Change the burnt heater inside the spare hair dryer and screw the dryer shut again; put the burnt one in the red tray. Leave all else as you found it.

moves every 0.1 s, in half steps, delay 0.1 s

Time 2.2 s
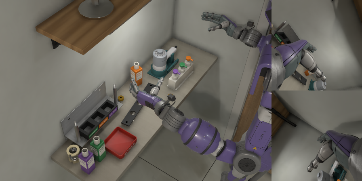C547 R583747584401491491491498600096t515488623i521606624m504606625r487607622e695759526 L510749488506501600599486494096t515512623i521394624m504394625r487393622e597768411

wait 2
Ri501500500r500489501
Ri502500500m501500500r500458494
Rm502500500r502437467
Rm502500500r503451448
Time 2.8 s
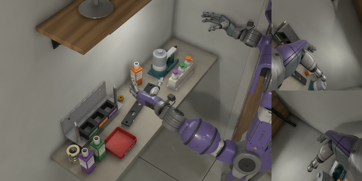C547 R583747584401491491491498600096t515488623i523605624m505606625r487575619e695759526 L510749488506501600599486494096t515512623i521394624m504394625r487393622e597768411

Ri501500500r502480459
Rr501497481
Rr500499493
Rr500500495
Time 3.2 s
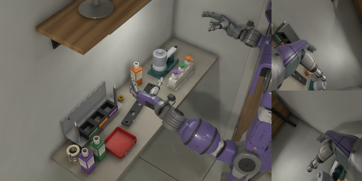C547 R583747584401491491491498600096t515488623i524605624m506606625r490540571e695759526 L510749488506501600599486494096t515512623i521394624m504394625r487393622e597768411

Rr500501496 Lm500502500
Li498500500m500519499r500511501
Li496500500m500544485r500542494
Li495500500m502554462r502563467
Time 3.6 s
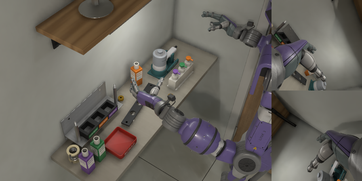C547 R583747584401491491491498600096t515488623i524605624m506606625r490540566e695759526 L510749488506501600599486494096t515512623i520394624m504408625r487402622e597768411

Lm502539457r503549448
Li498500500m502516470r502521457
Lr501502478
Lm500501494r500500492
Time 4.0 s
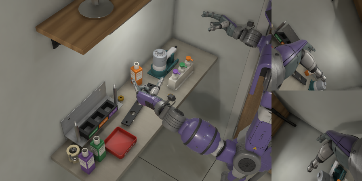C547 R583747584401491491491498600096t515488623i524605624m506606625r490540566e695759526 L510749488506501600599486494072t515512623i516395624m506456579r490460571e597768411

Lm500500496r500500497
B500502498
B501506492
B503512484
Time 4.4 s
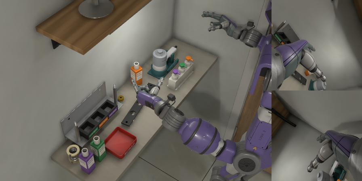C547 R583748585401491491491498600096t515488623i524605624m506606625r490540566e695759525 L510749489507501600599486494072t515512623i515394624m506456575r490460566e597768411

B505518476
B507524469
B508529462
B509533458
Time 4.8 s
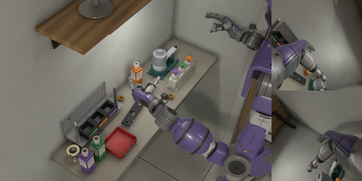C547 R586747582400491499499498600096t515488623i524605624m506606625r490540566e694759516 L506749491514501599598486486072t515512623i515394624m506456575r490460566e589768408

B510535455
B510536453
B510536452
B510535453
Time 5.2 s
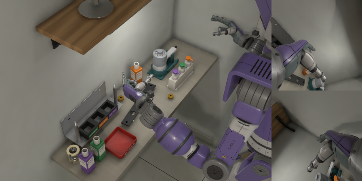C547 R591747575401491512512498599096t515488623i524605624m506606625r490540566e689759497 L499749497527501596595486473072t515512623i515394624m506456575r490460567e571768404

B510533456
B509530460
B507527465
B506522472
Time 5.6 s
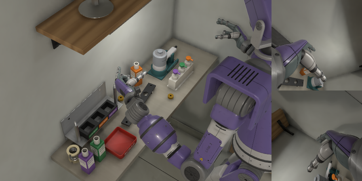C547 R594747569403491524524498597096t515488623i524605624m506606625r490540566e681759478 L493749503539501592591486461072t515512623i515394624m506456575r490460567e552768401

B504516479
B502509487
hold
hold
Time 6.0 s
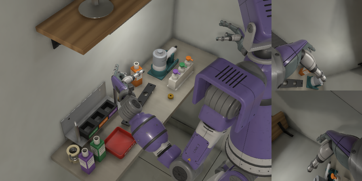C547 R595747567405491530530498595096t515488623i524605624m506606625r490540566e677759469 L491749506544501590589486456072t515512623i515394624m506456575r490460567e543768401

hold
hold
hold
R480506501499500496500t500503501i500494501m500497500
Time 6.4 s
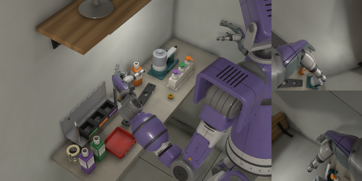C547 R596747567405491529530498595096t515488623i524605624m506606625r490540566e677759469 L491749506544501590589486457072t515512623i515394624m506456575r490460566e543768401

R461512503498500491500t500505501i500492501m500495500
R435516506494498479500i500493500m500495500
R417518508488498466500t500505501i500497500m500495500
R403518510485496453500t500505500m500495500
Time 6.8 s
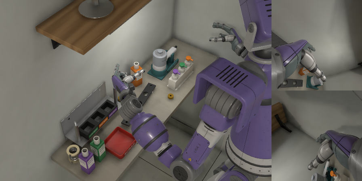C547 R586750568404502529529498596091t515493624i524597625m506601625r490540566e675761475 L491749506544501590589486457072t515512623i515394624m506456575r490460566e543768401

R402516509484496444500t500505501i500498500m500498500
R404516508481496438500t500513502i500493501m500495501r500500498
R405518509480496434500t500500499i500501500m500499500r500500501e407494653
R409518508480496434500t500497499i500503500r500500501e376492630
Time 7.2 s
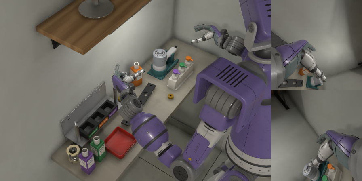C547 R565756569413543524526499597077t515503626i524592626m506596626r490540565e669761504 L491749506544501590589486457072t515512623i515394624m506456575r490460566e543768401

R411516510480496434500r500500501e351488606
R411516510483496434500e340480582
R409518508483496434500e335466565
R411522507483496434500
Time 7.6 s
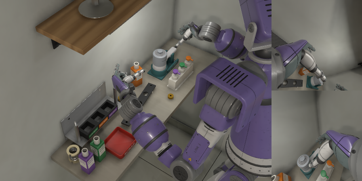C547 R548761571442580515523499597084t515497624i524596626m506597625r490540566e640759527 L491749506544501590589486457072t515512623i515394624m506456575r490460567e543768401

R412524509484496436500
R417532508486496437500
R427538507488496443500
R450538504492498461500
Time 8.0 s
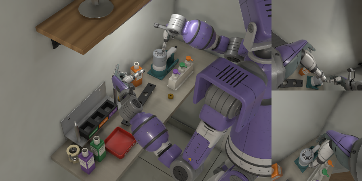C547 R531768572485599503520500598084t515497624i524596626m506597625r490540566e608748533 L491749506544501590589486457072t515512623i515394624m506456575r490460566e543768401

R473534504495498478500
R491522502
R498508501
hold
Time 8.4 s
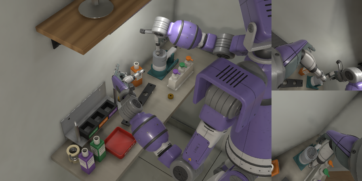C547 R527774572500600500519500598084t515497624i524596626m506597625r490540566e594741531 L491749506544501590589486457072t515512623i515394624m506456575r490460567e543768401

R500502500500502500500
hold
R500500500500500500500
R501502502t500503500i500498500m500497500
R502512503t500504500m500498500
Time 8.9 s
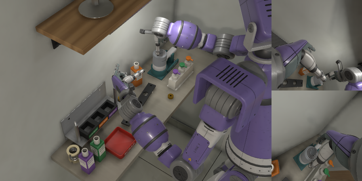C547 R527774572500600500519500598084t515497624i524596626m506597625r490540566e594741531 L491749506544501590589486457072t515512623i515394624m506456575r490460567e543768401

R504524505t500514501i500493501m500493500r500500498
R505538506t500502500i500499500m500499500r500500499
R505548506t500497500r500500501
R502546503i500502499m500502500r500500501
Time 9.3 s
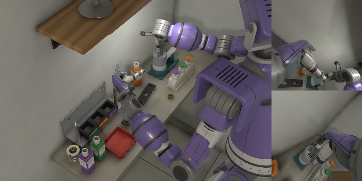C547 R527779573500600500519500598070t515506625i524592626m506592625r490540565e595743530 L491749506544501590589486457072t515512623i515394624m506456575r490460566e543768401

R500542500t500501500i500499500m500497500
R500530500t500509500i500493500m500491500
R500520500t500510500i500489500m500489500
R500510500t500501500i500498500m500499500
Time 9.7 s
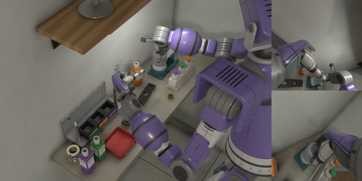C547 R528788573500600500519500598070t515505625i524591626m506589625r490540566e596745529 L491749506544501590589486457072t515512623i515394624m506456575r490460566e543768401

Rt501513500i500496500m500495499r500500498
Rt502526498i499491500m500490498r500500497
R500504500500498500500t502531496i499487500m500486498r500500497
R500502500500486500500t502529496i499487500r500500497
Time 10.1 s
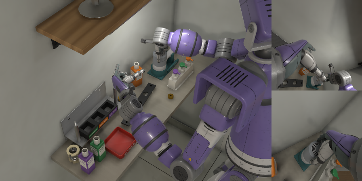C547 R528789573500600500519500598064t515508625i524587625m506587625r490540564e596745528 L491749506544501590589486457072t515512623i515394624m506456575r490460566e543768401

R501502502500472500500t503531494i499483499m500483497r500500497e531506516
R501502502500448500500t501531494r500500497
R498502501500426500500r500500497
R497502500500404500500t496531495r500501497
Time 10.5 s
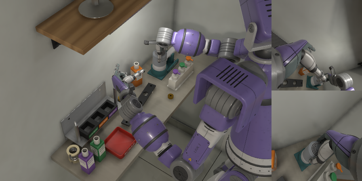C547 R528789574500600500500500600063t519508625i523587626m505586625r490540560e602746531 L491749506544501590589486457072t515512623i515394624m506456575r490460566e543768401

R499502498500392500500t495528496i500485499m501486498r500501497e584492548
R500502500498386501500t496522498i500489500m501489499
R500502500497386500500t499516499i500492500m501492499r500501498
R502502499498388501500t500513499i500494500m501493499
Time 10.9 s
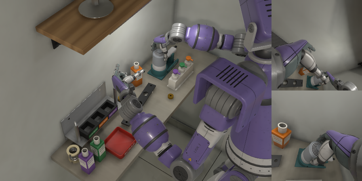C547 R528789573500600500433500575064t514508624i524586626m506586625r490541557e618745540 L491749506544501590589486457072t515512623i515394624m506456575r490460566e543768401

R502502499498396501500t501515499r500502499
R502502499498400501500t502519499i499492500m500490499e484458525
R501502502500402500500t502521499i499490500m500489499
R500502500500408500500
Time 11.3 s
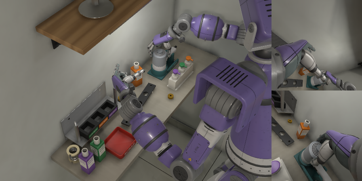C547 R528789573500600500400500508064t514508624i524587625m506587625r490543555e620737547 L491749506544501590589486457072t515512623i515394624m506456575r490460567e543768401

R500502500499422498500t501522498m500489499
R499502498499444498500t500513499i499494500m500493499
R500502497500466500500t500502500i500499500m500499500
R502502499500500500500t500499500i500501500m500501500
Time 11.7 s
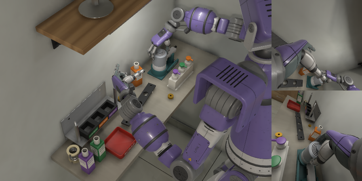C547 R528788574500600500411500455064t515507625i524586626m506586625r490544555e607730546 L491749506544501590589486457072t515512623i515394624m506456575r490460566e543768401

R501502502499544498500i500502500m500502500
R502502499499578498500t500499500i500503500m500503500
R500500497500592500500t500498500i500503500m500503500e575550494
R500500497501596502500t500496500i500504500m500505500r500499503
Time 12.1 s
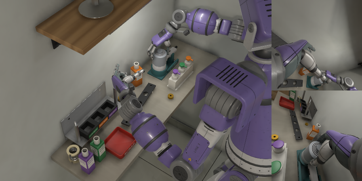C547 R528789574501600500403501477069t514505624i524589626m506589625r490544555e614734547 L491749506544501590589486457072t515512623i515394624m506456575r490460567e543768401

R500500500501598502500m500503500r500499505
R498496501501598502500t501498500r500499505
R498500501500602500500r500499505
R498500501500610500500r500499505
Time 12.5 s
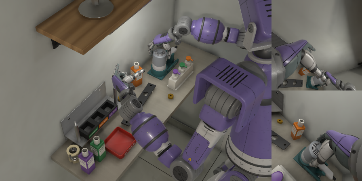C547 R528789573500600500411500546076t515502625i524593626m506593625r490542560e622742544 L491749506544501590589486457072t515512623i515394624m506456575r490460566e543768401

R498500501500616500500r500498504
R500500500500616500500r500499503
R500502500502606499500t500504500i500496500m500495500
R499502498500588497500
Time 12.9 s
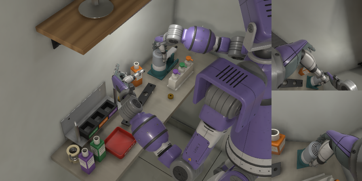C547 R528788574499600499471500596076t515501625i524593626m506593625r490540565e609748534 L491749506544501590589486457072t515512623i515394624m506456575r490460567e543768401

R500502497500564497500t500504500i500496500m500495500
R500500497500534497500t500504500i500496500m500495500
Rt500504500i500496500m501500500
Rt500511500i499496500m500495500r500500499
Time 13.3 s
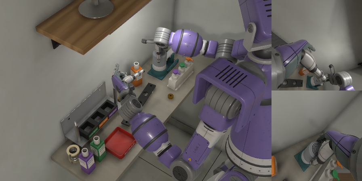C547 R527789573499600500518500598067t515505624i524588626m506588625r490541566e597746528 L491749506544501590589486457072t515512623i515394624m506456575r490460567e543768401

Rt501523498i499490500m500489499r500500497
Rt502532495i499485499m499484497
Rr500500497
R501502502500480500500i498484499m500482497r500500497
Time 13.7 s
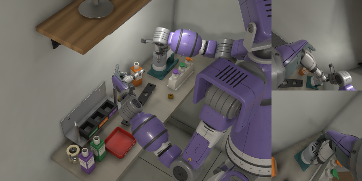C547 R527788573500600500519500598064t515508624i524587626m506587625r490541563e596746528 L491749506544501590589486457072t515512623i515394624m506456575r490460567e543768401

R501500502500442500500t502527496i498486499m500484497
R501500502500408500500t501523497i499488499m500487498r500500497
R501500502500390500500t500519499i499490500m500489499e596502546
R502500499500386500500t499516499i500492500m500491499r500501497
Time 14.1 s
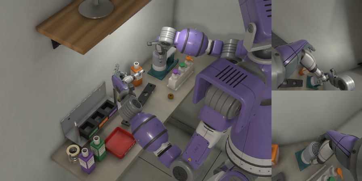C547 R527789573500600500483500598063t516508624i524586625m506586625r490541560e606748532 L491749506544501590589486457072t515512623i515394624m506456575r490460566e543768401

R502502499498384501500t499514499i500494500m500493499
R500502500498388501500t499516499i500493500m500492499r500501498
R500500500498394501500t500518499i499492500m500491499r500501498
R500500500498398501500t500519499m500490499e503456536
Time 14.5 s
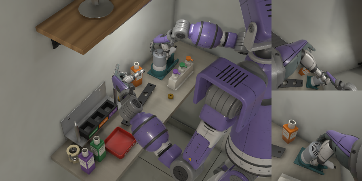C547 R528788573501600500416500555064t515507624i524586625m506586625r490542557e620744541 L491749506544501590589486457072t515512623i515394624m506456575r490460567e543768401

R501502502498402501500i499491500r500501499
R501502502500404500500t500520499
R498500501500412500500t500521498m500489499
R498500501498424501500t499518499m500490499
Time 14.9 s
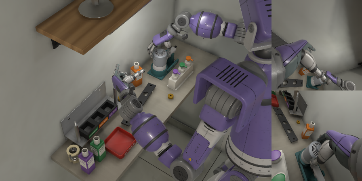C547 R528788573500600501401500486064t516507625i524586626m506586625r490543555e617736547 L491749506544501590589486457072t515512623i515394624m506456575r490460567e543768401

R500500500498448501500t500508500i500497500m500496500
Rt500499500i500501500m500501500
R500502500499522498500t500499500
R498502501500564497500t500499500i500502500m500502500
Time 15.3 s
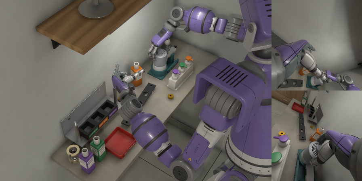C547 R528788573499600500413500451066t516506625i524587626m506587625r490543555e606731546 L491749506544501590589486457072t515512623i515394624m506456575r490460566e543768401

R503502500500588500500t500498500i500502500m500502500
R502500499501594502500t500496500i500505500m500504500r500500501
R500500497498596501500m500504500r500498505
R496498498498596501500t499497500r500497506
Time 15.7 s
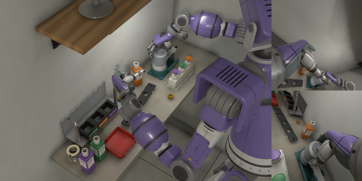C547 R528789574501600501400501504072t516503625i524590626m506590625r490543556e620737547 L491749506544501590589486457072t515512623i515394624m506456575r490460566e543768401

R497500500500602500500r500498507
R498498501501608502500r500499505
R500500500501612502500r500500504
R500500500500616500500
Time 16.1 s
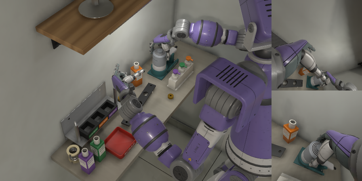C547 R528788573500600500427500569078t515500625i524593626m506593625r490540564e619743542 L491749506544501590589486457072t515512623i515394624m506456575r490460567e543768401

R498500501500614497500t500502500i500498500m500497500
R500500500500596497500t500504500i500496500m500495500
R500500497500576497500t500504500i500496500
R502502499500548497500t500504500i500495500m500495500
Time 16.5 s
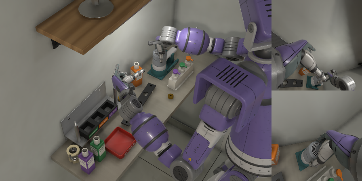C547 R527788574499600500497500600074t515502625i524591626m506590625r490540566e603746532 L491749506544501590589486457072t515512623i515394624m506456575r490460567e543768401

R500500500500516497500t500504500i500495500m500496500
R500502500500468500500t500504500m501500500
R500500500500424500500t500505500i499498500m500498500
R502500499500396500500t501517499i499493500m500492499r500500498e595508545
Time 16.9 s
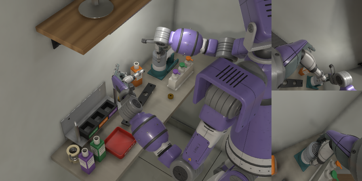C547 R527788574500600500509500600067t515505624i524587625m506587625r490540566e599745530 L491749506544501590589486457072t515512623i515394624m506456575r490460566e543768401

R502500499500386500500t501529496i499486499m500485497r500500497
R502500499500384500500t501532496i499484499m500484497r500500497
R500500500497386500500i499483499m500483497r500500497
R500500500497388500500t500526497i499485499m500485498r500500497
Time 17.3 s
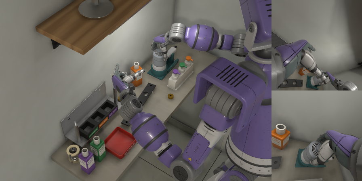C547 R528788573500600501437500578063t516508624i524586625m506586625r490540563e617745539 L491749506544501590589486457072t515512623i515394624m506456575r490460567e543768401

R500502500498394501500t500522498i499487499m500487498r500500497e516456539
R500500500498396501500t500520498i499489499m500489498r500501497
R501500502497402500500t501519499i499490500m500490499r500501497
R501500502498410501500t500518499
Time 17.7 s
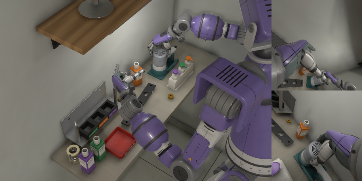C547 R528788573501600501401501510064t515507625i524586625m506586625r490541559e621737547 L491749506544501590589486457072t515512623i515394624m506456575r490460566e543768401

R500500500498418501500t500517499i500491500m500491499r500501498
R500500500500436500500t500510500i500495500m500495500r500501500
R500500500500464500500t500501500i500499500m500499500r500500501
R500500500500484500500t500499500i500501500m500501500
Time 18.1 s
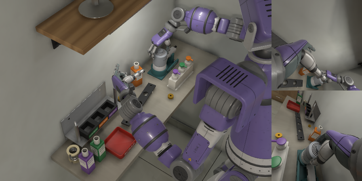C547 R528788573500600500411500455064t515506625i524586625m506586625r490542557e608731547 L491749506544501590589486457072t515512623i515394624m506456575r490460566e543768401

Rt500499500i500502500m500502500
Rt500499500i500502500m500502500
Rt500498500i500503500m500503500
Rt500496500i500505500m500505500r500499503
R500500500500502500500r500499505
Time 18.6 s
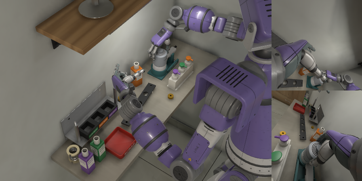C547 R528788573500600500414500449070t516504625i524589625m506589625r490542558e605729546 L491749506544501590589486457072t515512623i515394624m506456575r490460566e543768401

R498500501500532500500t499498500r500499506
R498502501500568500500
R502502499500588500500r500500503e582544501
R502500499500596500500e565546489
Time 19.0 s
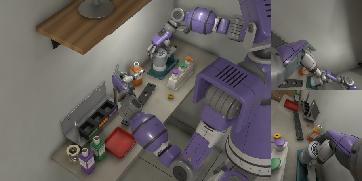C547 R527788574501600500405501470077t515501625i524593625m506593625r490540564e612733547 L491749506544501590589486457072t515512623i515394624m506456575r490460566e543768401

R499498498501596502500
R499498498501598502500
R500498500501598502500
R500502500500604500500
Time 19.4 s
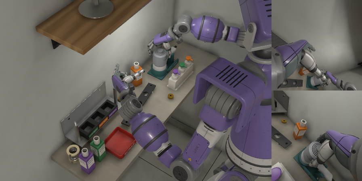C547 R528788573501600500408500538077t515501625i524593625m506593625r490540566e622741544 L491749506544501590589486457072t515512623i515394624m506456575r490460566e543768401

R498502501500612500500
R498500501500614500500
R499500498500612500500t500502500i500497500m500497500
R499500498500600497500t500504500i500495500m500495500
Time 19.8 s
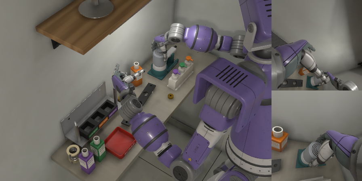C547 R528788574499600500461500592077t515501625i524593625m506593625r490540566e612747536 L491749506544501590589486457072t515512623i515394624m506456575r490460567e543768401

R500502497500576497500t500504500
R502502499500546497500t500504500i500495500m500495500
R502502499500516497500t500504500i500496500m500496500
R500500500500468497500t500504500m501500500
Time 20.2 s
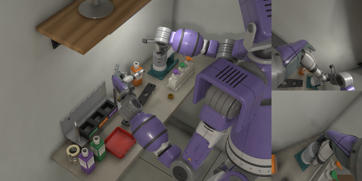C547 R528788573499600500516500599068t515505625i524588625m506588626r490540566e597746529 L491749506544501590589486457072t515512623i515394624m506456575r490460567e543768401

R500500500500424500500t500506500m500497499e572512532
R503500500500400500500t500518499i499492500m500491498r500500498
R503500500500388500500t501530496i499486499m500485497r500500497
R502500499499382498500t501532496i499485499m500484498r500500497
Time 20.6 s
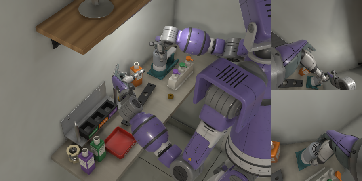C547 R528788574500600500474500597065t516507625i524586625m506587625r490540565e608747534 L491748506544501590589486457072t515512623i515394624m506456575r490460566e543768401

R500500500498384501500t501531495i499484498m500483497r500500497
R501500502498388501500t500526497i499486499m500485498r500500497
R501500502498396501500t500522497i499488499m500488498r500500497
R501500502498400501500t499520498i499490500m500490499r500501497e492454535
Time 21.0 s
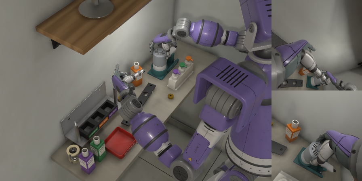C547 R528788573501600500411500546063t516507625i524585625m506586625r490540561e621743542 L491749506544501590589486457072t515512623i515394624m506456575r490460567e543768401

R501500502498402501500t499518499i499492500r500501497
R500500503498408501500t499516499i499493500m500492499
R498500501500418500500t499515499r500501498
R498500501500434500500t499509500i499496500m500495500r500501499
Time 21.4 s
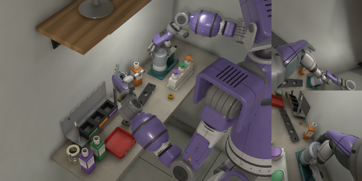C547 R528788573500600500402500480064t516507624i524585625m506586625r490541557e615735547 L491749506544501590589486457072t515512623i515394624m506456575r490460566e543768401

R500500500498462501500t500502500i500499500m500499500r500500501
R500500500499496498500t500499500i500501500m500501500
R500500503499544498500t500499500i500502500m500502500
R501502502502580499500t500499500i500502500m500502500
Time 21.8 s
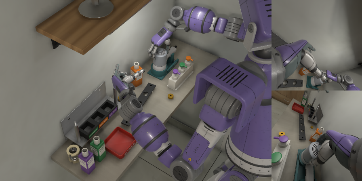C547 R528787573500600500412500452066t516505624i524586625m506587625r490542557e607731546 L491749506544501590589486457072t515512623i515394624m506456575r490460566e543768401

R502500499500592500500t500498500i500502500m500502500
R499498498500594503500t500496500i500506500m500505500r500499502
R499498498500596503500t499497500i499506500r500499505e529532485
R499500498500598500500i499503500r500499506
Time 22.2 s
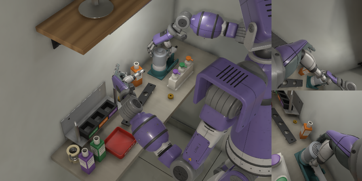C547 R528787574501600500401501512073t516503624i524590625m506591625r490541558e621737547 L491749506544501590589486457072t515512623i515394624m506456575r490460567e543768401

R497500500500606500500r500500505
R498500501500610500500r500500503
R500500500500614500500r500500502
R500500500500616500500
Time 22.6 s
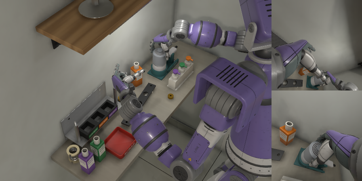C547 R528787573500600500435500576078t515501624i524593625m506593625r490540565e618744541 L491749506544501590589486457072t515512623i515394624m506456575r490460566e543768401

R500502500502606499500t500505500i500495500m500495500
R499500498500590497500
R500500497500562497500t500505500i500495500m500495500
R500500497500534497500t500505500i500495500m500495500
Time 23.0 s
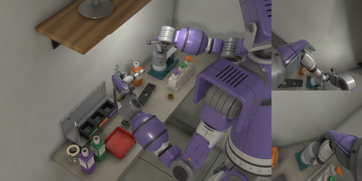C547 R528787574499600500503500600070t515504624i523589625m506590625r490540566e601746531 L491749506544501590589486457072t515512623i515394624m506456575r490460567e543768401

R502502499500514497500t500506500i500497500m500497500
R502502499499504498500t501518499i499492500m500492499r500500497
Rt502530497i499486500m500487498
Rt502531495i499484499m500485497r500500497
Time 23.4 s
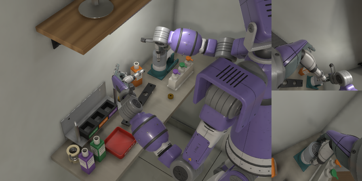C547 R528787573500600500519500598065t515507624i524587625m506587625r490540565e596744529 L491749506544501590589486457072t515512623i515394624m506456575r490460566e543768401

Rt502531495i499483499m500483497r500500497
R501502502500478500500t502528496i498484499m500485498e522504515
R501502502500440500500t501526497i498485499m499486498r500500497
R501502502500410500500t501523497i499488499m500488498r500500497
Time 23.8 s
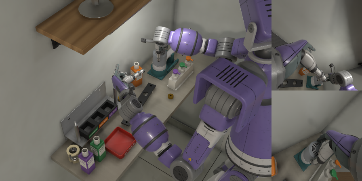C547 R527787573500600500513500599063t515508625i524587625m506587625r490540561e598745530 L491749506544501590589486457072t515512623i515394624m506456575r490460567e543768401

R501502502500392500500t501521498m500489499e593502546
R502502499500386500500t501520498i499490500m500490499r500501498
R502502499500384500500t500519498m500491499r500501498
R502502499498386501500t500517499i499491500m500492499
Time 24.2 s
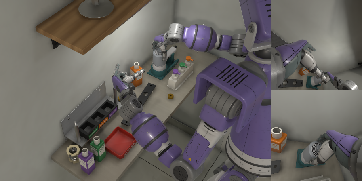C547 R528787573500600500445500584064t516508624i524586625m506586625r490541558e615745539 L491749506544501590589486457072t515512623i515394624m506456575r490460566e543768401

R500502500498392501500r500501499
R500502500498396501500t500518499i500490500m500491499e503456533
R501502502499400498500t500520499i500489500r499502499
R501502502499406498500t500521498m501490499
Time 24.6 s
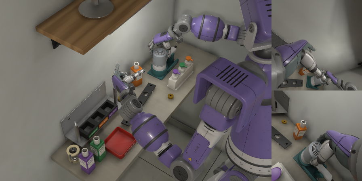C547 R528787573500600500402500520064t515507624i524587625m506587625r490542556e622738547 L491749506544501590589486457072t515512623i515394624m506456575r490460566e543768401

R500502500498412501500t500521498
R500500500498424501500t500519499i499490500m500491499
R500500500500448500500t500508500i499496500m500496500
R499500498500474500500t500499500i500501500m499500500
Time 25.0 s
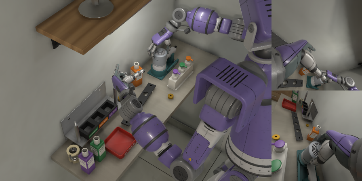C547 R528787574500600500408500460064t515508625i524587626m506587625r489544555e610731547 L491749506544501590589486457072t515512623i515394624m506456575r490460566e543768401

R500502500500522500500t500499500m500501500
R501502502500566500500t500499500i500502500m500502500
R502502499500588500500t500499500i500503500m500503500e577542500
R499498498500596500500t500496500i500505500m500504500r500499501e560546488
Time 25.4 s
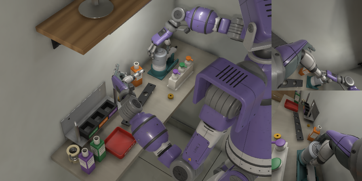C547 R528787574501600500405501470068t515505624i524588625m506589625r489544555e613733547 L491749506544501590589486457072t515512623i515394624m506456575r490460566e543768401

R497498500498596501500t500496500m500504500r500498504
R500500500498602501500i500502500m500502500r500499505
R500498500501604502500r501499505
R500502500502608499500r501499505
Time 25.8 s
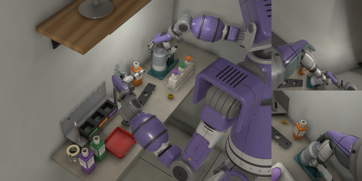C547 R528787573500600499408501538077t515501625i524593626m506593625r489542559e622741545 L491749506544501590589486457072t515512623i515394624m506456575r490460566e543768401

R498502501500612500500r500499505
R497500500500616500500r500499504
R499502498502614499500t500503500i499497500m500497500
R499500498500596497500t500504500i499496500m500495500
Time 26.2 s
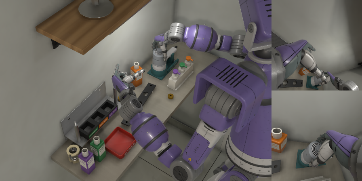C547 R528787574499600499463500593077t515501625i524593626m506593625r490541565e611747536 L491749506544501590589486457072t515512623i515394624m506456575r490460566e543768401

R500500497500572497500t500504500i500496500m500495500
R502500499500544497500t500504500i500496500m500495500
R502502499500510497500t500504500i500496500m500496500
R502502499499462498500t500501500i499500500m500499500
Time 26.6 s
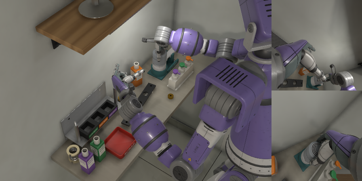C547 R527787574499600500516500599068t515505624i524588626m506588625r490540566e597745529 L491749506544501590589486457072t515512623i515394624m506456575r490460567e543768401

R500502500500422500500t500513500i500495500m500494499r500500498e574512535
R503502500500398500500t501526498i499489500m500488498r500500497
R502502499500386500500t501533495i499485499m500485497r500500497
R500502500500384500500r500500497
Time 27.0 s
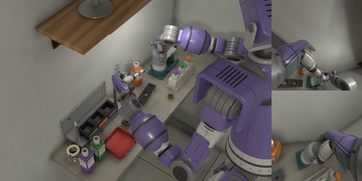C547 R528787573500600500471500596064t516507625i523586626m506587625r490540564e609747535 L491749506544501590589486457072t515512623i515394624m506456575r490460566e543768401

R500500500500386500500t500532495i499484499m500483497r500500497
R501500502498390501500t500529495i499485499m500484497r500500497
R501502502498394501500t499525497i500487499m500486498r500500497e514454540
R501502502498396501500t499522497i500489499m500487498r500501497
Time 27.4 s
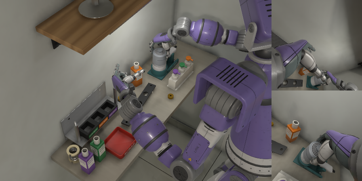C547 R528787573501600500411500545063t516508625i523586625m506586625r490540560e621742543 L491749506544501590589486457072t515512623i515394624m506456575r490460567e543768401

R501500502499400498500t499519498i499491500m500490499
R500500500498408501500t499516499i499492500m500491499r500501498
R498500501498418501500t499515499i499493500r500501498
R498500501498440501500
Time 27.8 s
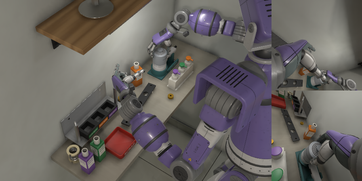C547 R528787573500600500403501476064t515508624i524586625m506587625r490541557e615734547 L491749506544501590589486457072t515512623i515394624m506456575r490460567e543768401

R499500498500466500500t500517499i499492500r500501499
R500492500t500526497i499488500m500487498r500501500
R500476500500496500500t501532495i499484499m500483497
R500472500t502533495
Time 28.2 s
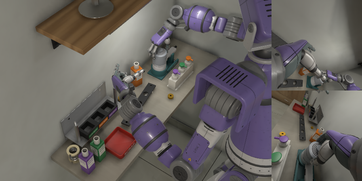C547 R528786573500600500414500449064t515508624i524586625m506586625r490543556e606730547 L491749506544501590589486457072t515512623i515394624m506456575r490460567e543768401

R500484500t502534494i499484498m500482497
hold
hold
hold
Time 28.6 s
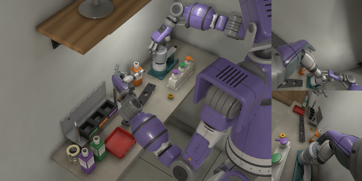C547 R528783573500600500414500449063t514508624i524585625m506586625r490543556e607729547 L491749506544501590589486457072t515512623i515394624m506456575r490460567e543768401

R500484500
R500466500t503532495i498485499m500483497
R500444500
R501434502500504500500t502530495i498486499m500484497
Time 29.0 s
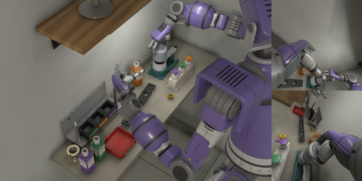C547 R528779573500600500414500449063t515508624i524585625m506586625r490543556e607728548 L491749506544501590589486457072t515512623i515394624m506456575r490460566e543768401

R515428509499516498500
R530432515499530498500e558486525
R541456519500542500500e576496521
R545484521500548500500
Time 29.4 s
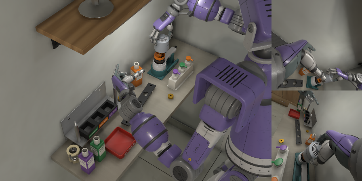C547 R531765575500600500409500459063t515508624i524585625m506586625r490543556e614724552 L491749506544501590589486457072t515512623i515394624m506456575r490460566e543768401

R545502521498552501500t502529496i499486499m500485497
R543512519498550501500t502528496
R543518519500550500500i499487499
R543524522500552500500
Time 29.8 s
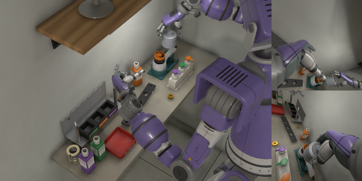C547 R540764579500600500400500494063t515508624i524585625m506586625r490543556e630726554 L491749506544501590589486457072t515512623i515394624m506456575r490460566e543768401

R543528522500552500500t501528496m500486498
R543532522500552500500
R542536520500552500500
R542540520500552500500
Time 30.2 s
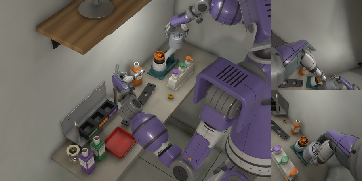C547 R549769584500600500405500530063t515508624i524585625m506586625r490543556e642729553 L491749506544501590589486457072t515512623i515394624m506456575r490460566e543768401

R541540519500552500500
R541544519500552500500
R542550520500552500500
R542556520500552500500
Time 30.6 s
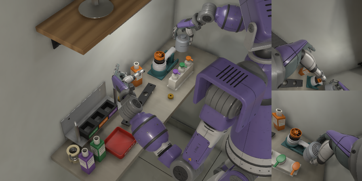C547 R558778588500600500423500564063t515508624i524586625m506586625r490543556e648733550 L491749506544501590589486457072t515512623i515394624m506456575r490460567e543768401

R542564520500552500500
R541570519500550500500
R535572515500542500500e496526483
R527570512500534500500
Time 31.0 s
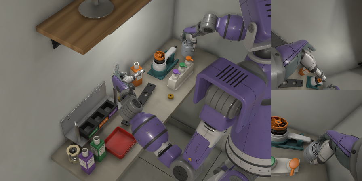C547 R567791592500600500452500588063t515508624i524586625m506586625r490543556e650739545 L491749506544501590589486457072t515512623i515394624m506456575r490460566e543768401

R517560509500522500500
R508550504500512500500
R504536502
R500522500t501521498i499490500m500489499
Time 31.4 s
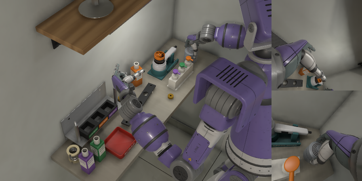C547 R571804594500600500468500595063t515508624i524586625m506586625r490543556e648744542 L491749506544501590589486457072t515512623i515394624m506456575r490460567e543768401

R500508500t500507500i500497500m500496500
Rt500499500i500501500m500501500
Rt500499500i500501500m500501500
Rt500499500i500502500m500502500
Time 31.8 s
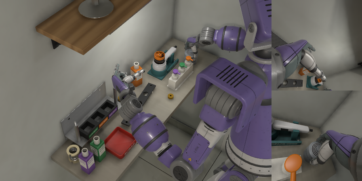C547 R571806594500600500468500595066t515506624i524586625m506587625r490543556e647745541 L491749506544501590589486457072t515512623i515394624m506456575r490460566e543768401

Rt500498500i500502500m500502500
Rt500494500i500505500m500505500r500499502
Rt500493500i500507500m500507500r500499505
Rt500496500i500505500m500504500r500499505
Rr500499506
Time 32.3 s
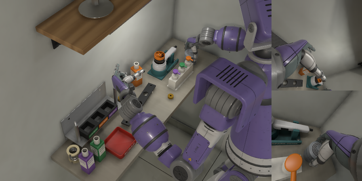C547 R571807594500600500468500595078t515500624i524593625m506593625r490542558e647745541 L491749506544501590589486457072t515512623i515394624m506456575r490460567e543768401

Rr500499505
Rr500499504
hold
hold
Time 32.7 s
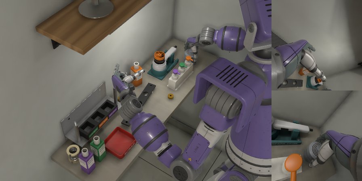C547 R571807594500600500468500595081t515499624i524595625m506594625r490541565e647745541 L491749506544501590589486457072t515512623i515394624m506456575r490460567e543768401

R500488500
R500476500
R501462502
R497450500t500503500i499497500m500497500
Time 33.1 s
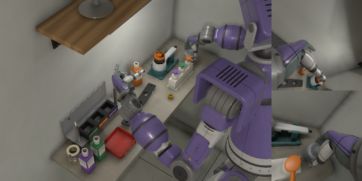C547 R571803594500600500468500595081t515499624i524595625m506594625r490540566e648744542 L491749506544501590589486457072t515512623i515394624m506456575r490460566e543768401

R481434489496504511500t500502500i499499500m500499500
R461424477492506525500t500507501i500497501m500497500r500500499
R447430468487508538500t500501500i501500500m501500500r500500501e508496501
R433442461486510550500t500504500i500497500m500498500r500500499e507508492
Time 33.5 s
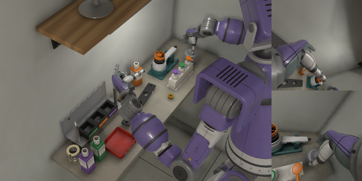C547 R565789591488599497471500596074t515503625i524592626m506592625r490540565e649742543 L491749506544501590589486457072t515512623i515394624m506456575r490460566e543768401

R427458456485512555500t500499500i500500499m500498500r500500501
R420470454486512560500t499500500m500499500
R417484454487512561500t500506500i500498500m500496500r500500499
R418498455488510558500t500501500m500499500r500499500
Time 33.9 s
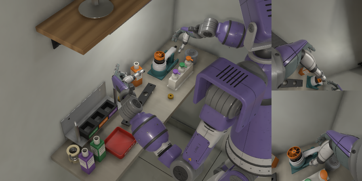C547 R547780582449585489479500598072t515504625i524592625m506590625r490540566e649746539 L491749506544501590589486457072t515512623i515394624m506456575r490460567e543768401

R426518462492508547500t500505500i500495501m500496500r500500499
R439534472495506532500t500497500i500501500m500501500r500500501
R461534483498504517500i500501500
R479528493
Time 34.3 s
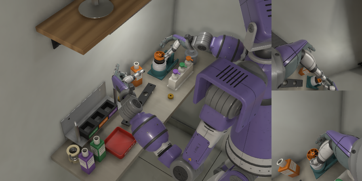C547 R532784574425565488485500599067t515506625i524589626m506588625r490540566e643758528 L491749506544501590589486457072t515512623i515394624m506456575r490460566e543768401

R489522499
R492520499500500500500
R493514498
R494512499t500501500i500498500m500497500
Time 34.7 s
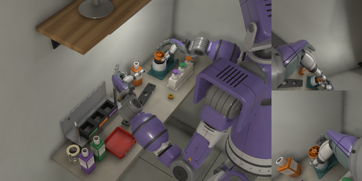C547 R529788574424564488485500599070t515504625i524589626m506589625r490540566e639760525 L491749506544501590589486457072t515512623i515394624m506456575r490460566e543768401

R497510500t500506500i500492500m500492500
R497508500t500510500i500489500m500488500
Rt500510500i500489500m500488500
R498502501t500509500i500495500m500495500
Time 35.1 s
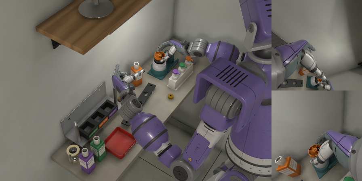C547 R529790574424564488485500599053t515512625i524580626m506580626r490540566e638761524 L491749506544501590589486457072t515512623i515394624m506456575r490460566e543768401

Rt500498500i500499500m500499500
R500500500t500503499i500498499m500498499r500500499
Rt500509498i499496499m500495498r500500497
Rt500512498i499495499m500495498
Rr500500497
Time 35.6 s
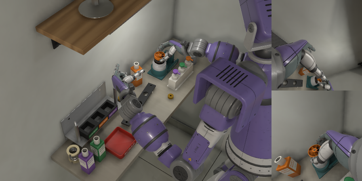C547 R529790574424564488485500599049t515513624i524577625m506577625r490540565e638761524 L491749506544501590589486457072t515512623i515394624m506456575r490460567e543768401

Rt501513499i500492500m500492499r500500497 Le473486470
Rr500500497 Le447466443
Rr500500497 Le432452434
Le432446444
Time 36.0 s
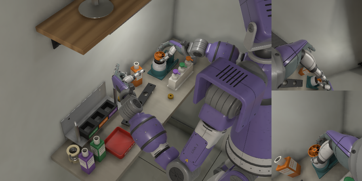C547 R529790574424564488485500599047t515514624i524576626m506576625r490540561e638761524 L491749506544502590589486457072t515512623i515394624m506456575r490460567e537765395

Ri499494499m500494499r500501497 Le433444451
Le436442461
Le439440469
Rt501514498r500501499 Le447442478
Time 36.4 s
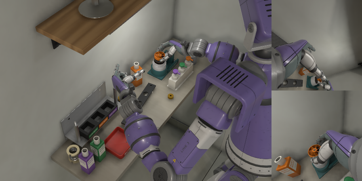C547 R529790574424564488485500599047t515514624i524576626m506575626r490541558e638761524 L491749506544501590589486457072t515512623i515394624m506456575r490460567e524753385

Le459454487
Le471466492
Rr500501499 Le479476496
hold
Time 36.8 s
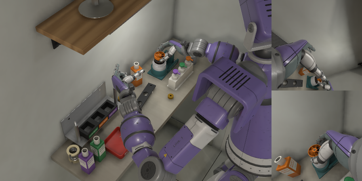C547 R529790574424564488485500599047t515514624i524576626m506575626r490542557e638761524 L491749506544501590589486457072t515512623i515394624m506456575r490460567e515744382

Le489488499
hold
hold
Le494492499
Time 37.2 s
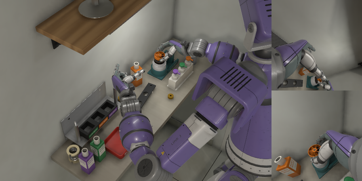C547 R529790574424564488485500599047t515514624i524576626m506575626r490543556e638761524 L491749506544501590589486457072t515512623i515394624m506456575r490460566e513741381

hold
hold
hold
Le494494499
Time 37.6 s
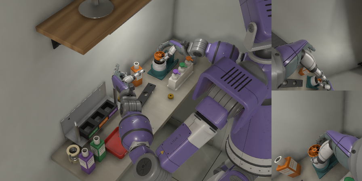C547 R529790574424564489485500599047t515514624i524576626m506575626r490543556e638761524 L491749506544501590589486457072t515512623i515394624m506456575r490460567e512740381

hold
R500498500 L501500502t500498500i500501500
R500484500e505494509 L510506513t500493502i500507502e499506511
R500464500e507490515 L520516528497498502500t500488501i500512501e502518524
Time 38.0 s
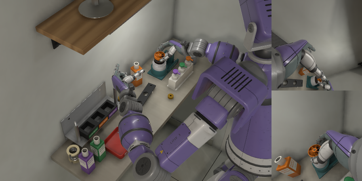C547 R529790574424564488485500599047t515514624i524576626m506575626r490543556e638761524 L491749506544501590589486457071t515512623i515395624m506456575r490460567e511739381

R500440500e506486521 L531528549494496505500t500487501i500513501
R503420500e506484523 L544536565489494509500t500491502i500509502m500500499r500500499
R527420504500504500500e525484521 L551540574482490512500t500501500i500501500
R557432508500508500500e550484514 L556540580477488516500t500499499i500502499
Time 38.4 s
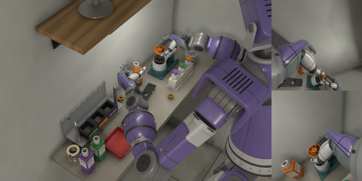C547 R529779574424564489485500599047t515514624i524576626m506575626r490543556e639758528 L497754515542506591590487459050t515498625i515409626m506456574r490460566e513746389

R584466509500510500500e573488498 L558540579475486517500t500500499i500499499
R598490511498512501500e587488487 L560540582472486517500t500499499i500501499m500500501
R604514512498514501500e592488478 L558542582471486515500t500495500i500507500
R602520513500514500500 L555542582471486515500t501479500i501523499m500500498r500499498
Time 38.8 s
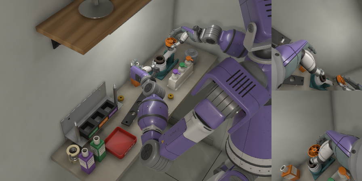C547 R545770576424564494493500600047t515514624i524576626m506575626r490543556e653755528 L509764532531527591595492470050t515498625i515410625m506456574r490460566e517755407

R598520511500512500500 L555546582468484515500t500499500i500499500m501500500r500500501
R590518510500508500500 L552546581470484514500m500500501r500500501
R573514508500506500500 L550546578472486512500m500500501e546500609
R555510508 L543548573475488510500e543490602
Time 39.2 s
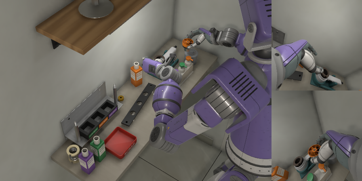C547 R565774578423564501501500600047t515514624i524576626m506575626r490543556e670752523 L520774549518548586598497482041t516492625i515415626m507456574r490460566e527761430

R529504505 L529540559482490507500e537488578
L517536540490494503500
L506518521
L502508506
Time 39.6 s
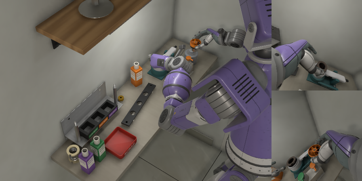C547 R573775580423564502502500600047t515514624i524576626m506575626r490543556e677748521 L526783562509560579599500489047t515495625i515412625m506456574r490460566e535759447

hold
hold
L502514512
L503530526
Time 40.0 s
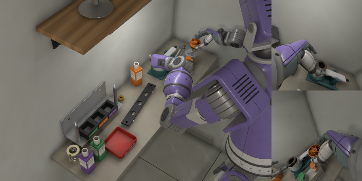C547 R572775579423564502502500600047t515514624i524576626m506575626r490543556e677748521 L526784563509560579599500489047t515495625i515412625m506456574r490460566e535759448

L505538535
L505540535t500497500i500504500e513484538
L504534527t500492500i500509500e505480535
Rt502513499i499493499m500493498 L502522519t500488500i500513500e502484524
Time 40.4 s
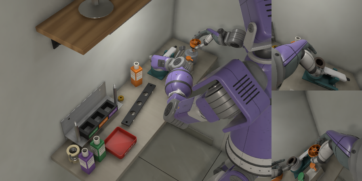C547 R572775579423564502502500600047t515514624i524576626m506575626r490543556e677749521 L527791569509560579599500489046t515495624i515413625m506456574r490460566e539757454

L503512510t500489500i500505500e497488515
R502500499 L500506503t500497500i500505500e492492506
Lt500501500
Lt500496499i501509499m500500498r500500498
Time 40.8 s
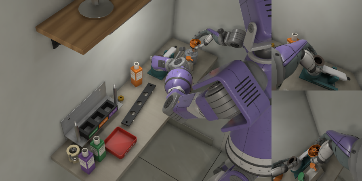C547 R572775579423564502502500600047t516514625i524576626m506575625r490543556e677748521 L528794572509560579599500489032t516485625i515421625m506456574r490460566e538754458

Lt500489498i501512498m500500497r500500497
L500500500t500488498i501512498m500500497r500500497
L500498500t500486498i501513498m500500497r500500497
L500486500m500500497r500500497e486494501
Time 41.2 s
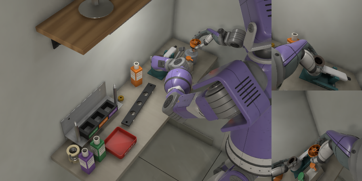C547 R572775579423564502502500600047t516514625i524576626m506575625r490543556e677748521 L527795572509560579599500489031t516486624i516424625m506456571r490460563e538754458

L500470500m500500497r500500497e474486503
L500452500m500500497r500499497e472484500
L500442500
L500434500t501487499i501514498m500500497r500499497
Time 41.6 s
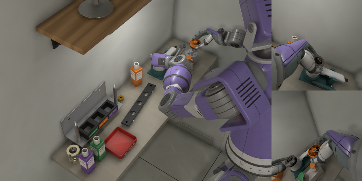C547 R572775579423564502502500600047t516514625i524576626m506575625r490543556e677748521 L527789572509560579599500489031t515486624i516424625m506456568r490459559e534752458

L498424494
L486432463500494500500m500500497r500499498e464496475
L470452427500488500500
L461472406500484500500
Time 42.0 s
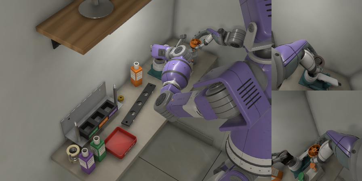C547 R573775579423564502502500600047t516514625i524576626m506575625r490543556e677748521 L526775569508560579600500490031t515486624i515424625m506456564r490458556e529751455

L458486396500482500500t501486498i501513498m500499499r500499500
L459498394500482500500
L458506393500480500500
L458510393500480500500
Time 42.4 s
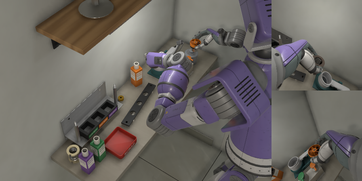C547 R573775579423564502502500600047t516514625i524576626m506575625r490543556e677748521 L518770548498561580600500502031t515486624i515424625m506455563r490457556e523755439

L458512396500480500500e484508416
L456514394500480500500e483502414
L458518396500480500500e488498415
L458520396500480500500e491494412
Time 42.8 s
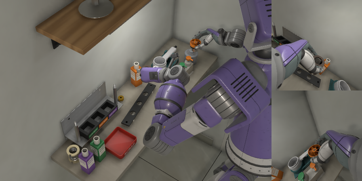C547 R573775579423564502502500600047t516514625i524576626m506575625r490543556e677748521 L509772525487561579599500516031t515486624i515424625m506455563r490457556e519757421

L459518397500480500500e494488415
L459522394498480501500e495484414
Rt500514498 L459522400498480501500e496478418
L459526397500480500500e496472418
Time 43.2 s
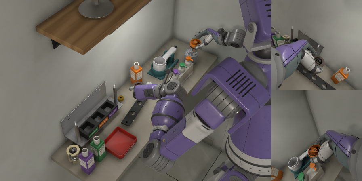C547 R573775579423564502502500600047t516514625i524576626m506575625r490543556e677748521 L500776503476561576595500530031t515486624i515424625m506455563r490457556e518755402

L460526402500480500500e497468423
L461530400500480500500e498466427
L460532402500480500500
L464538406500482500500e520476435
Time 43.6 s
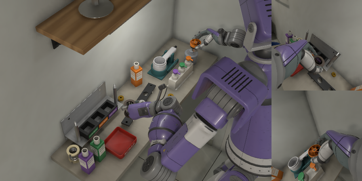C547 R572775579423564502502500600047t515514624i524576626m506575625r490543556e677748521 L491782482465561572590500544031t515486624i515424625m506455563r490457556e517748385

L465540415500482500500e538490442
R500500500 L476542437498486501500e542504459
L484536461498492501500e537512479
Rt502513499 L493522482e523512490
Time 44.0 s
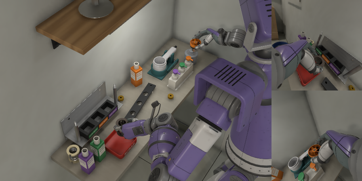C547 R572775579423564502502500600047t515514624i524576626m506575625r490543556e677748521 L483790464457561567584500554031t515486624i515424625m506455563r490457556e523745374

Le509506498
hold
hold
L501516502e515514503
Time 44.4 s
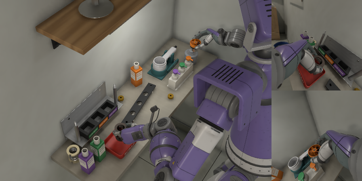C547 R572775579423564502502500600047t515514625i524576626m506575625r490543556e677748521 L482793462456561566584500555031t515486624i515424625m506455563r490457556e526746372

L500530503e531526503
L500538500e539530504
L500538500e539528507
L502532499e533522507
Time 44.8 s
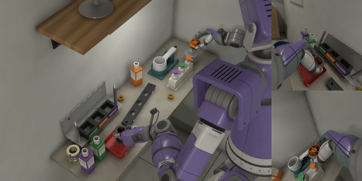C547 R572775579423564502502500600047t515514625i524576626m506575625r490543556e677749521 L482798462456561566584500555031t515486624i515424625m506455563r490457556e531751373

L500524500t500490499i501510499e525516506
Lt500497500i500503500e518512503
Lt500501500i500499500
Lt500501500i500499500
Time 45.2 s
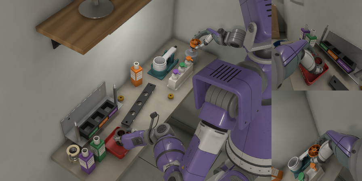C547 R572775579423564502502500600047t515514625i524576626m506575625r490543556e677748521 L482803462456561566584500555032t515486624i515423625m506455563r490457556e537754374

Lt500502500i500499500
Lt500502500i500498500
Lt500505500i500493500m500501502r500501501
Lt500506500i500492500m500501506r500501505
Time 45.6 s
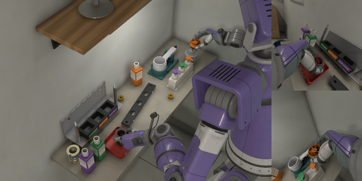C547 R572775579423564502502500600047t515514625i524576626m506575625r490543556e677749521 L482803462456561566584500555036t515489624i515421626m506455563r490457556e537755374

Lt499504500m500502507r500503506
Lm500501507r500502506
Lm500500505r500501505e508504501
Lm500499504
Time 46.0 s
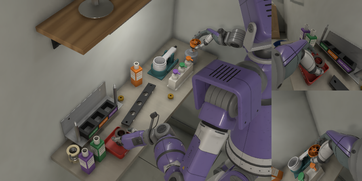C547 R572775579423564502502500600047t515514625i524576626m506575625r490543556e677749521 L482803462456561566584500555043t515494624i515413626m506457571r490460563e537755374

Lr500500502e516506500
hold
hold
hold
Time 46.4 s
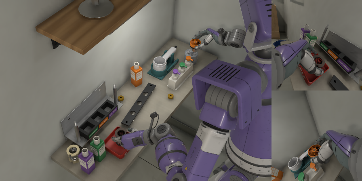C547 R572775579423564502502500600047t515514625i524576626m506575625r490543556e677748521 L483803462456561566584500555044t514494624i515413626m506456574r490460566e539756374

hold
L503484495t500501500i500498500
L504464489
L496436485493500495500
L483416482485500491500e453460479
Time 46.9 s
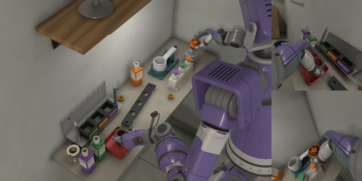C547 R572775579423564502502500600047t515514625i524576626m506575625r490543556e677748521 L483800461456561566584500555045t514494624i515412626m506456574r490460566e539754372

L463410483473504483500e422442488
L445410480460510476500e401426497
L433418480450522473500
L425430480448532473500
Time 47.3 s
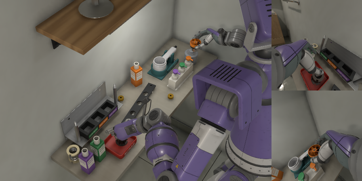C547 R572775579423564502502500600047t515514625i524576626m506575625r490543556e677748521 L477782457466576555585500552046t514494624i515412626m506456574r490460566e525743369

L424442481450540479500
L428458483455548482500
L431470484461556490500
L438478486468560495500
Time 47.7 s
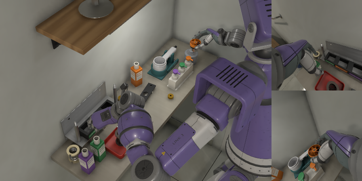C547 R572775579423564502502500600047t515514625i524576626m506575625r490543556e677748521 L462771452491595529596501526046t514494624i515412626m506456574r490460566e509724370

L442486485473564498500
L446492487478564502500
L452500487484564505500
L456504489488566504500
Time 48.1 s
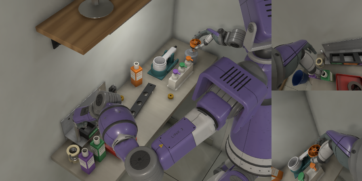C547 R572775579423564502502500600047t515514625i524576626m506575625r490543556e677748521 L450768448502599510598500481046t514494624i515412626m506456574r490460566e505713369

L458508490491568505500
L456512489492570506500
L458522490495570507500
L464534490497566502500
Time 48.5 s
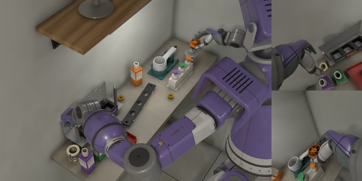C547 R572775579423564502502500600047t515514625i524576626m506575625r490543556e677748521 L440769445502600502578500437046t514494624i515412626m506456574r490460566e504712370

L467554491498562501500
L475572494500552503500
L486572498500532503500
L496554498
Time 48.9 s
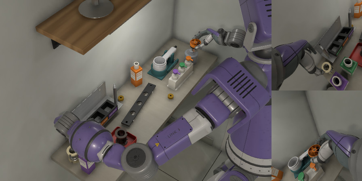C547 R572775579423564502502500600047t515514625i524576626m506575625r490543556e677748521 L433780443501600500544500410046t514494624i515412626m506456574r490460566e502723380

L500540497498502501500
L502538499
L500532500
L500526500
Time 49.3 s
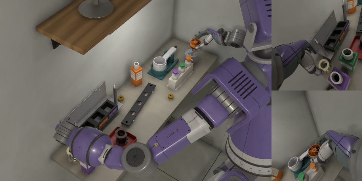C547 R573775579423564502502500600047t515514625i524576626m506575625r490543556e677748521 L433790443500600500539500408046t514494624i515412626m506456574r490460566e502728384

L499520498
L500514500
L500508500
hold
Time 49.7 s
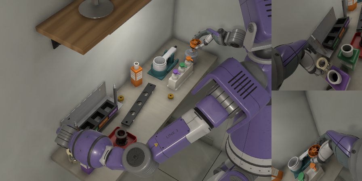C547 R572775579423564502502500600047t515514625i524576626m506575625r490543556e677748521 L433794443500600500539500408046t514494624i515412626m506456574r490460566e503731386

hold
hold
L500524497
L501546494t500498500i500502500
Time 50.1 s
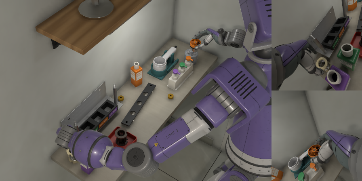C547 R572775579423564502502500600047t515514625i524576626m506575625r490543556e677748521 L433795443500600500540500408046t514494624i515412626m506456574r490460566e503731386

L500548497t500492500i500508500
L499532498t500489500i500511500
L500516500t500489500i500511500
L500506500t501498500i501503500
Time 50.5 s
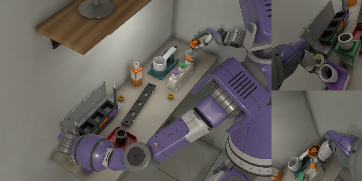C547 R572775579423564502502500600047t515514625i524576626m506575625r490543556e677748521 L433804443500600500540500408033t514486624i515420626m506456574r490460566e504735389

Lt501494499i501506499m500500498r500500498
Lt501489499i501511499m500500497r500500497
Lt501488499m500500497r500500497
Lt501486498i501514498m500500497r500500497
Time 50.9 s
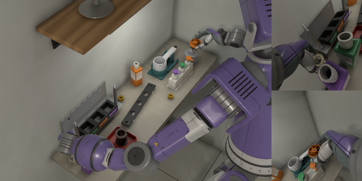C547 R572775579423564502502500600047t515514625i524576626m506575625r490543556e677748521 L433804443500600500540500408032t515486624i515422625m506456572r490460563e504735390

L499500498500496500500t501486498m500500497r500500497
L499500498500478500500m500500497r500500497
L499500498500458500500m500500497r500499497
L499500498500438500500e518502465
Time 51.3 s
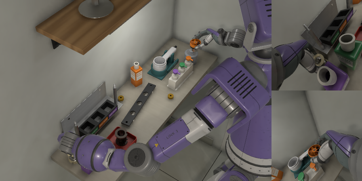C547 R572775579423564502502500600047t515514625i524576626m506575625r490543556e677748521 L433804442500600500549500413031t515485624i515422625m506456568r490460560e504735388

L496500498500426500500m500500497r500499498e528526480
L490500497500418500500e534546501
L487498493500412500500t500486498m500500497r500499498e531550519
L487500493501408502500
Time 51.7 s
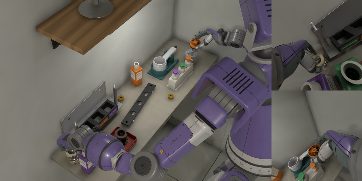C547 R572775579423564502502500600047t515514625i524576626m506575625r490543556e677749521 L432804442501600500587499450031t515485624i515422625m506456565r490459557e509739384

L487500493500412503500
L492502496498424501500
L497500500498444501500
L500502500499464498500
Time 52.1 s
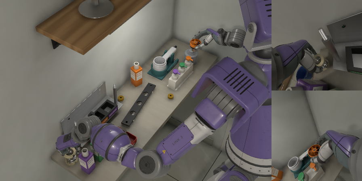C547 R572775579423564502502500600047t515514625i524576626m506575625r490543556e677748521 L429804441500600500600500506031t515485624i515422625m506456563r490458556e513748393

L500502500499482498500t500488499i501512499m500499500r500499500
Lt500495500i500505500
L500500500500498500500t500501500i500499500m500501500r500501500
Lt500501500m500501500r500501500
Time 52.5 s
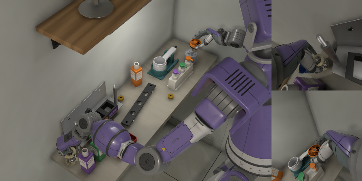C547 R572775579423564502502500600047t515514625i524576626m506575625r490543556e677748521 L429804441500600500598500518033t515486624i514421626m506455563r490457556e513750398

Lt500502500i500499500
Lt500502500i500498500
Lt500504500i500495500m500500501
Lt500506500i500494500m500500505r500501505
Lm500500506
Lm500500506r500501506
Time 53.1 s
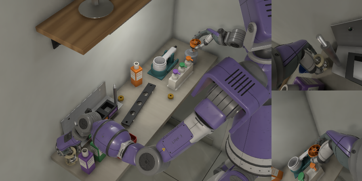C547 R572775579423564502502500600047t515514625i524576626m506575625r490543556e677748521 L429804441500600500598500518040t514491625i515415626m506457565r490459557e513750398

Lm500500506r500501505
Lr500501504
L500500500500502500500m500500503r500500503
L500500500500518500500t500499500
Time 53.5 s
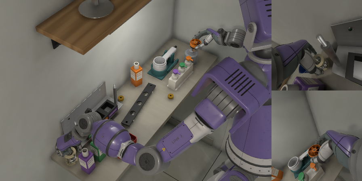C547 R572775579423564502502500600047t515514625i524576626m506575625r490543556e677748521 L429804441500600500598500518044t515494624i514414626m506457573r490460564e513750398

L502500499500540500500
L502500499500564500500
L502502499500582500500
L500502500500588500500
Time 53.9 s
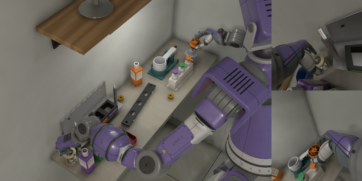C547 R572775579423564502502500600047t515514625i524576626m506575625r490543556e677748521 L430804441500600500600500491043t515493624i514414626m506457574r490460566e513747391

L500500500502590499500
L497498500502584499500e469456494
L496496498502578499500
L496498498503572500500
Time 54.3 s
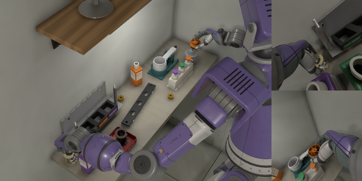C547 R572775579423564502502500600047t515514625i524576626m506575625r490543556e677748521 L430804441501600499575499434043t515493624i515414626m506457574r490460566e508738386

L498500501503562500500
L501498502501550502500t500498500i500502500
L501498502500532500500t500492500i500508500
L500500500500516500500t500489500i500511500
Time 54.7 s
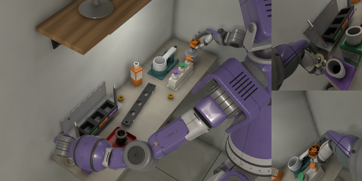C547 R572775579423564502502500600047t515514625i524576626m506575625r490543556e677748521 L429804441500600500539500408043t515493624i515414626m506457574r490460566e503736394

Lt500495500i500506500
L500500500t501497500i501503500r500500499
Lt501492499i501508499m500500497r500500497
Lt501488498i502512498
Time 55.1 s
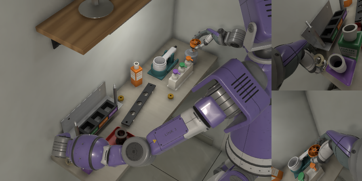C547 R572775579423564502502500600047t515514625i524576626m506575625r490543556e677748521 L429804441500600501533501405033t515486625i515421626m506457574r490460565e502736397

Lm500500497r500500497
Lt500486498i501514498m500500497r500500497
L500494500m500500497
L500476500t501486498m500500497r500500497
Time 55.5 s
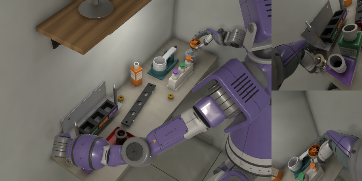C547 R572775579423564502502500600047t515514625i524576626m506575625r490543556e677748521 L429804441500600500533500406031t515486624i515422625m506457569r490460561e502736397

L500454500m500500497
Rt503514498 L500430500m500500497r500499497
L502414499
L502406499m500499497r500499498
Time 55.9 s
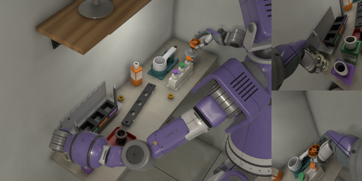C547 R572775579423564502502500600047t516514625i524576626m506575625r490543556e677748521 L429793441500600500533500406031t515485624i515422625m506457566r490459558e502733392

Rt501513498i499492498 L500400500
L500402500
L500402500m500499499r500499499
L500402500
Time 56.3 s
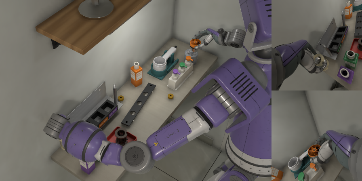C547 R572775579423564502502500600047t516513624i524576625m506574625r490543556e677748521 L430772440500600500533500406032t515485624i515422625m506455563r490458557e501726385

L507406505
L536424523e500464472
Rt500514498i499494499 L569444542500502500500
L584468561
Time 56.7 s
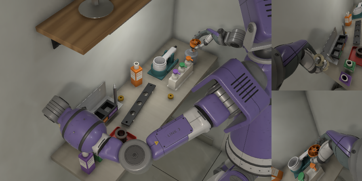C547 R572775579423564502502500600047t516513624i524576625m506574625r490543556e677748521 L434754444500600500533500406032t515485624i515422625m506455563r490457556e500718380

L584482574
L580494582500502497500
L580498584
L577500587
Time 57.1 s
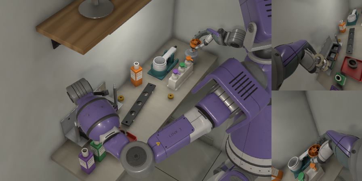C547 R572775579423564502502500600047t515513624i524576625m506575625r490543556e677749521 L452751459500600499532500405032t515485624i515422625m506455563r490457556e501716377

L577504590500502500500
L574506589
L573508588503502500500
L571510586503502500500
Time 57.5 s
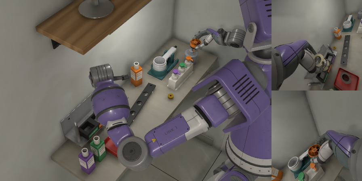C547 R572775579423564502503500600047t515513624i524576625m506575625r490543556e677749521 L468752478500600499531499405032t515485624i515422625m506455563r490457556e499723387

L574512589
L570512590500502500500
L570514590
L567516590500502500500
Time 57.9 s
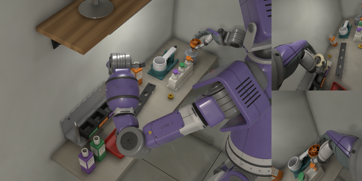C547 R572775579423564502503500600047t515513624i524576625m506575625r490543556e677749521 L483754497500600500529500404032t515485624i515422625m506455563r490457556e498732402

L568516592
L568518592502502499500
L567518590
L564520590500502500500
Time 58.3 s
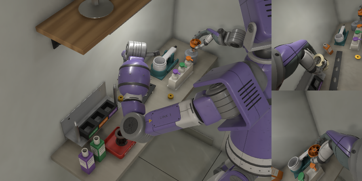C547 R572775579423564502503500600047t515513624i524576625m506575625r490543556e677749521 L497758516501600500528500404032t515485624i515422625m506455563r490457556e500738421

L564522593
L565524594501502502500
L563524595
L562526594
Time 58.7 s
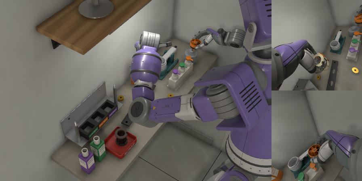C547 R572775579423564502503500600047t515513624i524576625m506575625r490543556e677749521 L510763536500600500527500404032t515485624i515422625m506455563r490457556e507740440

L558530592502502499500
L555534594
L549536594501502502500
L545542592e554472574
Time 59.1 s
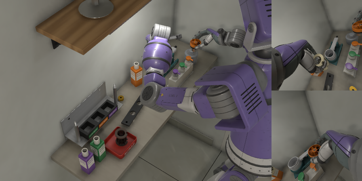C547 R572775579423564502503500600047t515513624i524576625m506575625r490543556e677749521 L522769556501600500526499403032t515485624i515422625m506455563r490457556e517740458

L535544585e544458568
L514540563e528460552
L500536541e520470535
L494520518e508486517
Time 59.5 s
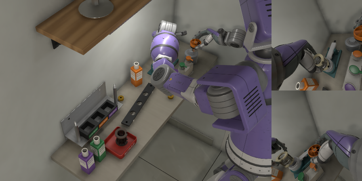C547 R573775579423564502502500600047t515513624i524576625m506575625r490543556e677748521 L528778571500600499526499403032t515485624i515422625m506455563r490457556e527732472

Rt500513499m500494498
hold
hold
L500502500
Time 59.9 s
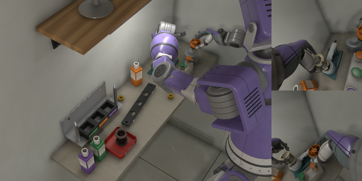C547 R572775579423564502502500600047t515513624i524576625m506574625r490543556e677748521 L528780573500600500526500403032t515485624i515422625m506455563r490457556e528730474

L498506501
L498510501501498502500e497498500
L500510500e494496499
Rt501514498 L500510500e494496499
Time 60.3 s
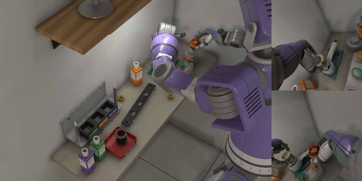C547 R572775579423564502502500600047t514513624i524576625m506575625r490543556e677748521 L527781573499600501526501404032t515485624i515422625m506455563r490457556e528730474

L500510500e497496500
L500510500e498496501
L500508500e498494501
L500512500e498494501
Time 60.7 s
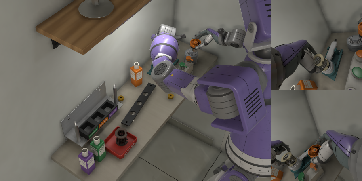C547 R572775579423564502502500600047t514513624i524576625m506575625r490543556e677748521 L527783573499600501527501404032t515485624i515422625m506455563r490457556e528729474

L500512500e498496501
L500512500e498496501
L500510500e498496501
L500510500e498496501
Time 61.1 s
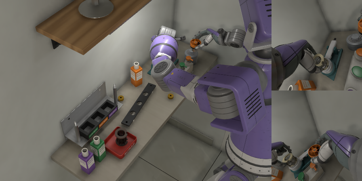C547 R572775579423564502502500600047t514513624i524576625m506575625r490543556e677748521 L527786573499600501527501404032t515485624i515422625m506455563r490457556e527728475

Rt502514499 L500510500e498496501
L500510500e500494503
L500510500e501496502
L502510499e501496502
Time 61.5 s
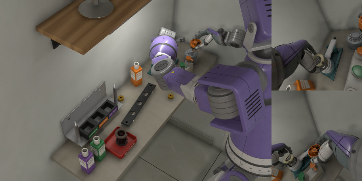C547 R572775579423564502502500600047t515513625i524576625m506575625r490543556e677748521 L527788573499600501527501404032t515485624i515422625m506455563r490457556e527727475

L500512500e500496503
L500510500e500496503
L500510500e502498503
L500508500e502496503
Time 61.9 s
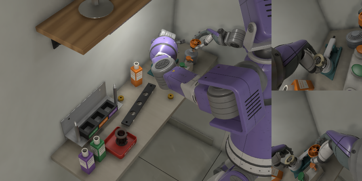C547 R572775579423564502502500600047t515513625i524576625m506575625r490543556e677749521 L528791573499600501527501404032t515485624i515422625m506455563r490457556e527727476

L500512500
L500512500
L500512500
L500510500
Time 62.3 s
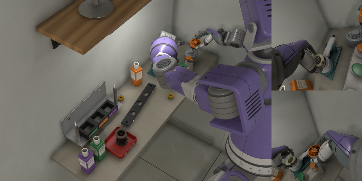C547 R572775579423564502502500600047t515513625i524576625m506575625r490543556e677748521 L528793573499600501527501404032t515485624i515422625m506455563r490457556e528727476

L500510500
L500510500
hold
hold
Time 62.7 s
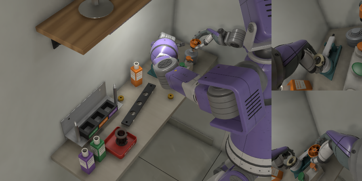C547 R572775579423564502502500600047t515513625i524576625m506575625r490543556e677748521 L527795573499600501527501404032t515485624i515422625m506455563r490457556e530727477

Li501513498r500499500
Lt501494500i501506500
Lt500501500i501500500r500501500
Li500499500r500501500
Lt500501500i500499500
Lt500502500i500498500
Lt500503500i500497500
Lt500508500i500491500m500501505r500501504
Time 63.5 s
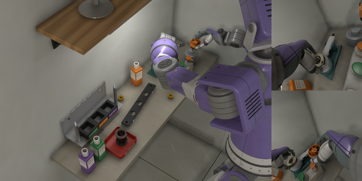C547 R572775579423564502502500600047t515513625i524576625m506575625r490543556e677748521 L527795573499600501527501404036t515488624i515419625m506455563r490458556e530727477

Lt500508500m500501506r500501505
Lm500500506r500501505
Li500498500m500500506r500501506
Lm500501505r500501505
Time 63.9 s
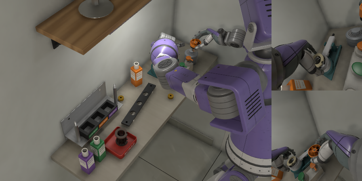C547 R572775579423564502502500600047t515513625i524576625m506575625r490543556e677748521 L527795573499600501527501404048t515496624i515411625m506456569r490459561e530727477

Lm500501504
hold
Lr500500501
R489500499 L500490500
R472500497 L500474500
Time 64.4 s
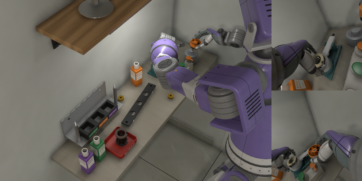C547 R572775579423564502502500600047t515513625i524576625m506575625r490543556e677748521 L527795573499600501527501404048t515496624i515410625m506457574r490460566e530727477

R448498493500496500500 L495454484502492493500
R429496488500494500500 L487438462506482482500
R412494486500492500500e431524522 L478438433512470467500
R404492485500490500500 L473450412518460458500e404520390
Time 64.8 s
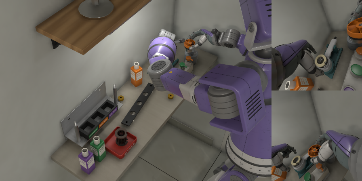C547 R563775578423564500500500600047t515513625i524576625m506575625r490543556e668753522 L527786570504600503532502405048t515496624i515410625m506457574r490460566e521726471

R402494486502488499500 L470466398524456453500
R402496486500488500500 L472478392528454452500
R409506488500488500500 L471484390531454455500
R417518489500488500500 L473488386533454458500
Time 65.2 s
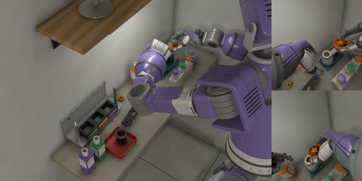C547 R542774575424564494492500600047t515513625i524576625m506575625r490543556e651757527 L522778551530592525560502420048t515496624i515410625m506457574r490460566e504733445

R441528491500490500500 L475488389532458467500
R468532495 L476488393530464473500e512528358
R489526499 L482488410522474480500e512510383
L486490434514486489500e506496421
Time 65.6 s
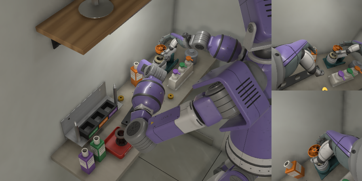C547 R529779573424564489485500599047t515513625i524576625m506575625r490543556e639759527 L517774529539574556581501442048t515496624i515410625m506457574r490460566e504743413

L493494462506494495500
L498498484
Rt503514498
R500500500
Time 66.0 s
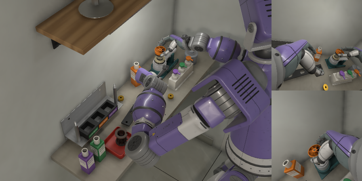C547 R529781573424564489486500599047t515513625i524576625m506575625r490543556e639759527 L515772520538568563585500448048t515496624i515410625m506457574r490460566e505742402

hold
R501500502498500504500
R503500508495500507500t500514498
R503504510494500505500
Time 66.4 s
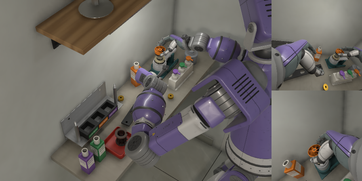C547 R529781573423563488486501599047t517514624i524576625m506575625r490543556e639759527 L515772520539568563585500448048t515496624i515410625m506457574r490460566e505742402

R501508507
R500510500
R500510497
R500510500
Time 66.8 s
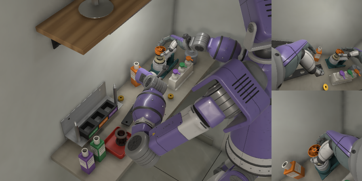C547 R529782574422561487485503599047t516514624i524576625m506575625r490543556e640759527 L515772520539568563585500447048t515496624i515410625m506457574r490460566e505742402

R500512500
R500512500
R500512500
R500510500
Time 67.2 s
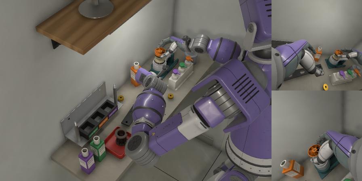C547 R529785574422561487486503599047t516514624i524576625m506575625r490543556e639759526 L515772520539568563585500447048t515496624i515410625m506457574r490460566e505742402

R500510500
R500510500
R500510500
R500512500
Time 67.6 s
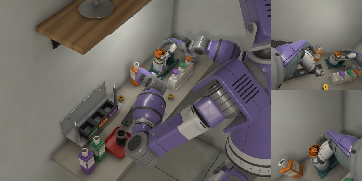C547 R529787574422561487486503599047t516514624i524576625m506575625r490543556e639760525 L515772520539568563585500447048t515496624i515410625m506457574r490460566e505742402

R500512500
R502512499
R502510499
R500508500
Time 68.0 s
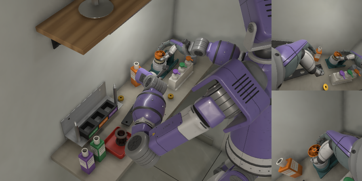C547 R529789574422561487485503599047t516514624i524576625m506575625r490543556e639760525 L515772520539568563585500447048t515496624i515410625m506457574r490460566e505742402

hold
hold
hold
Rt500507499i500497500m500497499
Rt500501500i500499500m500499500
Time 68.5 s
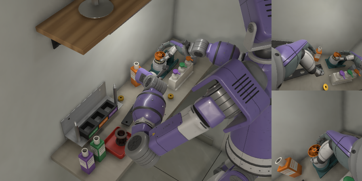C547 R529790574422561487485503599047t516514624i524576625m506575625r490543556e639761524 L515772520539568563585500447048t515496624i515410625m506457574r490460566e505742402

Rt500499500i500501500m500501500
Rt500499500i500502500m500502500
Rt501498500i500503500m500502500
Rt501497500i500503500m500503500
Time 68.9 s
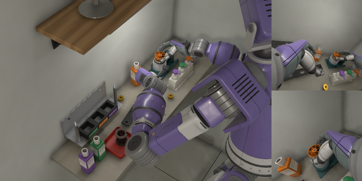C547 R529790574422561487486503599051t515512624i524578625m506577625r490543556e639761524 L515772520539568563585500447048t515496624i515410625m506457574r490460566e505742402

Rt500493500i500508500m500510500r500499504
Rt499493500i500510500m500512500r500497506
Rr500497507
Rt500498500r500499505
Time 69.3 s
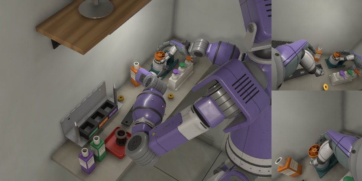C547 R529790574422561487486503599068t515505624i524587625m506588625r490541561e639761524 L515772520539568563585500447048t515496624i515410625m506457574r490460566e505742402

Rr500500504
hold
hold
hold
R506484501t500495500i500506500m500505500e510492510
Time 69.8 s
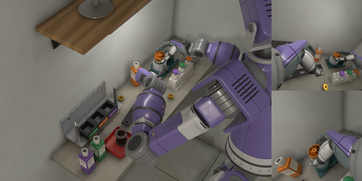C547 R529790574422561487486503599071t515503624i524589625m506590625r490540566e639761524 L515772520539568563585500447048t515496624i515410625m506457574r490460566e505742402

R514458502t500493500i500508500m500508500e522486518
R530440509501498494500 L500500500
R550442521503496482500
R565456530508492468500
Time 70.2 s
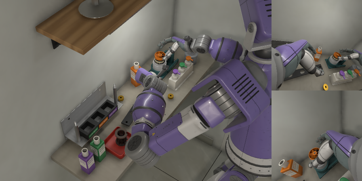C547 R532783575423563487485503599085t515497624i524596625m507597625r490540566e643758528 L515772520539568563585500447048t515496624i515410625m506457574r490460566e505742402

R574476538509490454500
R576496541512488447500
R578508543512488444500
R574520541514488443500
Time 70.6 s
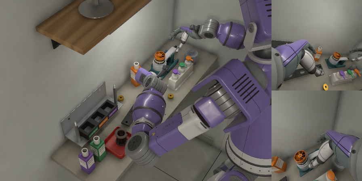C547 R548778582446583488480501598086t515496624i524597625m506597625r490540566e651746539 L515772520539568563585500447048t515496624i515410625m506457574r490460566e505742402

R571532541515488442500
R563542537514488448500
R553548532513492456500e494486512
R540548522512494467500
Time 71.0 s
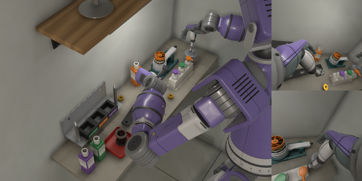C547 R564785591484599494472501596086t515496624i524597625m506597625r490540566e651739545 L515772520539568563585500447048t515496624i515410625m506457574r490460566e505742402

R523544513508496481500
R508530504
hold
R500502500500500500500
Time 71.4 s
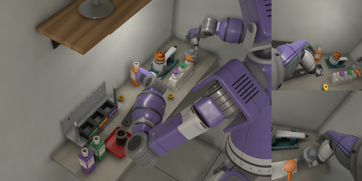C547 R571794594500600500469500595086t515496624i524597625m506597625r490540566e650740545 L515772520539568563585500447048t515496624i515410625m506457574r490460566e505742402

hold
hold
R500524500
R500548500
R500556497
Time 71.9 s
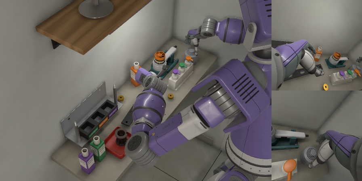C547 R571796594500600500469500595086t515496624i524597625m506598625r490540566e650740545 L515772520539568563585500447048t515496624i515410625m506457574r490460566e505742402

R499542498t500503500i500496500m500497500
R500530500t500509500i500490500m500491500
R500522500t500512500i500487500m500488500
R500510500t500512500i500494500m500488500
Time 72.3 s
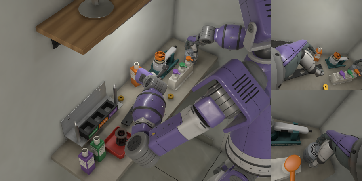C547 R571805594500600500469500595078t515500624i524592625m506594625r490540566e648744542 L515772520539568563585500447048t515496624i515410625m506457574r490460566e505742402

Rt500504500i500494500m500495500
Rt500506500i499496500m500498500
R500502500t500519499i499490500m500493499r500501498
Rt502531496i499485499m500487498r500500497
Rt502533495i499484499m499485497r500500497
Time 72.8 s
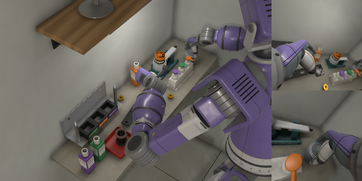C547 R571806594500600500469500595065t515506624i524585625m506586625r490540565e648744542 L515772520539568563585500447048t515496624i515410625m506457574r490460566e505742402

R500496500t503534495i498482499m499483497r500500497
R500472500i498481498r500500497
R497442500500498500500m500483497r500500497
R485416494500484500500t502534494i499482498r500501497
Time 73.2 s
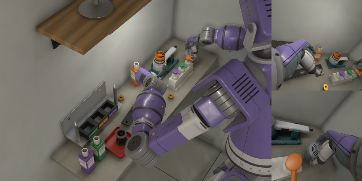C547 R571805594500600500469500595063t515507625i524584625m506585625r490541561e648744542 L515772520539568563585500447048t515496624i515410625m506457574r490460566e505742402

R470410485500468500500
R459418481500456500500m500484497r500501498e503460526
R454434478500450500500
R454448478500448500500i498483498r500501498
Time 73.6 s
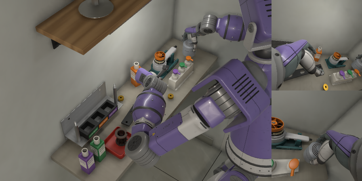C547 R566787592500600500450500587063t515507624i524584625m506585625r490542558e650737547 L515772520539568563585500447048t515496624i515410625m506457574r490460566e505742402

R454456478500446500500t502532495m500485497
R455460479500446500500t502531495i498484498m500486497r500501499
R454466478498446501500t502530496
R454468478498446501500i499485499
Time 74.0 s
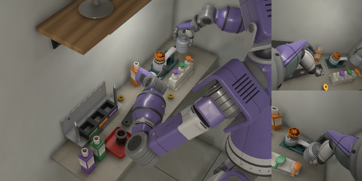C547 R556777587500600501421500562063t515507624i524584625m506585625r490543556e647732550 L515772520539568563585500447048t515496624i515410625m506457574r490460566e505742402

R457472478500446500500t502529496
R457476478500446500500
R457478478500446500500
R455480479500446500500t502530496
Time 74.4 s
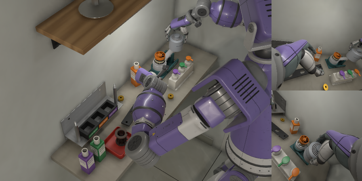C547 R547771582500600500404500527063t515507624i524584625m506586625r490543556e640729553 L515772520539568563585500447048t515496624i515410625m506457574r490460566e505742402

R455484479500446500500
R457490478500446500500
R457494478500446500500
R458504480500448500500
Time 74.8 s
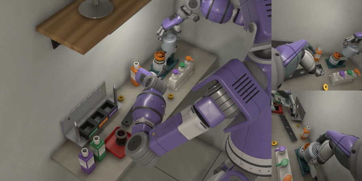C547 R537768577500600500401500487063t515507625i524584625m506586625r490543556e627727553 L515772520539568563585500448048t515496624i515410625m506457574r490460566e505742402

R459514481500450500500
R468526482500460500500
R478534489503474500500
R492524496503488500500 L500500500
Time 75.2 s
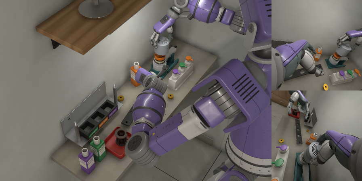C547 R529771573500600499411500454063t515507625i524584625m506586625r490543556e612725551 L515772520539568563585500448048t515496624i515410625m506457574r490460566e505742402

hold
R501500502
R500500500500500500500
hold
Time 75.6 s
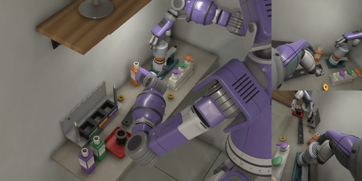C547 R528774573500600500414500449063t515507625i524584625m506586625r490543556e609725550 L515772520539568563585500447048t515496624i515410625m506457574r490460566e505742402

R500502500
R501514502499500498500
R500526503496500498500
R498530501
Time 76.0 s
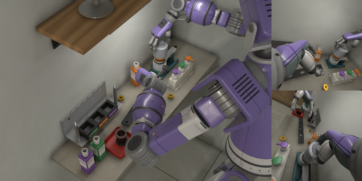C547 R528776573500600500414500449063t515507625i524584625m506586625r490543556e609726550 L515772520539568563585500447048t515496624i515410625m506457574r490460566e505742402

R498530501499500498500
R500530500
R500528500
R500524500
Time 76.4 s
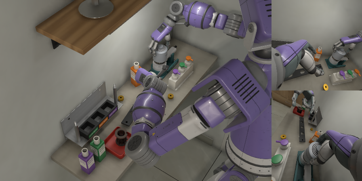C547 R528782573501600498414500449063t515507625i524584625m506586625r490543556e606727548 L515772520539568563585500447048t515496624i515410625m506457574r490460566e505742402

R500522500
R500518500
R500512500
R500506500
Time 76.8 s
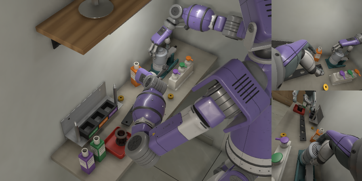C547 R528786573501600498414500449063t515507625i524584625m506586625r490543556e605728547 L515772520539568563585500447048t515496624i515410625m506457574r490460566e505742402

hold
hold
R501502502500536500500t501523497i498488499m500489498
R500502500500572497500t500508500i499496500m500496500e584532515
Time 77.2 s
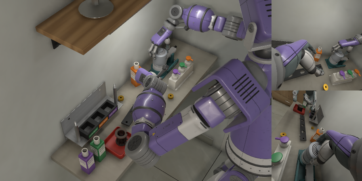C547 R528787573501600498413500451063t515507624i524584625m506586625r490543556e604729546 L515772520539568563585500447048t515496624i515410625m506457574r490460566e505742402

R503502500500590497500t500500501i500499500m500499500
R502502499502590499500t500501500i500499500m500499500e564528500
R502502499502592499500t501506500m500498500r500497510
R502502499502596499500t502517499i499493500m500492499r500498508
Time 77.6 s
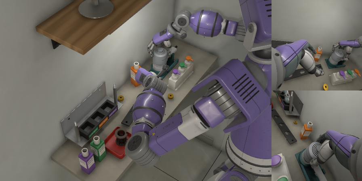C547 R528787573502600498401502512066t514506625i524586625m506587625r490543556e619735548 L515772520539568563585500447048t515496624i515410625m506457574r490460566e505742402

R502502499502596499500t503528497i498487499m500486498r500499503
R502502499502604499500t503534494i498482498m499482497r500500497
R500502500502612496500t502530495i498483499m499483497r500500497
R500502500502614496500t502526496i499485499m500484497r500500497
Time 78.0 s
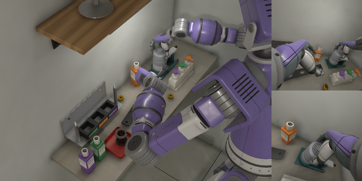C547 R528787573500600498433502574063t515509625i524586625m506587625r490541561e620741544 L515772520539568563585500447048t515496624i515410625m506457574r490460566e505742402

R502502499502614496500t501523497i499487499m500487498r500501497
R502502499502600496500t501519498i499490500m500489499
R502502499502580496500t500513499i499493500m500492499e424486469
R503500500500550497500t500505500i500497500m500497500r500500501
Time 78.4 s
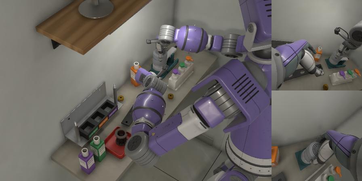C547 R527787573500600498502502600064t515508624i524586625m506587625r490541558e603744535 L515772520539568563585500447048t515496624i515410625m506457574r490460566e505742402

Rt500500501i500501500m500501500r500499501
R503500500499474498500t500499500
R501502502500428500500t500499500i500502500m500502500
R503502500498400501500t500499500i500502500m500502500
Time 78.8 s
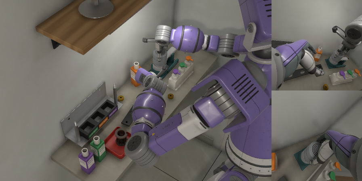C547 R528787573501600498502502600068t516506625i525588625m506589625r490541559e599742534 L515772520539568563585500447048t515496624i515410625m506457574r490460566e505742402

R503500500498390501500t499495500i500505500m500505500r500500501e593494546
R500498500498384504500t499494500i499505500r500500504
R500498500498384504500t500496500i499503500m500502500r500500505
R500498500498392504500t500499500r500500505
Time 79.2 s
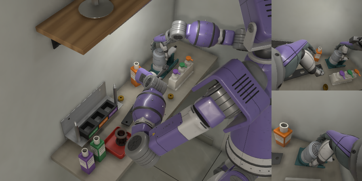C547 R528787573502600498430503571078t515500625i524593625m507593625r490540561e617742543 L515772520539568563585500447048t515496624i515410625m506457574r490460566e505742402

R498498501498400504500e515460529
R498498501498404504500r500500502
R501498504498406504500
R501500502497410502500t500501500i500497500m500497500r500500501
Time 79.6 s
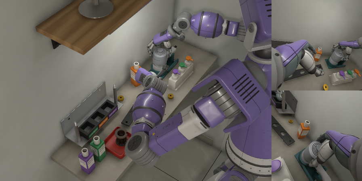C547 R528787573502600499400502508078t515500625i524593625m507593625r490540565e621735548 L515772520539568563585500447048t515496624i515410625m506457574r490460566e505742402

R498496501497416502500t500507500i500495500m500495500
R497496500500428503500t500509500i500495500m500495500
R497498500500454503500t500503500i500495500m500495500
R500500500t500498500i500499500m500499500
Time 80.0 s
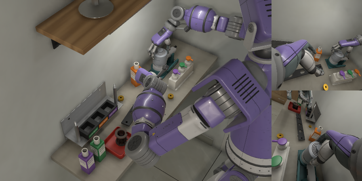C547 R528787573501600498411500454068t515506625i524588625m506589625r490540566e608729548 L515772520539568563585500448048t515496624i515410625m506457574r490460566e505742402

R501500502502528499500t500511500i500495500m500495499r500500499
R501502502503568498500t500525498i499490500m500490499r500500497
R503502500500586497500t502532495i499484499m499485497
R502502499500592500500r500500497
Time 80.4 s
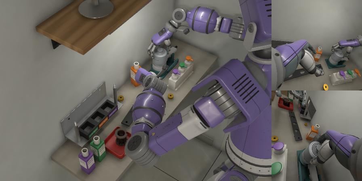C547 R528787574502600499402502480064t515508625i524587625m507587625r490540564e613731548 L515772520539568563585500447048t515496624i515410625m506457574r490460566e505742402

R500502500502592499500t503530495i498482499m500482497r500500497
R499502498502594499500t502527496i498483499m500484498r500500497
R499502498500596497500t502523497i499486499m500487498r500500497
R500502500500604497500t502520498i499488500m500489499r500501497
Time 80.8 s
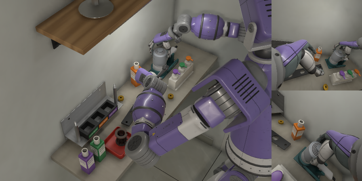C547 R528787573501600498410502544063t515508625i524586625m506586625r490540560e622736548 L515772520539568563585500447048t515496624i515410625m506457574r490460566e505742402

R500502500500612497500t502518499i499490500m500490499
R500502500500616497500t501517499r500501498
R500502500502616496500t501516499r500501498
R502502499501600494500t502519499
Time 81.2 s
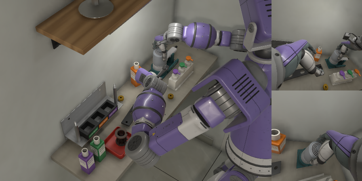C547 R528787574500600498468502595064t515507625i524586625m506586625r490542557e613742541 L515772520539568563585500447048t515496624i515410625m506457574r490460566e505742402

R500502497499580496500t501517499i499492500m500492499
R502500499500552497500t500506500i500497500m500497500
R500500497500524497500t500499500i500501500m500501500r500499501
R502500499t500499500i500501500m500501500
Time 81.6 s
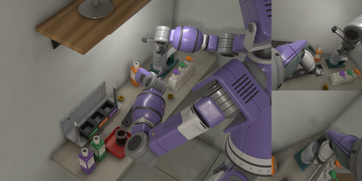C547 R528787574500600499517501598065t515506625i524586626m507587625r490542556e598741534 L515772520539568563585500447048t515496624i515410625m506457574r490460566e505742402

R502500499499502498500t500499500i500502500m500502500r500500501
Rt500498500i500502500m500502500
Rt500495500i500505500m500505500r500500501
Rt500496500r500499504
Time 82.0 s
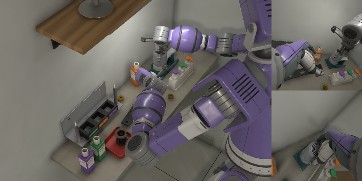C547 R528787573501600498519501598070t515504625i524589626m507589625r490542557e597741533 L515772520539568563585500447048t515496624i515410625m506457574r490460566e505742402

R500500500498482501500t500498500r500499505
R498502501498444501500i499501500r500499506e554508529
R500502500498410501500r500499505
R503502500498394501500
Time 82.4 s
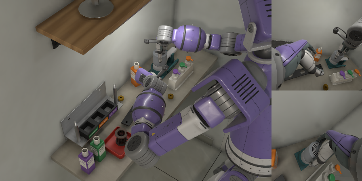C547 R528788574501600498494502600077t515501625i524593626m507593625r490540564e602742536 L515772520539568563585500447048t515496624i515410625m506457574r490460566e505742402

R502500499497386502500e590486546
R500500497497386502500
R500498500498388504500
R500500500498396504500e529464530
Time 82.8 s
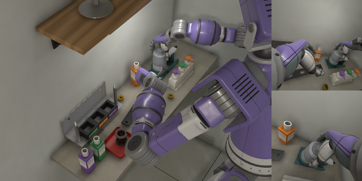C547 R528788573502600498424503564077t515501625i523593626m507593625r490540566e619740545 L515772520539568563585500447048t515496624i515410625m506457574r490460566e505742402

R501500502498404504500
R500498503497408502500
R500500503497412502500
R498498501497414502500t500503500i500496500m500495500
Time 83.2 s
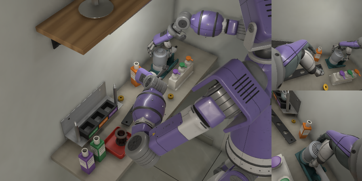C547 R528788574502600498400502501077t515501625i523593626m507593625r490540566e621733549 L515772520539568563585500447048t515496624i515410625m506457574r490460566e505742402

R498498501498422504500t500504500
R499498498500436503500t500504500i500496500m500495500
R499500498501464502500t500504500i500496500m500495500
R500500500500496500500t500504500i500496500m499500500
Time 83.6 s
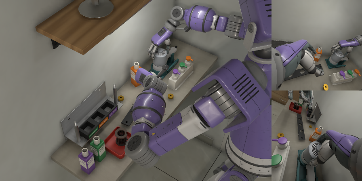C547 R528788573501600498412500453069t515504625i523588626m506588625r490540566e607729548 L515772520539568563585500448048t515496624i515410625m506457574r490460566e505742402

R501500502500542497500t500502500i500499500m500499500
R503502500502574496500t500514500i500494500m500493499r500501498
R502502499502588499500t502526498i499488500m500486498r500500497
R502502499500590500500t502531496i499484499m500483497r500500497
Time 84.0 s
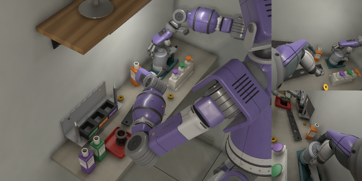C547 R528788574502600498401502483065t514507625i524587625m506587625r490540565e614731549 L515772520539568563585500447048t515496624i515410625m506457574r490460566e505742402

R502502499502592499500r500500497
R502502499502592499500t503531495i499483499m500481497r500500497
R500502500502594499500t503530495m499482497r500500497
R500502500503600498500t503529496i498484499r500500497
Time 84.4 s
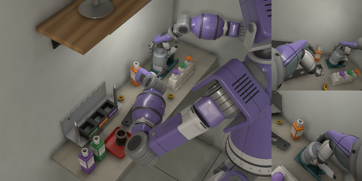C547 R528788573501600497412502547063t515508625i524586626m507587625r490540561e622735549 L515772520539568563585500447048t515496624i515410625m506457574r490460566e505742402

R500502500503610498500t503527496i498485499m499484497r500501497
R500502500502614496500t502524497i498487499m500485498
R500500500502614496500t501523497i499488499m500486498r500501498
R502500499502598496500t501522497m500487498r500501499
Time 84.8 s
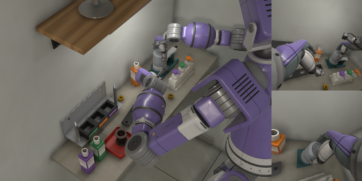C547 R528788574501600497471503596063t516508625i524586625m506586625r490541557e613741542 L515772520539568563585500447048t515496624i515410625m506457574r490460566e505742402

R500500497502576496500t500516499i499492500m500491499e428488468
R500500497500546497500t500506500i499498500m500497500
R502500499502516499500t500500501i500501500m500501500r500499501
R502500499500468500500t500499500i500501500m500501500
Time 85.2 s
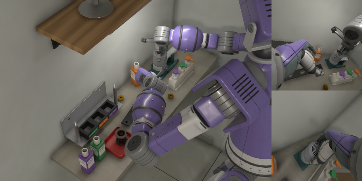C547 R528788574501600498517502599065t516506625i524586625m506587625r490542556e598740535 L515772520539568563585500447048t515496624i515410625m506457574r490460566e505742402

R500500500498424501500t500499500i500502500m500502500
R501500502498398501500t500498500i500502500m500502500
R501500502498388501500t500495500i500505500m500505500r500500501e593490546
R502500499497384502500t499496500r500499505
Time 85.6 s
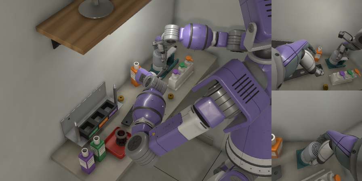C547 R528788574502600498463502593071t516504625i524589625m506589625r490541557e609741540 L515772520539568563585500447048t515496624i515410625m506457574r490460566e505742402

R500498500498386504500r500499506
R500498500498394504500r500500506e537460534
R500500500497406502500
R500498503497410502500r500500502
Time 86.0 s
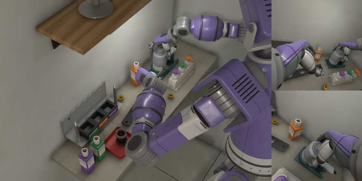C547 R528788573502600498409503540078t515500625i524593625m506593625r490540564e622736548 L515772520539568563585500447048t515496624i515410625m506457574r490460566e505742402

R500500503498412504500
R497496502498412504500i500498500m500499500r500500501
R498498501498416504500t500506500i500495500m500495500
R497498500498424504500t500509500i500495500
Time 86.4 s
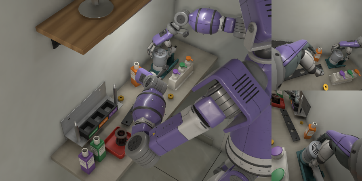C547 R528788574502600498402501478077t515500625i524592625m506592625r490540566e617731550 L515772520539568563585500447048t515496624i515410625m506457574r490460566e505742402

R499500498500448503500t500504500i500495500m500495500
R499498498500474500500t500503500i500499500m500495500
Rt499508500i500496500r500500499
R501500502502498499500t500521499i499490500m500492499r500500497
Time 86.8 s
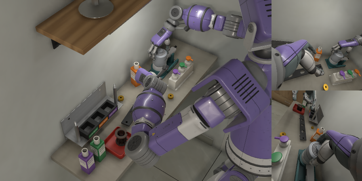C547 R528788573501600498414499449067t516505625i524587625m506587626r490540566e604727547 L515772520539568563585500447048t515496624i515410625m506457574r490460566e505742402

Rt501532495i499484499m500486497
R500500500m500485497r500500497
R500500500500502500500t501532495i499482499m500483497r500500497
R501500502502530499500t500529496i499484499m500484497r500500497
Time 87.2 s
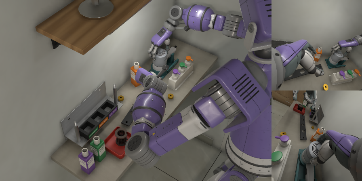C547 R528788573501600498414500449063t516508625i524586625m506587625r490540562e604727547 L515772520539568563585500447048t515496624i515410625m506457574r490460566e505742402

R501500502502564499500t500526496i499486499m500486497r500500497
R503502500500584497500t501523497i498488499m500488498r500501497
R502502499500588497500t502521498i498489500m500489499
R502502499502590499500t502518499i498490500m500490499r500501498
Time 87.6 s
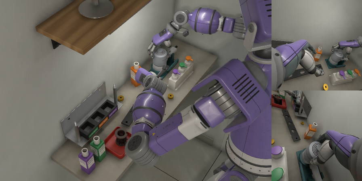C547 R528788574502600498400502492064t514508625i524586625m507587625r490541558e616731550 L515772520539568563585500447048t515496624i515410625m506457574r490460566e505742402

R502502499502590499500t502517499i499491500m500491499
R502502499500592497500r500501498
R500502500502598496500t502520498i499489499m499489498
R500502500502608496500t503521498r499501499
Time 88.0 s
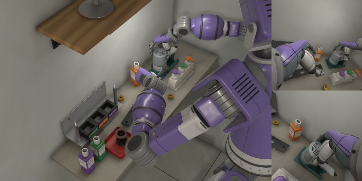C547 R528788573501600497416502554064t515507625i524586625m507587625r490542556e622734549 L515772520539568563585500447048t515496624i515410625m506457574r490460566e505742402

R500502500502612496500t502522498
R502500499502614496500t502521498
R502500499502606496500t501520498i499490500m500490499
R502500499502588496500
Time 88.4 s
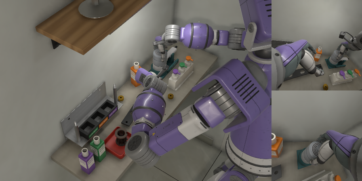C547 R528788573500600498480502598064t516507625i524586625m506586625r489543555e611740542 L515772520539568563585500447048t515496624i515410625m506457574r490460566e505742402

R502500499500562497500t500510500i499495500m500495500e436488474
R502500499500534497500t499500500i500499500m500499500
R502500499499492498500t500499500i500501500m500501500
R500500500499444498500t500499500i500502500m500502500
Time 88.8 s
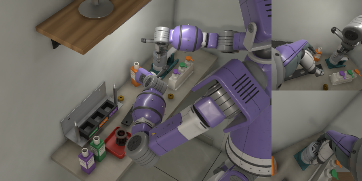C547 R528788573500600499517501598066t516506625i524587625m506587625r489543555e598739536 L515772520539568563585500447048t515496624i515410625m506457574r490460566e505742402

R503500500498408501500t500499500i500502500m500502500
R503500500498392501500t500498500i500503500m500503500e594494548
R503500500497386502500t499496500i500505500m500504500r500499504
R500500500497384502500r500499505
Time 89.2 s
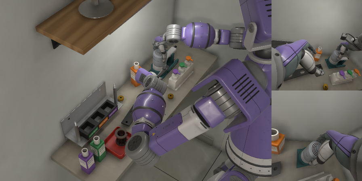C547 R528788573502600498454502589072t516504625i524590625m506590625r489543556e612739543 L515772520539568563585500447048t515496624i515410625m506457574r490460566e505742402

R500500500498388504500r500499506e550464534
R500498500498400504500r501499505
R500498503497408502500r501499505
R500500503497412502500
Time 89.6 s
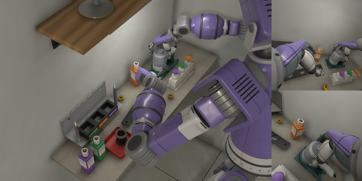C547 R528789573502600498405503532077t515501625i524593625m506593625r490541563e622733550 L515772520539568563585500447048t515496624i515410625m506457574r490460566e505742402

R498498501498416504500
R498498501498418504500t500503500i500495500m500496500r500500501
R498498501498422504500t500504500i500493500m500495500
R499498498500434503500i500493500m500495500
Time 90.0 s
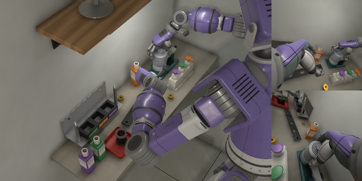C547 R528789574502600498404501473073t515502625i524590625m506590625r490541566e615730550 L515772520539568563585500447048t515496624i515410625m506457574r490460566e505742402

R499500498501458502500t500504500i500498500m500495500
R500500500500492500500t500504500
R501502502500536497500t499501500i500497500m500499500
R502502503502570496500t500514500i499491500m500494499r500500498e584518522
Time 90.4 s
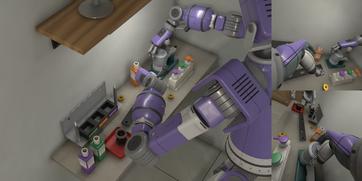C547 R528788573501600498411500455067t515505625i524587625m506587625r490541566e605727547 L515772520539568563585500447048t515496624i515410625m506457574r490460566e505742402

R503502500502584499500t502526498i499485500m500487498r500500497
R503502498502586499500t503532496i498483499m500484497e564524503
R502502499502590499500t503530496r500500497
R502502499502590499500i498481498m500483497r500500497e519530485
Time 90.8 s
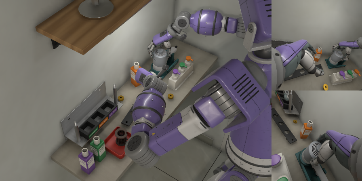C547 R528788573502600498401502512063t515508625i524586625m506586625r490541563e620731551 L515772520539568563585500447048t515496624i515410625m506457574r490460566e505742402

R502502499502594499500t503528496i498482498m500484497r500500497
R502502499502602499500t503526497i498483499r500500497
R500502500503610498500t503525497i498484499m500486498
R500500500502616496500t502523497i498485499r500501497
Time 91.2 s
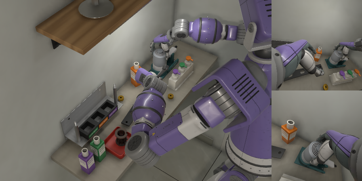C547 R528789574501600497432502573063t516507625i525586625m505586625r490541559e621737547 L515772520539568563585500447048t515496624i515410625m506457574r490460566e505742402

R502500499502616496500m501487498e411512459
R500500497503602498500t501522498i498486499m501488498
R500500497503582498500t500519499i498488500m500490499r500501499
R500500497500554497500t500508500i499495500m500496500
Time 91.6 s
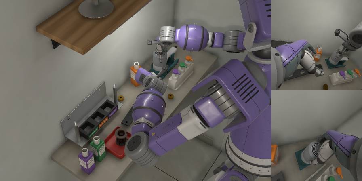C547 R528789574500600498500502600064t516507625i524585625m506585625r490542557e605741539 L515772520539568563585500447048t515496624i515410625m506457574r490460566e505742402

R500500497500528497500t501500500i500501500m499500500r500500501
Rt500499500i500501500m500501500r500499501
R500500500t500498500i500501500m500501500
Rt500498500i500501500m500502500
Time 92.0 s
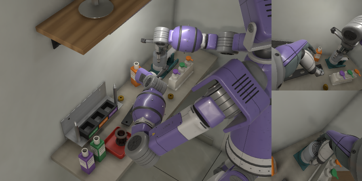C547 R528789573501600498519502598068t516505625i525588625m505588626r490542557e597740535 L515772520539568563585500447048t515496624i515410625m506457574r490460566e505742402

Rt500496500i500504500m500505500
Rt500496500i499505500r500499504
R500500500500486500500t499497500m501503500r500499506
R500500500498450501500t499499500r500499506
R501500502498416501500r500500505e582504542
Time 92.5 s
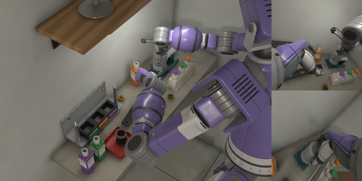C547 R528789573501600498515502599077t516501625i524593625m506592626r490540561e598740535 L515772520539568563585500447048t515496624i515410625m506457574r490460566e505742402

R503500500500396503500
R502500499498388504500
R502502499497384502500
R500500500497388502500e553464537
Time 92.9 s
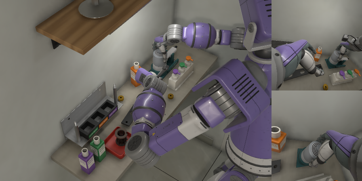C547 R528789573502600498449502586077t515501625i524593625m506592626r490540566e615740544 L515772520539568563585500447048t515496624i515410625m506457574r490460566e505742402

R498498501498400504500
R500498503498406504500
R500500503497412502500
R500498503497414502500
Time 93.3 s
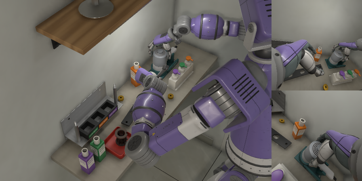C547 R528789573502600499404503528077t515501625i524593625m506592626r490540566e622733550 L515772520539568563585500447048t515496624i515410625m506457574r490460566e505742402

R498498501497418502500t500501500i500497500m500498500
R498498501498422504500t500507500i500491500m500492500
R497498500500432503500t500511500i500488500m500488500
R499498498500454503500t500510500i500495500m500490500
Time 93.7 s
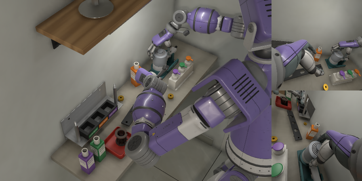C547 R528789574502600498405501469072t515503625i524589625m506590626r490540566e612730549 L515772520539568563585500448048t515496624i515410625m506457574r490460566e505742402

R500500497500478500500t500504500m500499499
Rt500517499i499493500m500494498r500500498
Rt501529497i499487499m500488497r500500497
R500500500t502532496i499484499m500485497
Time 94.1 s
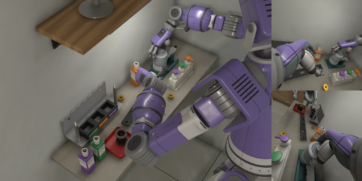C547 R528789573501600498414500449065t515506625i524586625m506586625r490540565e604727547 L515772520539568563585500447048t515496624i515410625m506457574r490460566e505742402

Rt502533495i499482498m500483497r500500497
R500500500500506500500r500500497
R500500503502534499500t502533495
R501500502502566499500r500500497e583518521
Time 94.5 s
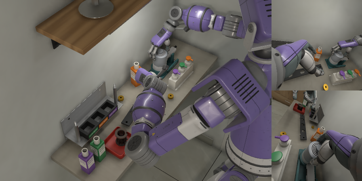C547 R528789573501600498413500450063t515507625i524585625m506585625r490541561e604727547 L515772520539568563585500447048t515496624i515410625m506457574r490460566e505742402

R503500500502582499500
R503500498500586500500t504534495r500501497e565524504
R502502499502590499500e545534492
R502500499502592499500
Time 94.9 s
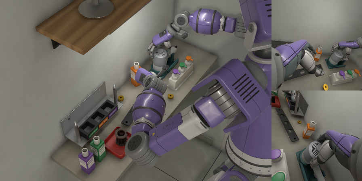C547 R528789573502600498400502501063t514507625i524585625m507585625r490541558e619731550 L515772520539568563585500447048t515496624i515410625m506457574r490460566e505742402

R502500499502592499500r499501499
R501500502502592499500
R500500500502592499500
R500500500502584496500
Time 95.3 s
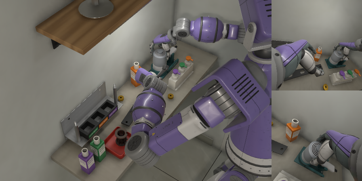C547 R528789574501600498421502561063t515507625i524585625m507585625r490542556e621737547 L515772520539568563585500447048t515496624i515410625m506457574r490460566e505742402

R502498499502572496500
R502498499502556499500
R502498499502542499500
R502500499500530497500t506533495m499482497r500501500
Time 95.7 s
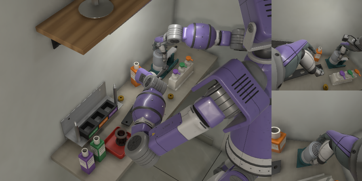C547 R528789573500600498462502592063t513507625i525585625m507586625r489542556e613741542 L515772520539568563585500447048t515496624i515410625m506457574r490460566e505742402

R500500500500524497500
R502500499499518498500
R502498499499512498500
R502498499500508500500t508533494
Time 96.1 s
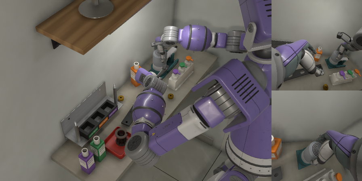C547 R528789574501600498478502598063t513507625i525585625m507586625r489543556e608742539 L515772520539568563585500447048t515496624i515410625m506457574r490460566e505742402

R502498499500508500500
R502500499499508498500
R502500499499508498500
R502498499499506498500
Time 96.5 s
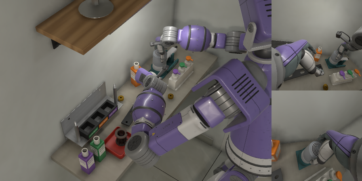C547 R528789574501600498482502598063t515508624i525585625m507586626r489543556e607742539 L515772520539568563585500447048t515496624i515410625m506457574r490460566e505742402

R502498499499506498500
R502498499499508498500t507532495i497481498
R502500499500508500500
R502500499500508500500
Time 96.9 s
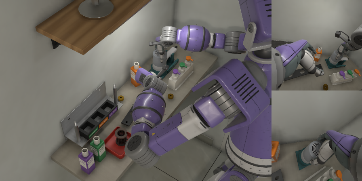C547 R528789574501600498486502599063t515508624i525585625m507586626r489543556e606742538 L515772520539568563585500447048t515496624i515410625m506457574r490460566e505742402

R502500499499508498500
hold
R503498498499508498500t509533494m498482496
hold
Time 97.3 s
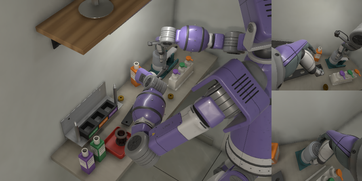C547 R528789574501600499489501599063t514508624i525585625m507586626r489543556e605742538 L515772520539568563585500447048t515496624i515410625m506457574r490460566e505742402

R502500499500500500500
hold
hold
hold
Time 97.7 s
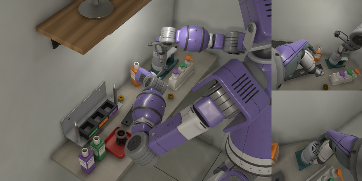C547 R528789574501600499488501599063t515508624i525585625m507586625r489543556e606742538 L515772520539568563585500447048t515496624i515410625m506457574r490460566e505742402

hold
Rt509531495i497482498
R502498499t505515499i498491500m499491499
Rt500499500i500500501m500500501
Ri500501500m500501500
Rt500499500i500501500m500501500
Rt500499500i500502499m500502499
Rt500497500i500503500m500503500
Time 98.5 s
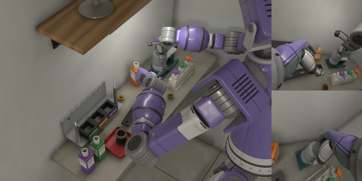C547 R528789573501600499489501599068t514505624i525587625m507588626r489543556e605742538 L515772520539568563585500447048t515496624i515410625m506457574r490460566e505742402

Rt501492500i499509500m500508500r500498504
Rt501489500i499513500m500512500r501497506
Rt501487499i499511500m499514500r501498507
Rt500492499i499504500m499508499r500499505
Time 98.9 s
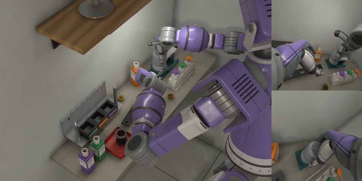C547 R528789574501600499490501599085t515497624i524597625m507597626r490541560e605742538 L515772520539568563585500447048t515496624i515410625m506457574r490460566e505742402

Ri500502499r500500504
Ri500502500
hold
hold
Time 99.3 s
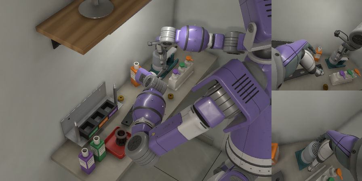C547 R528789574501600499490501599096t515489623i524604625m506605625r490540566e605742538 L515772520539568563585500447048t515496624i515410625m506457574r490460566e505742402

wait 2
R500492500
R500478500
R500462500
R500448500
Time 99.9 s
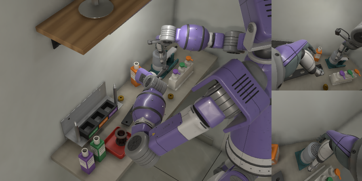C547 R528786574501600499490501599096t515489623i524604625m506605625r490540566e605741538 L515772520539568563585500447048t515496624i515410625m506457574r490460566e505742402

R512432496499502508500
R531422488499506524500
R552432479497510541500
R567454472497512554500e620534506
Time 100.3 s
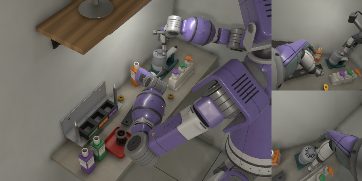C547 R531771572489599499492501600096t515489623i524604625m506605625r490540566e610740541 L515772520539568563585500447048t515496624i515410625m506457574r490460566e505742402

R576474467497514561500
R582486465500516564500
R581498464502514560500
R580504462502512554500
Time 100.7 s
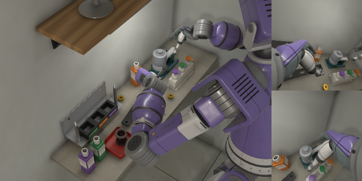C547 R546766565448585501502500600096t515489623i524604625m506605625r490540566e638748540 L515772520539568563585500447048t515496624i515410625m506457574r490460566e505742402

R567508465502508542500
R550508473500506526500e583494467
R529506485500502513500
hold
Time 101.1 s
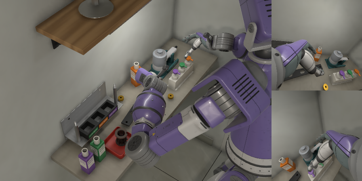C547 R558766559428569506508500600096t515489623i524604625m506605625r490540566e663750530 L515772520539568563585500447048t515496624i515410625m506457574r490460566e505742402

R502502499500500500500
hold
hold
hold
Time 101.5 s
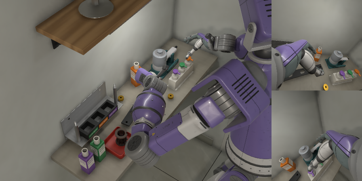C547 R558766559428569506508500600096t515489623i524604625m506605625r490540566e665750529 L515772520539568563585500447048t515496624i515410625m506457574r490460566e505742402

hold
hold
hold
hold
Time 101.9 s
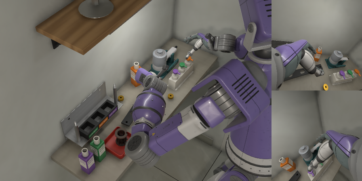C547 R558766559428569506508500600096t515489623i524604625m506605625r490540566e665750529 L515772520539568563585500447048t515496624i515410625m506457574r490460566e505742402

done
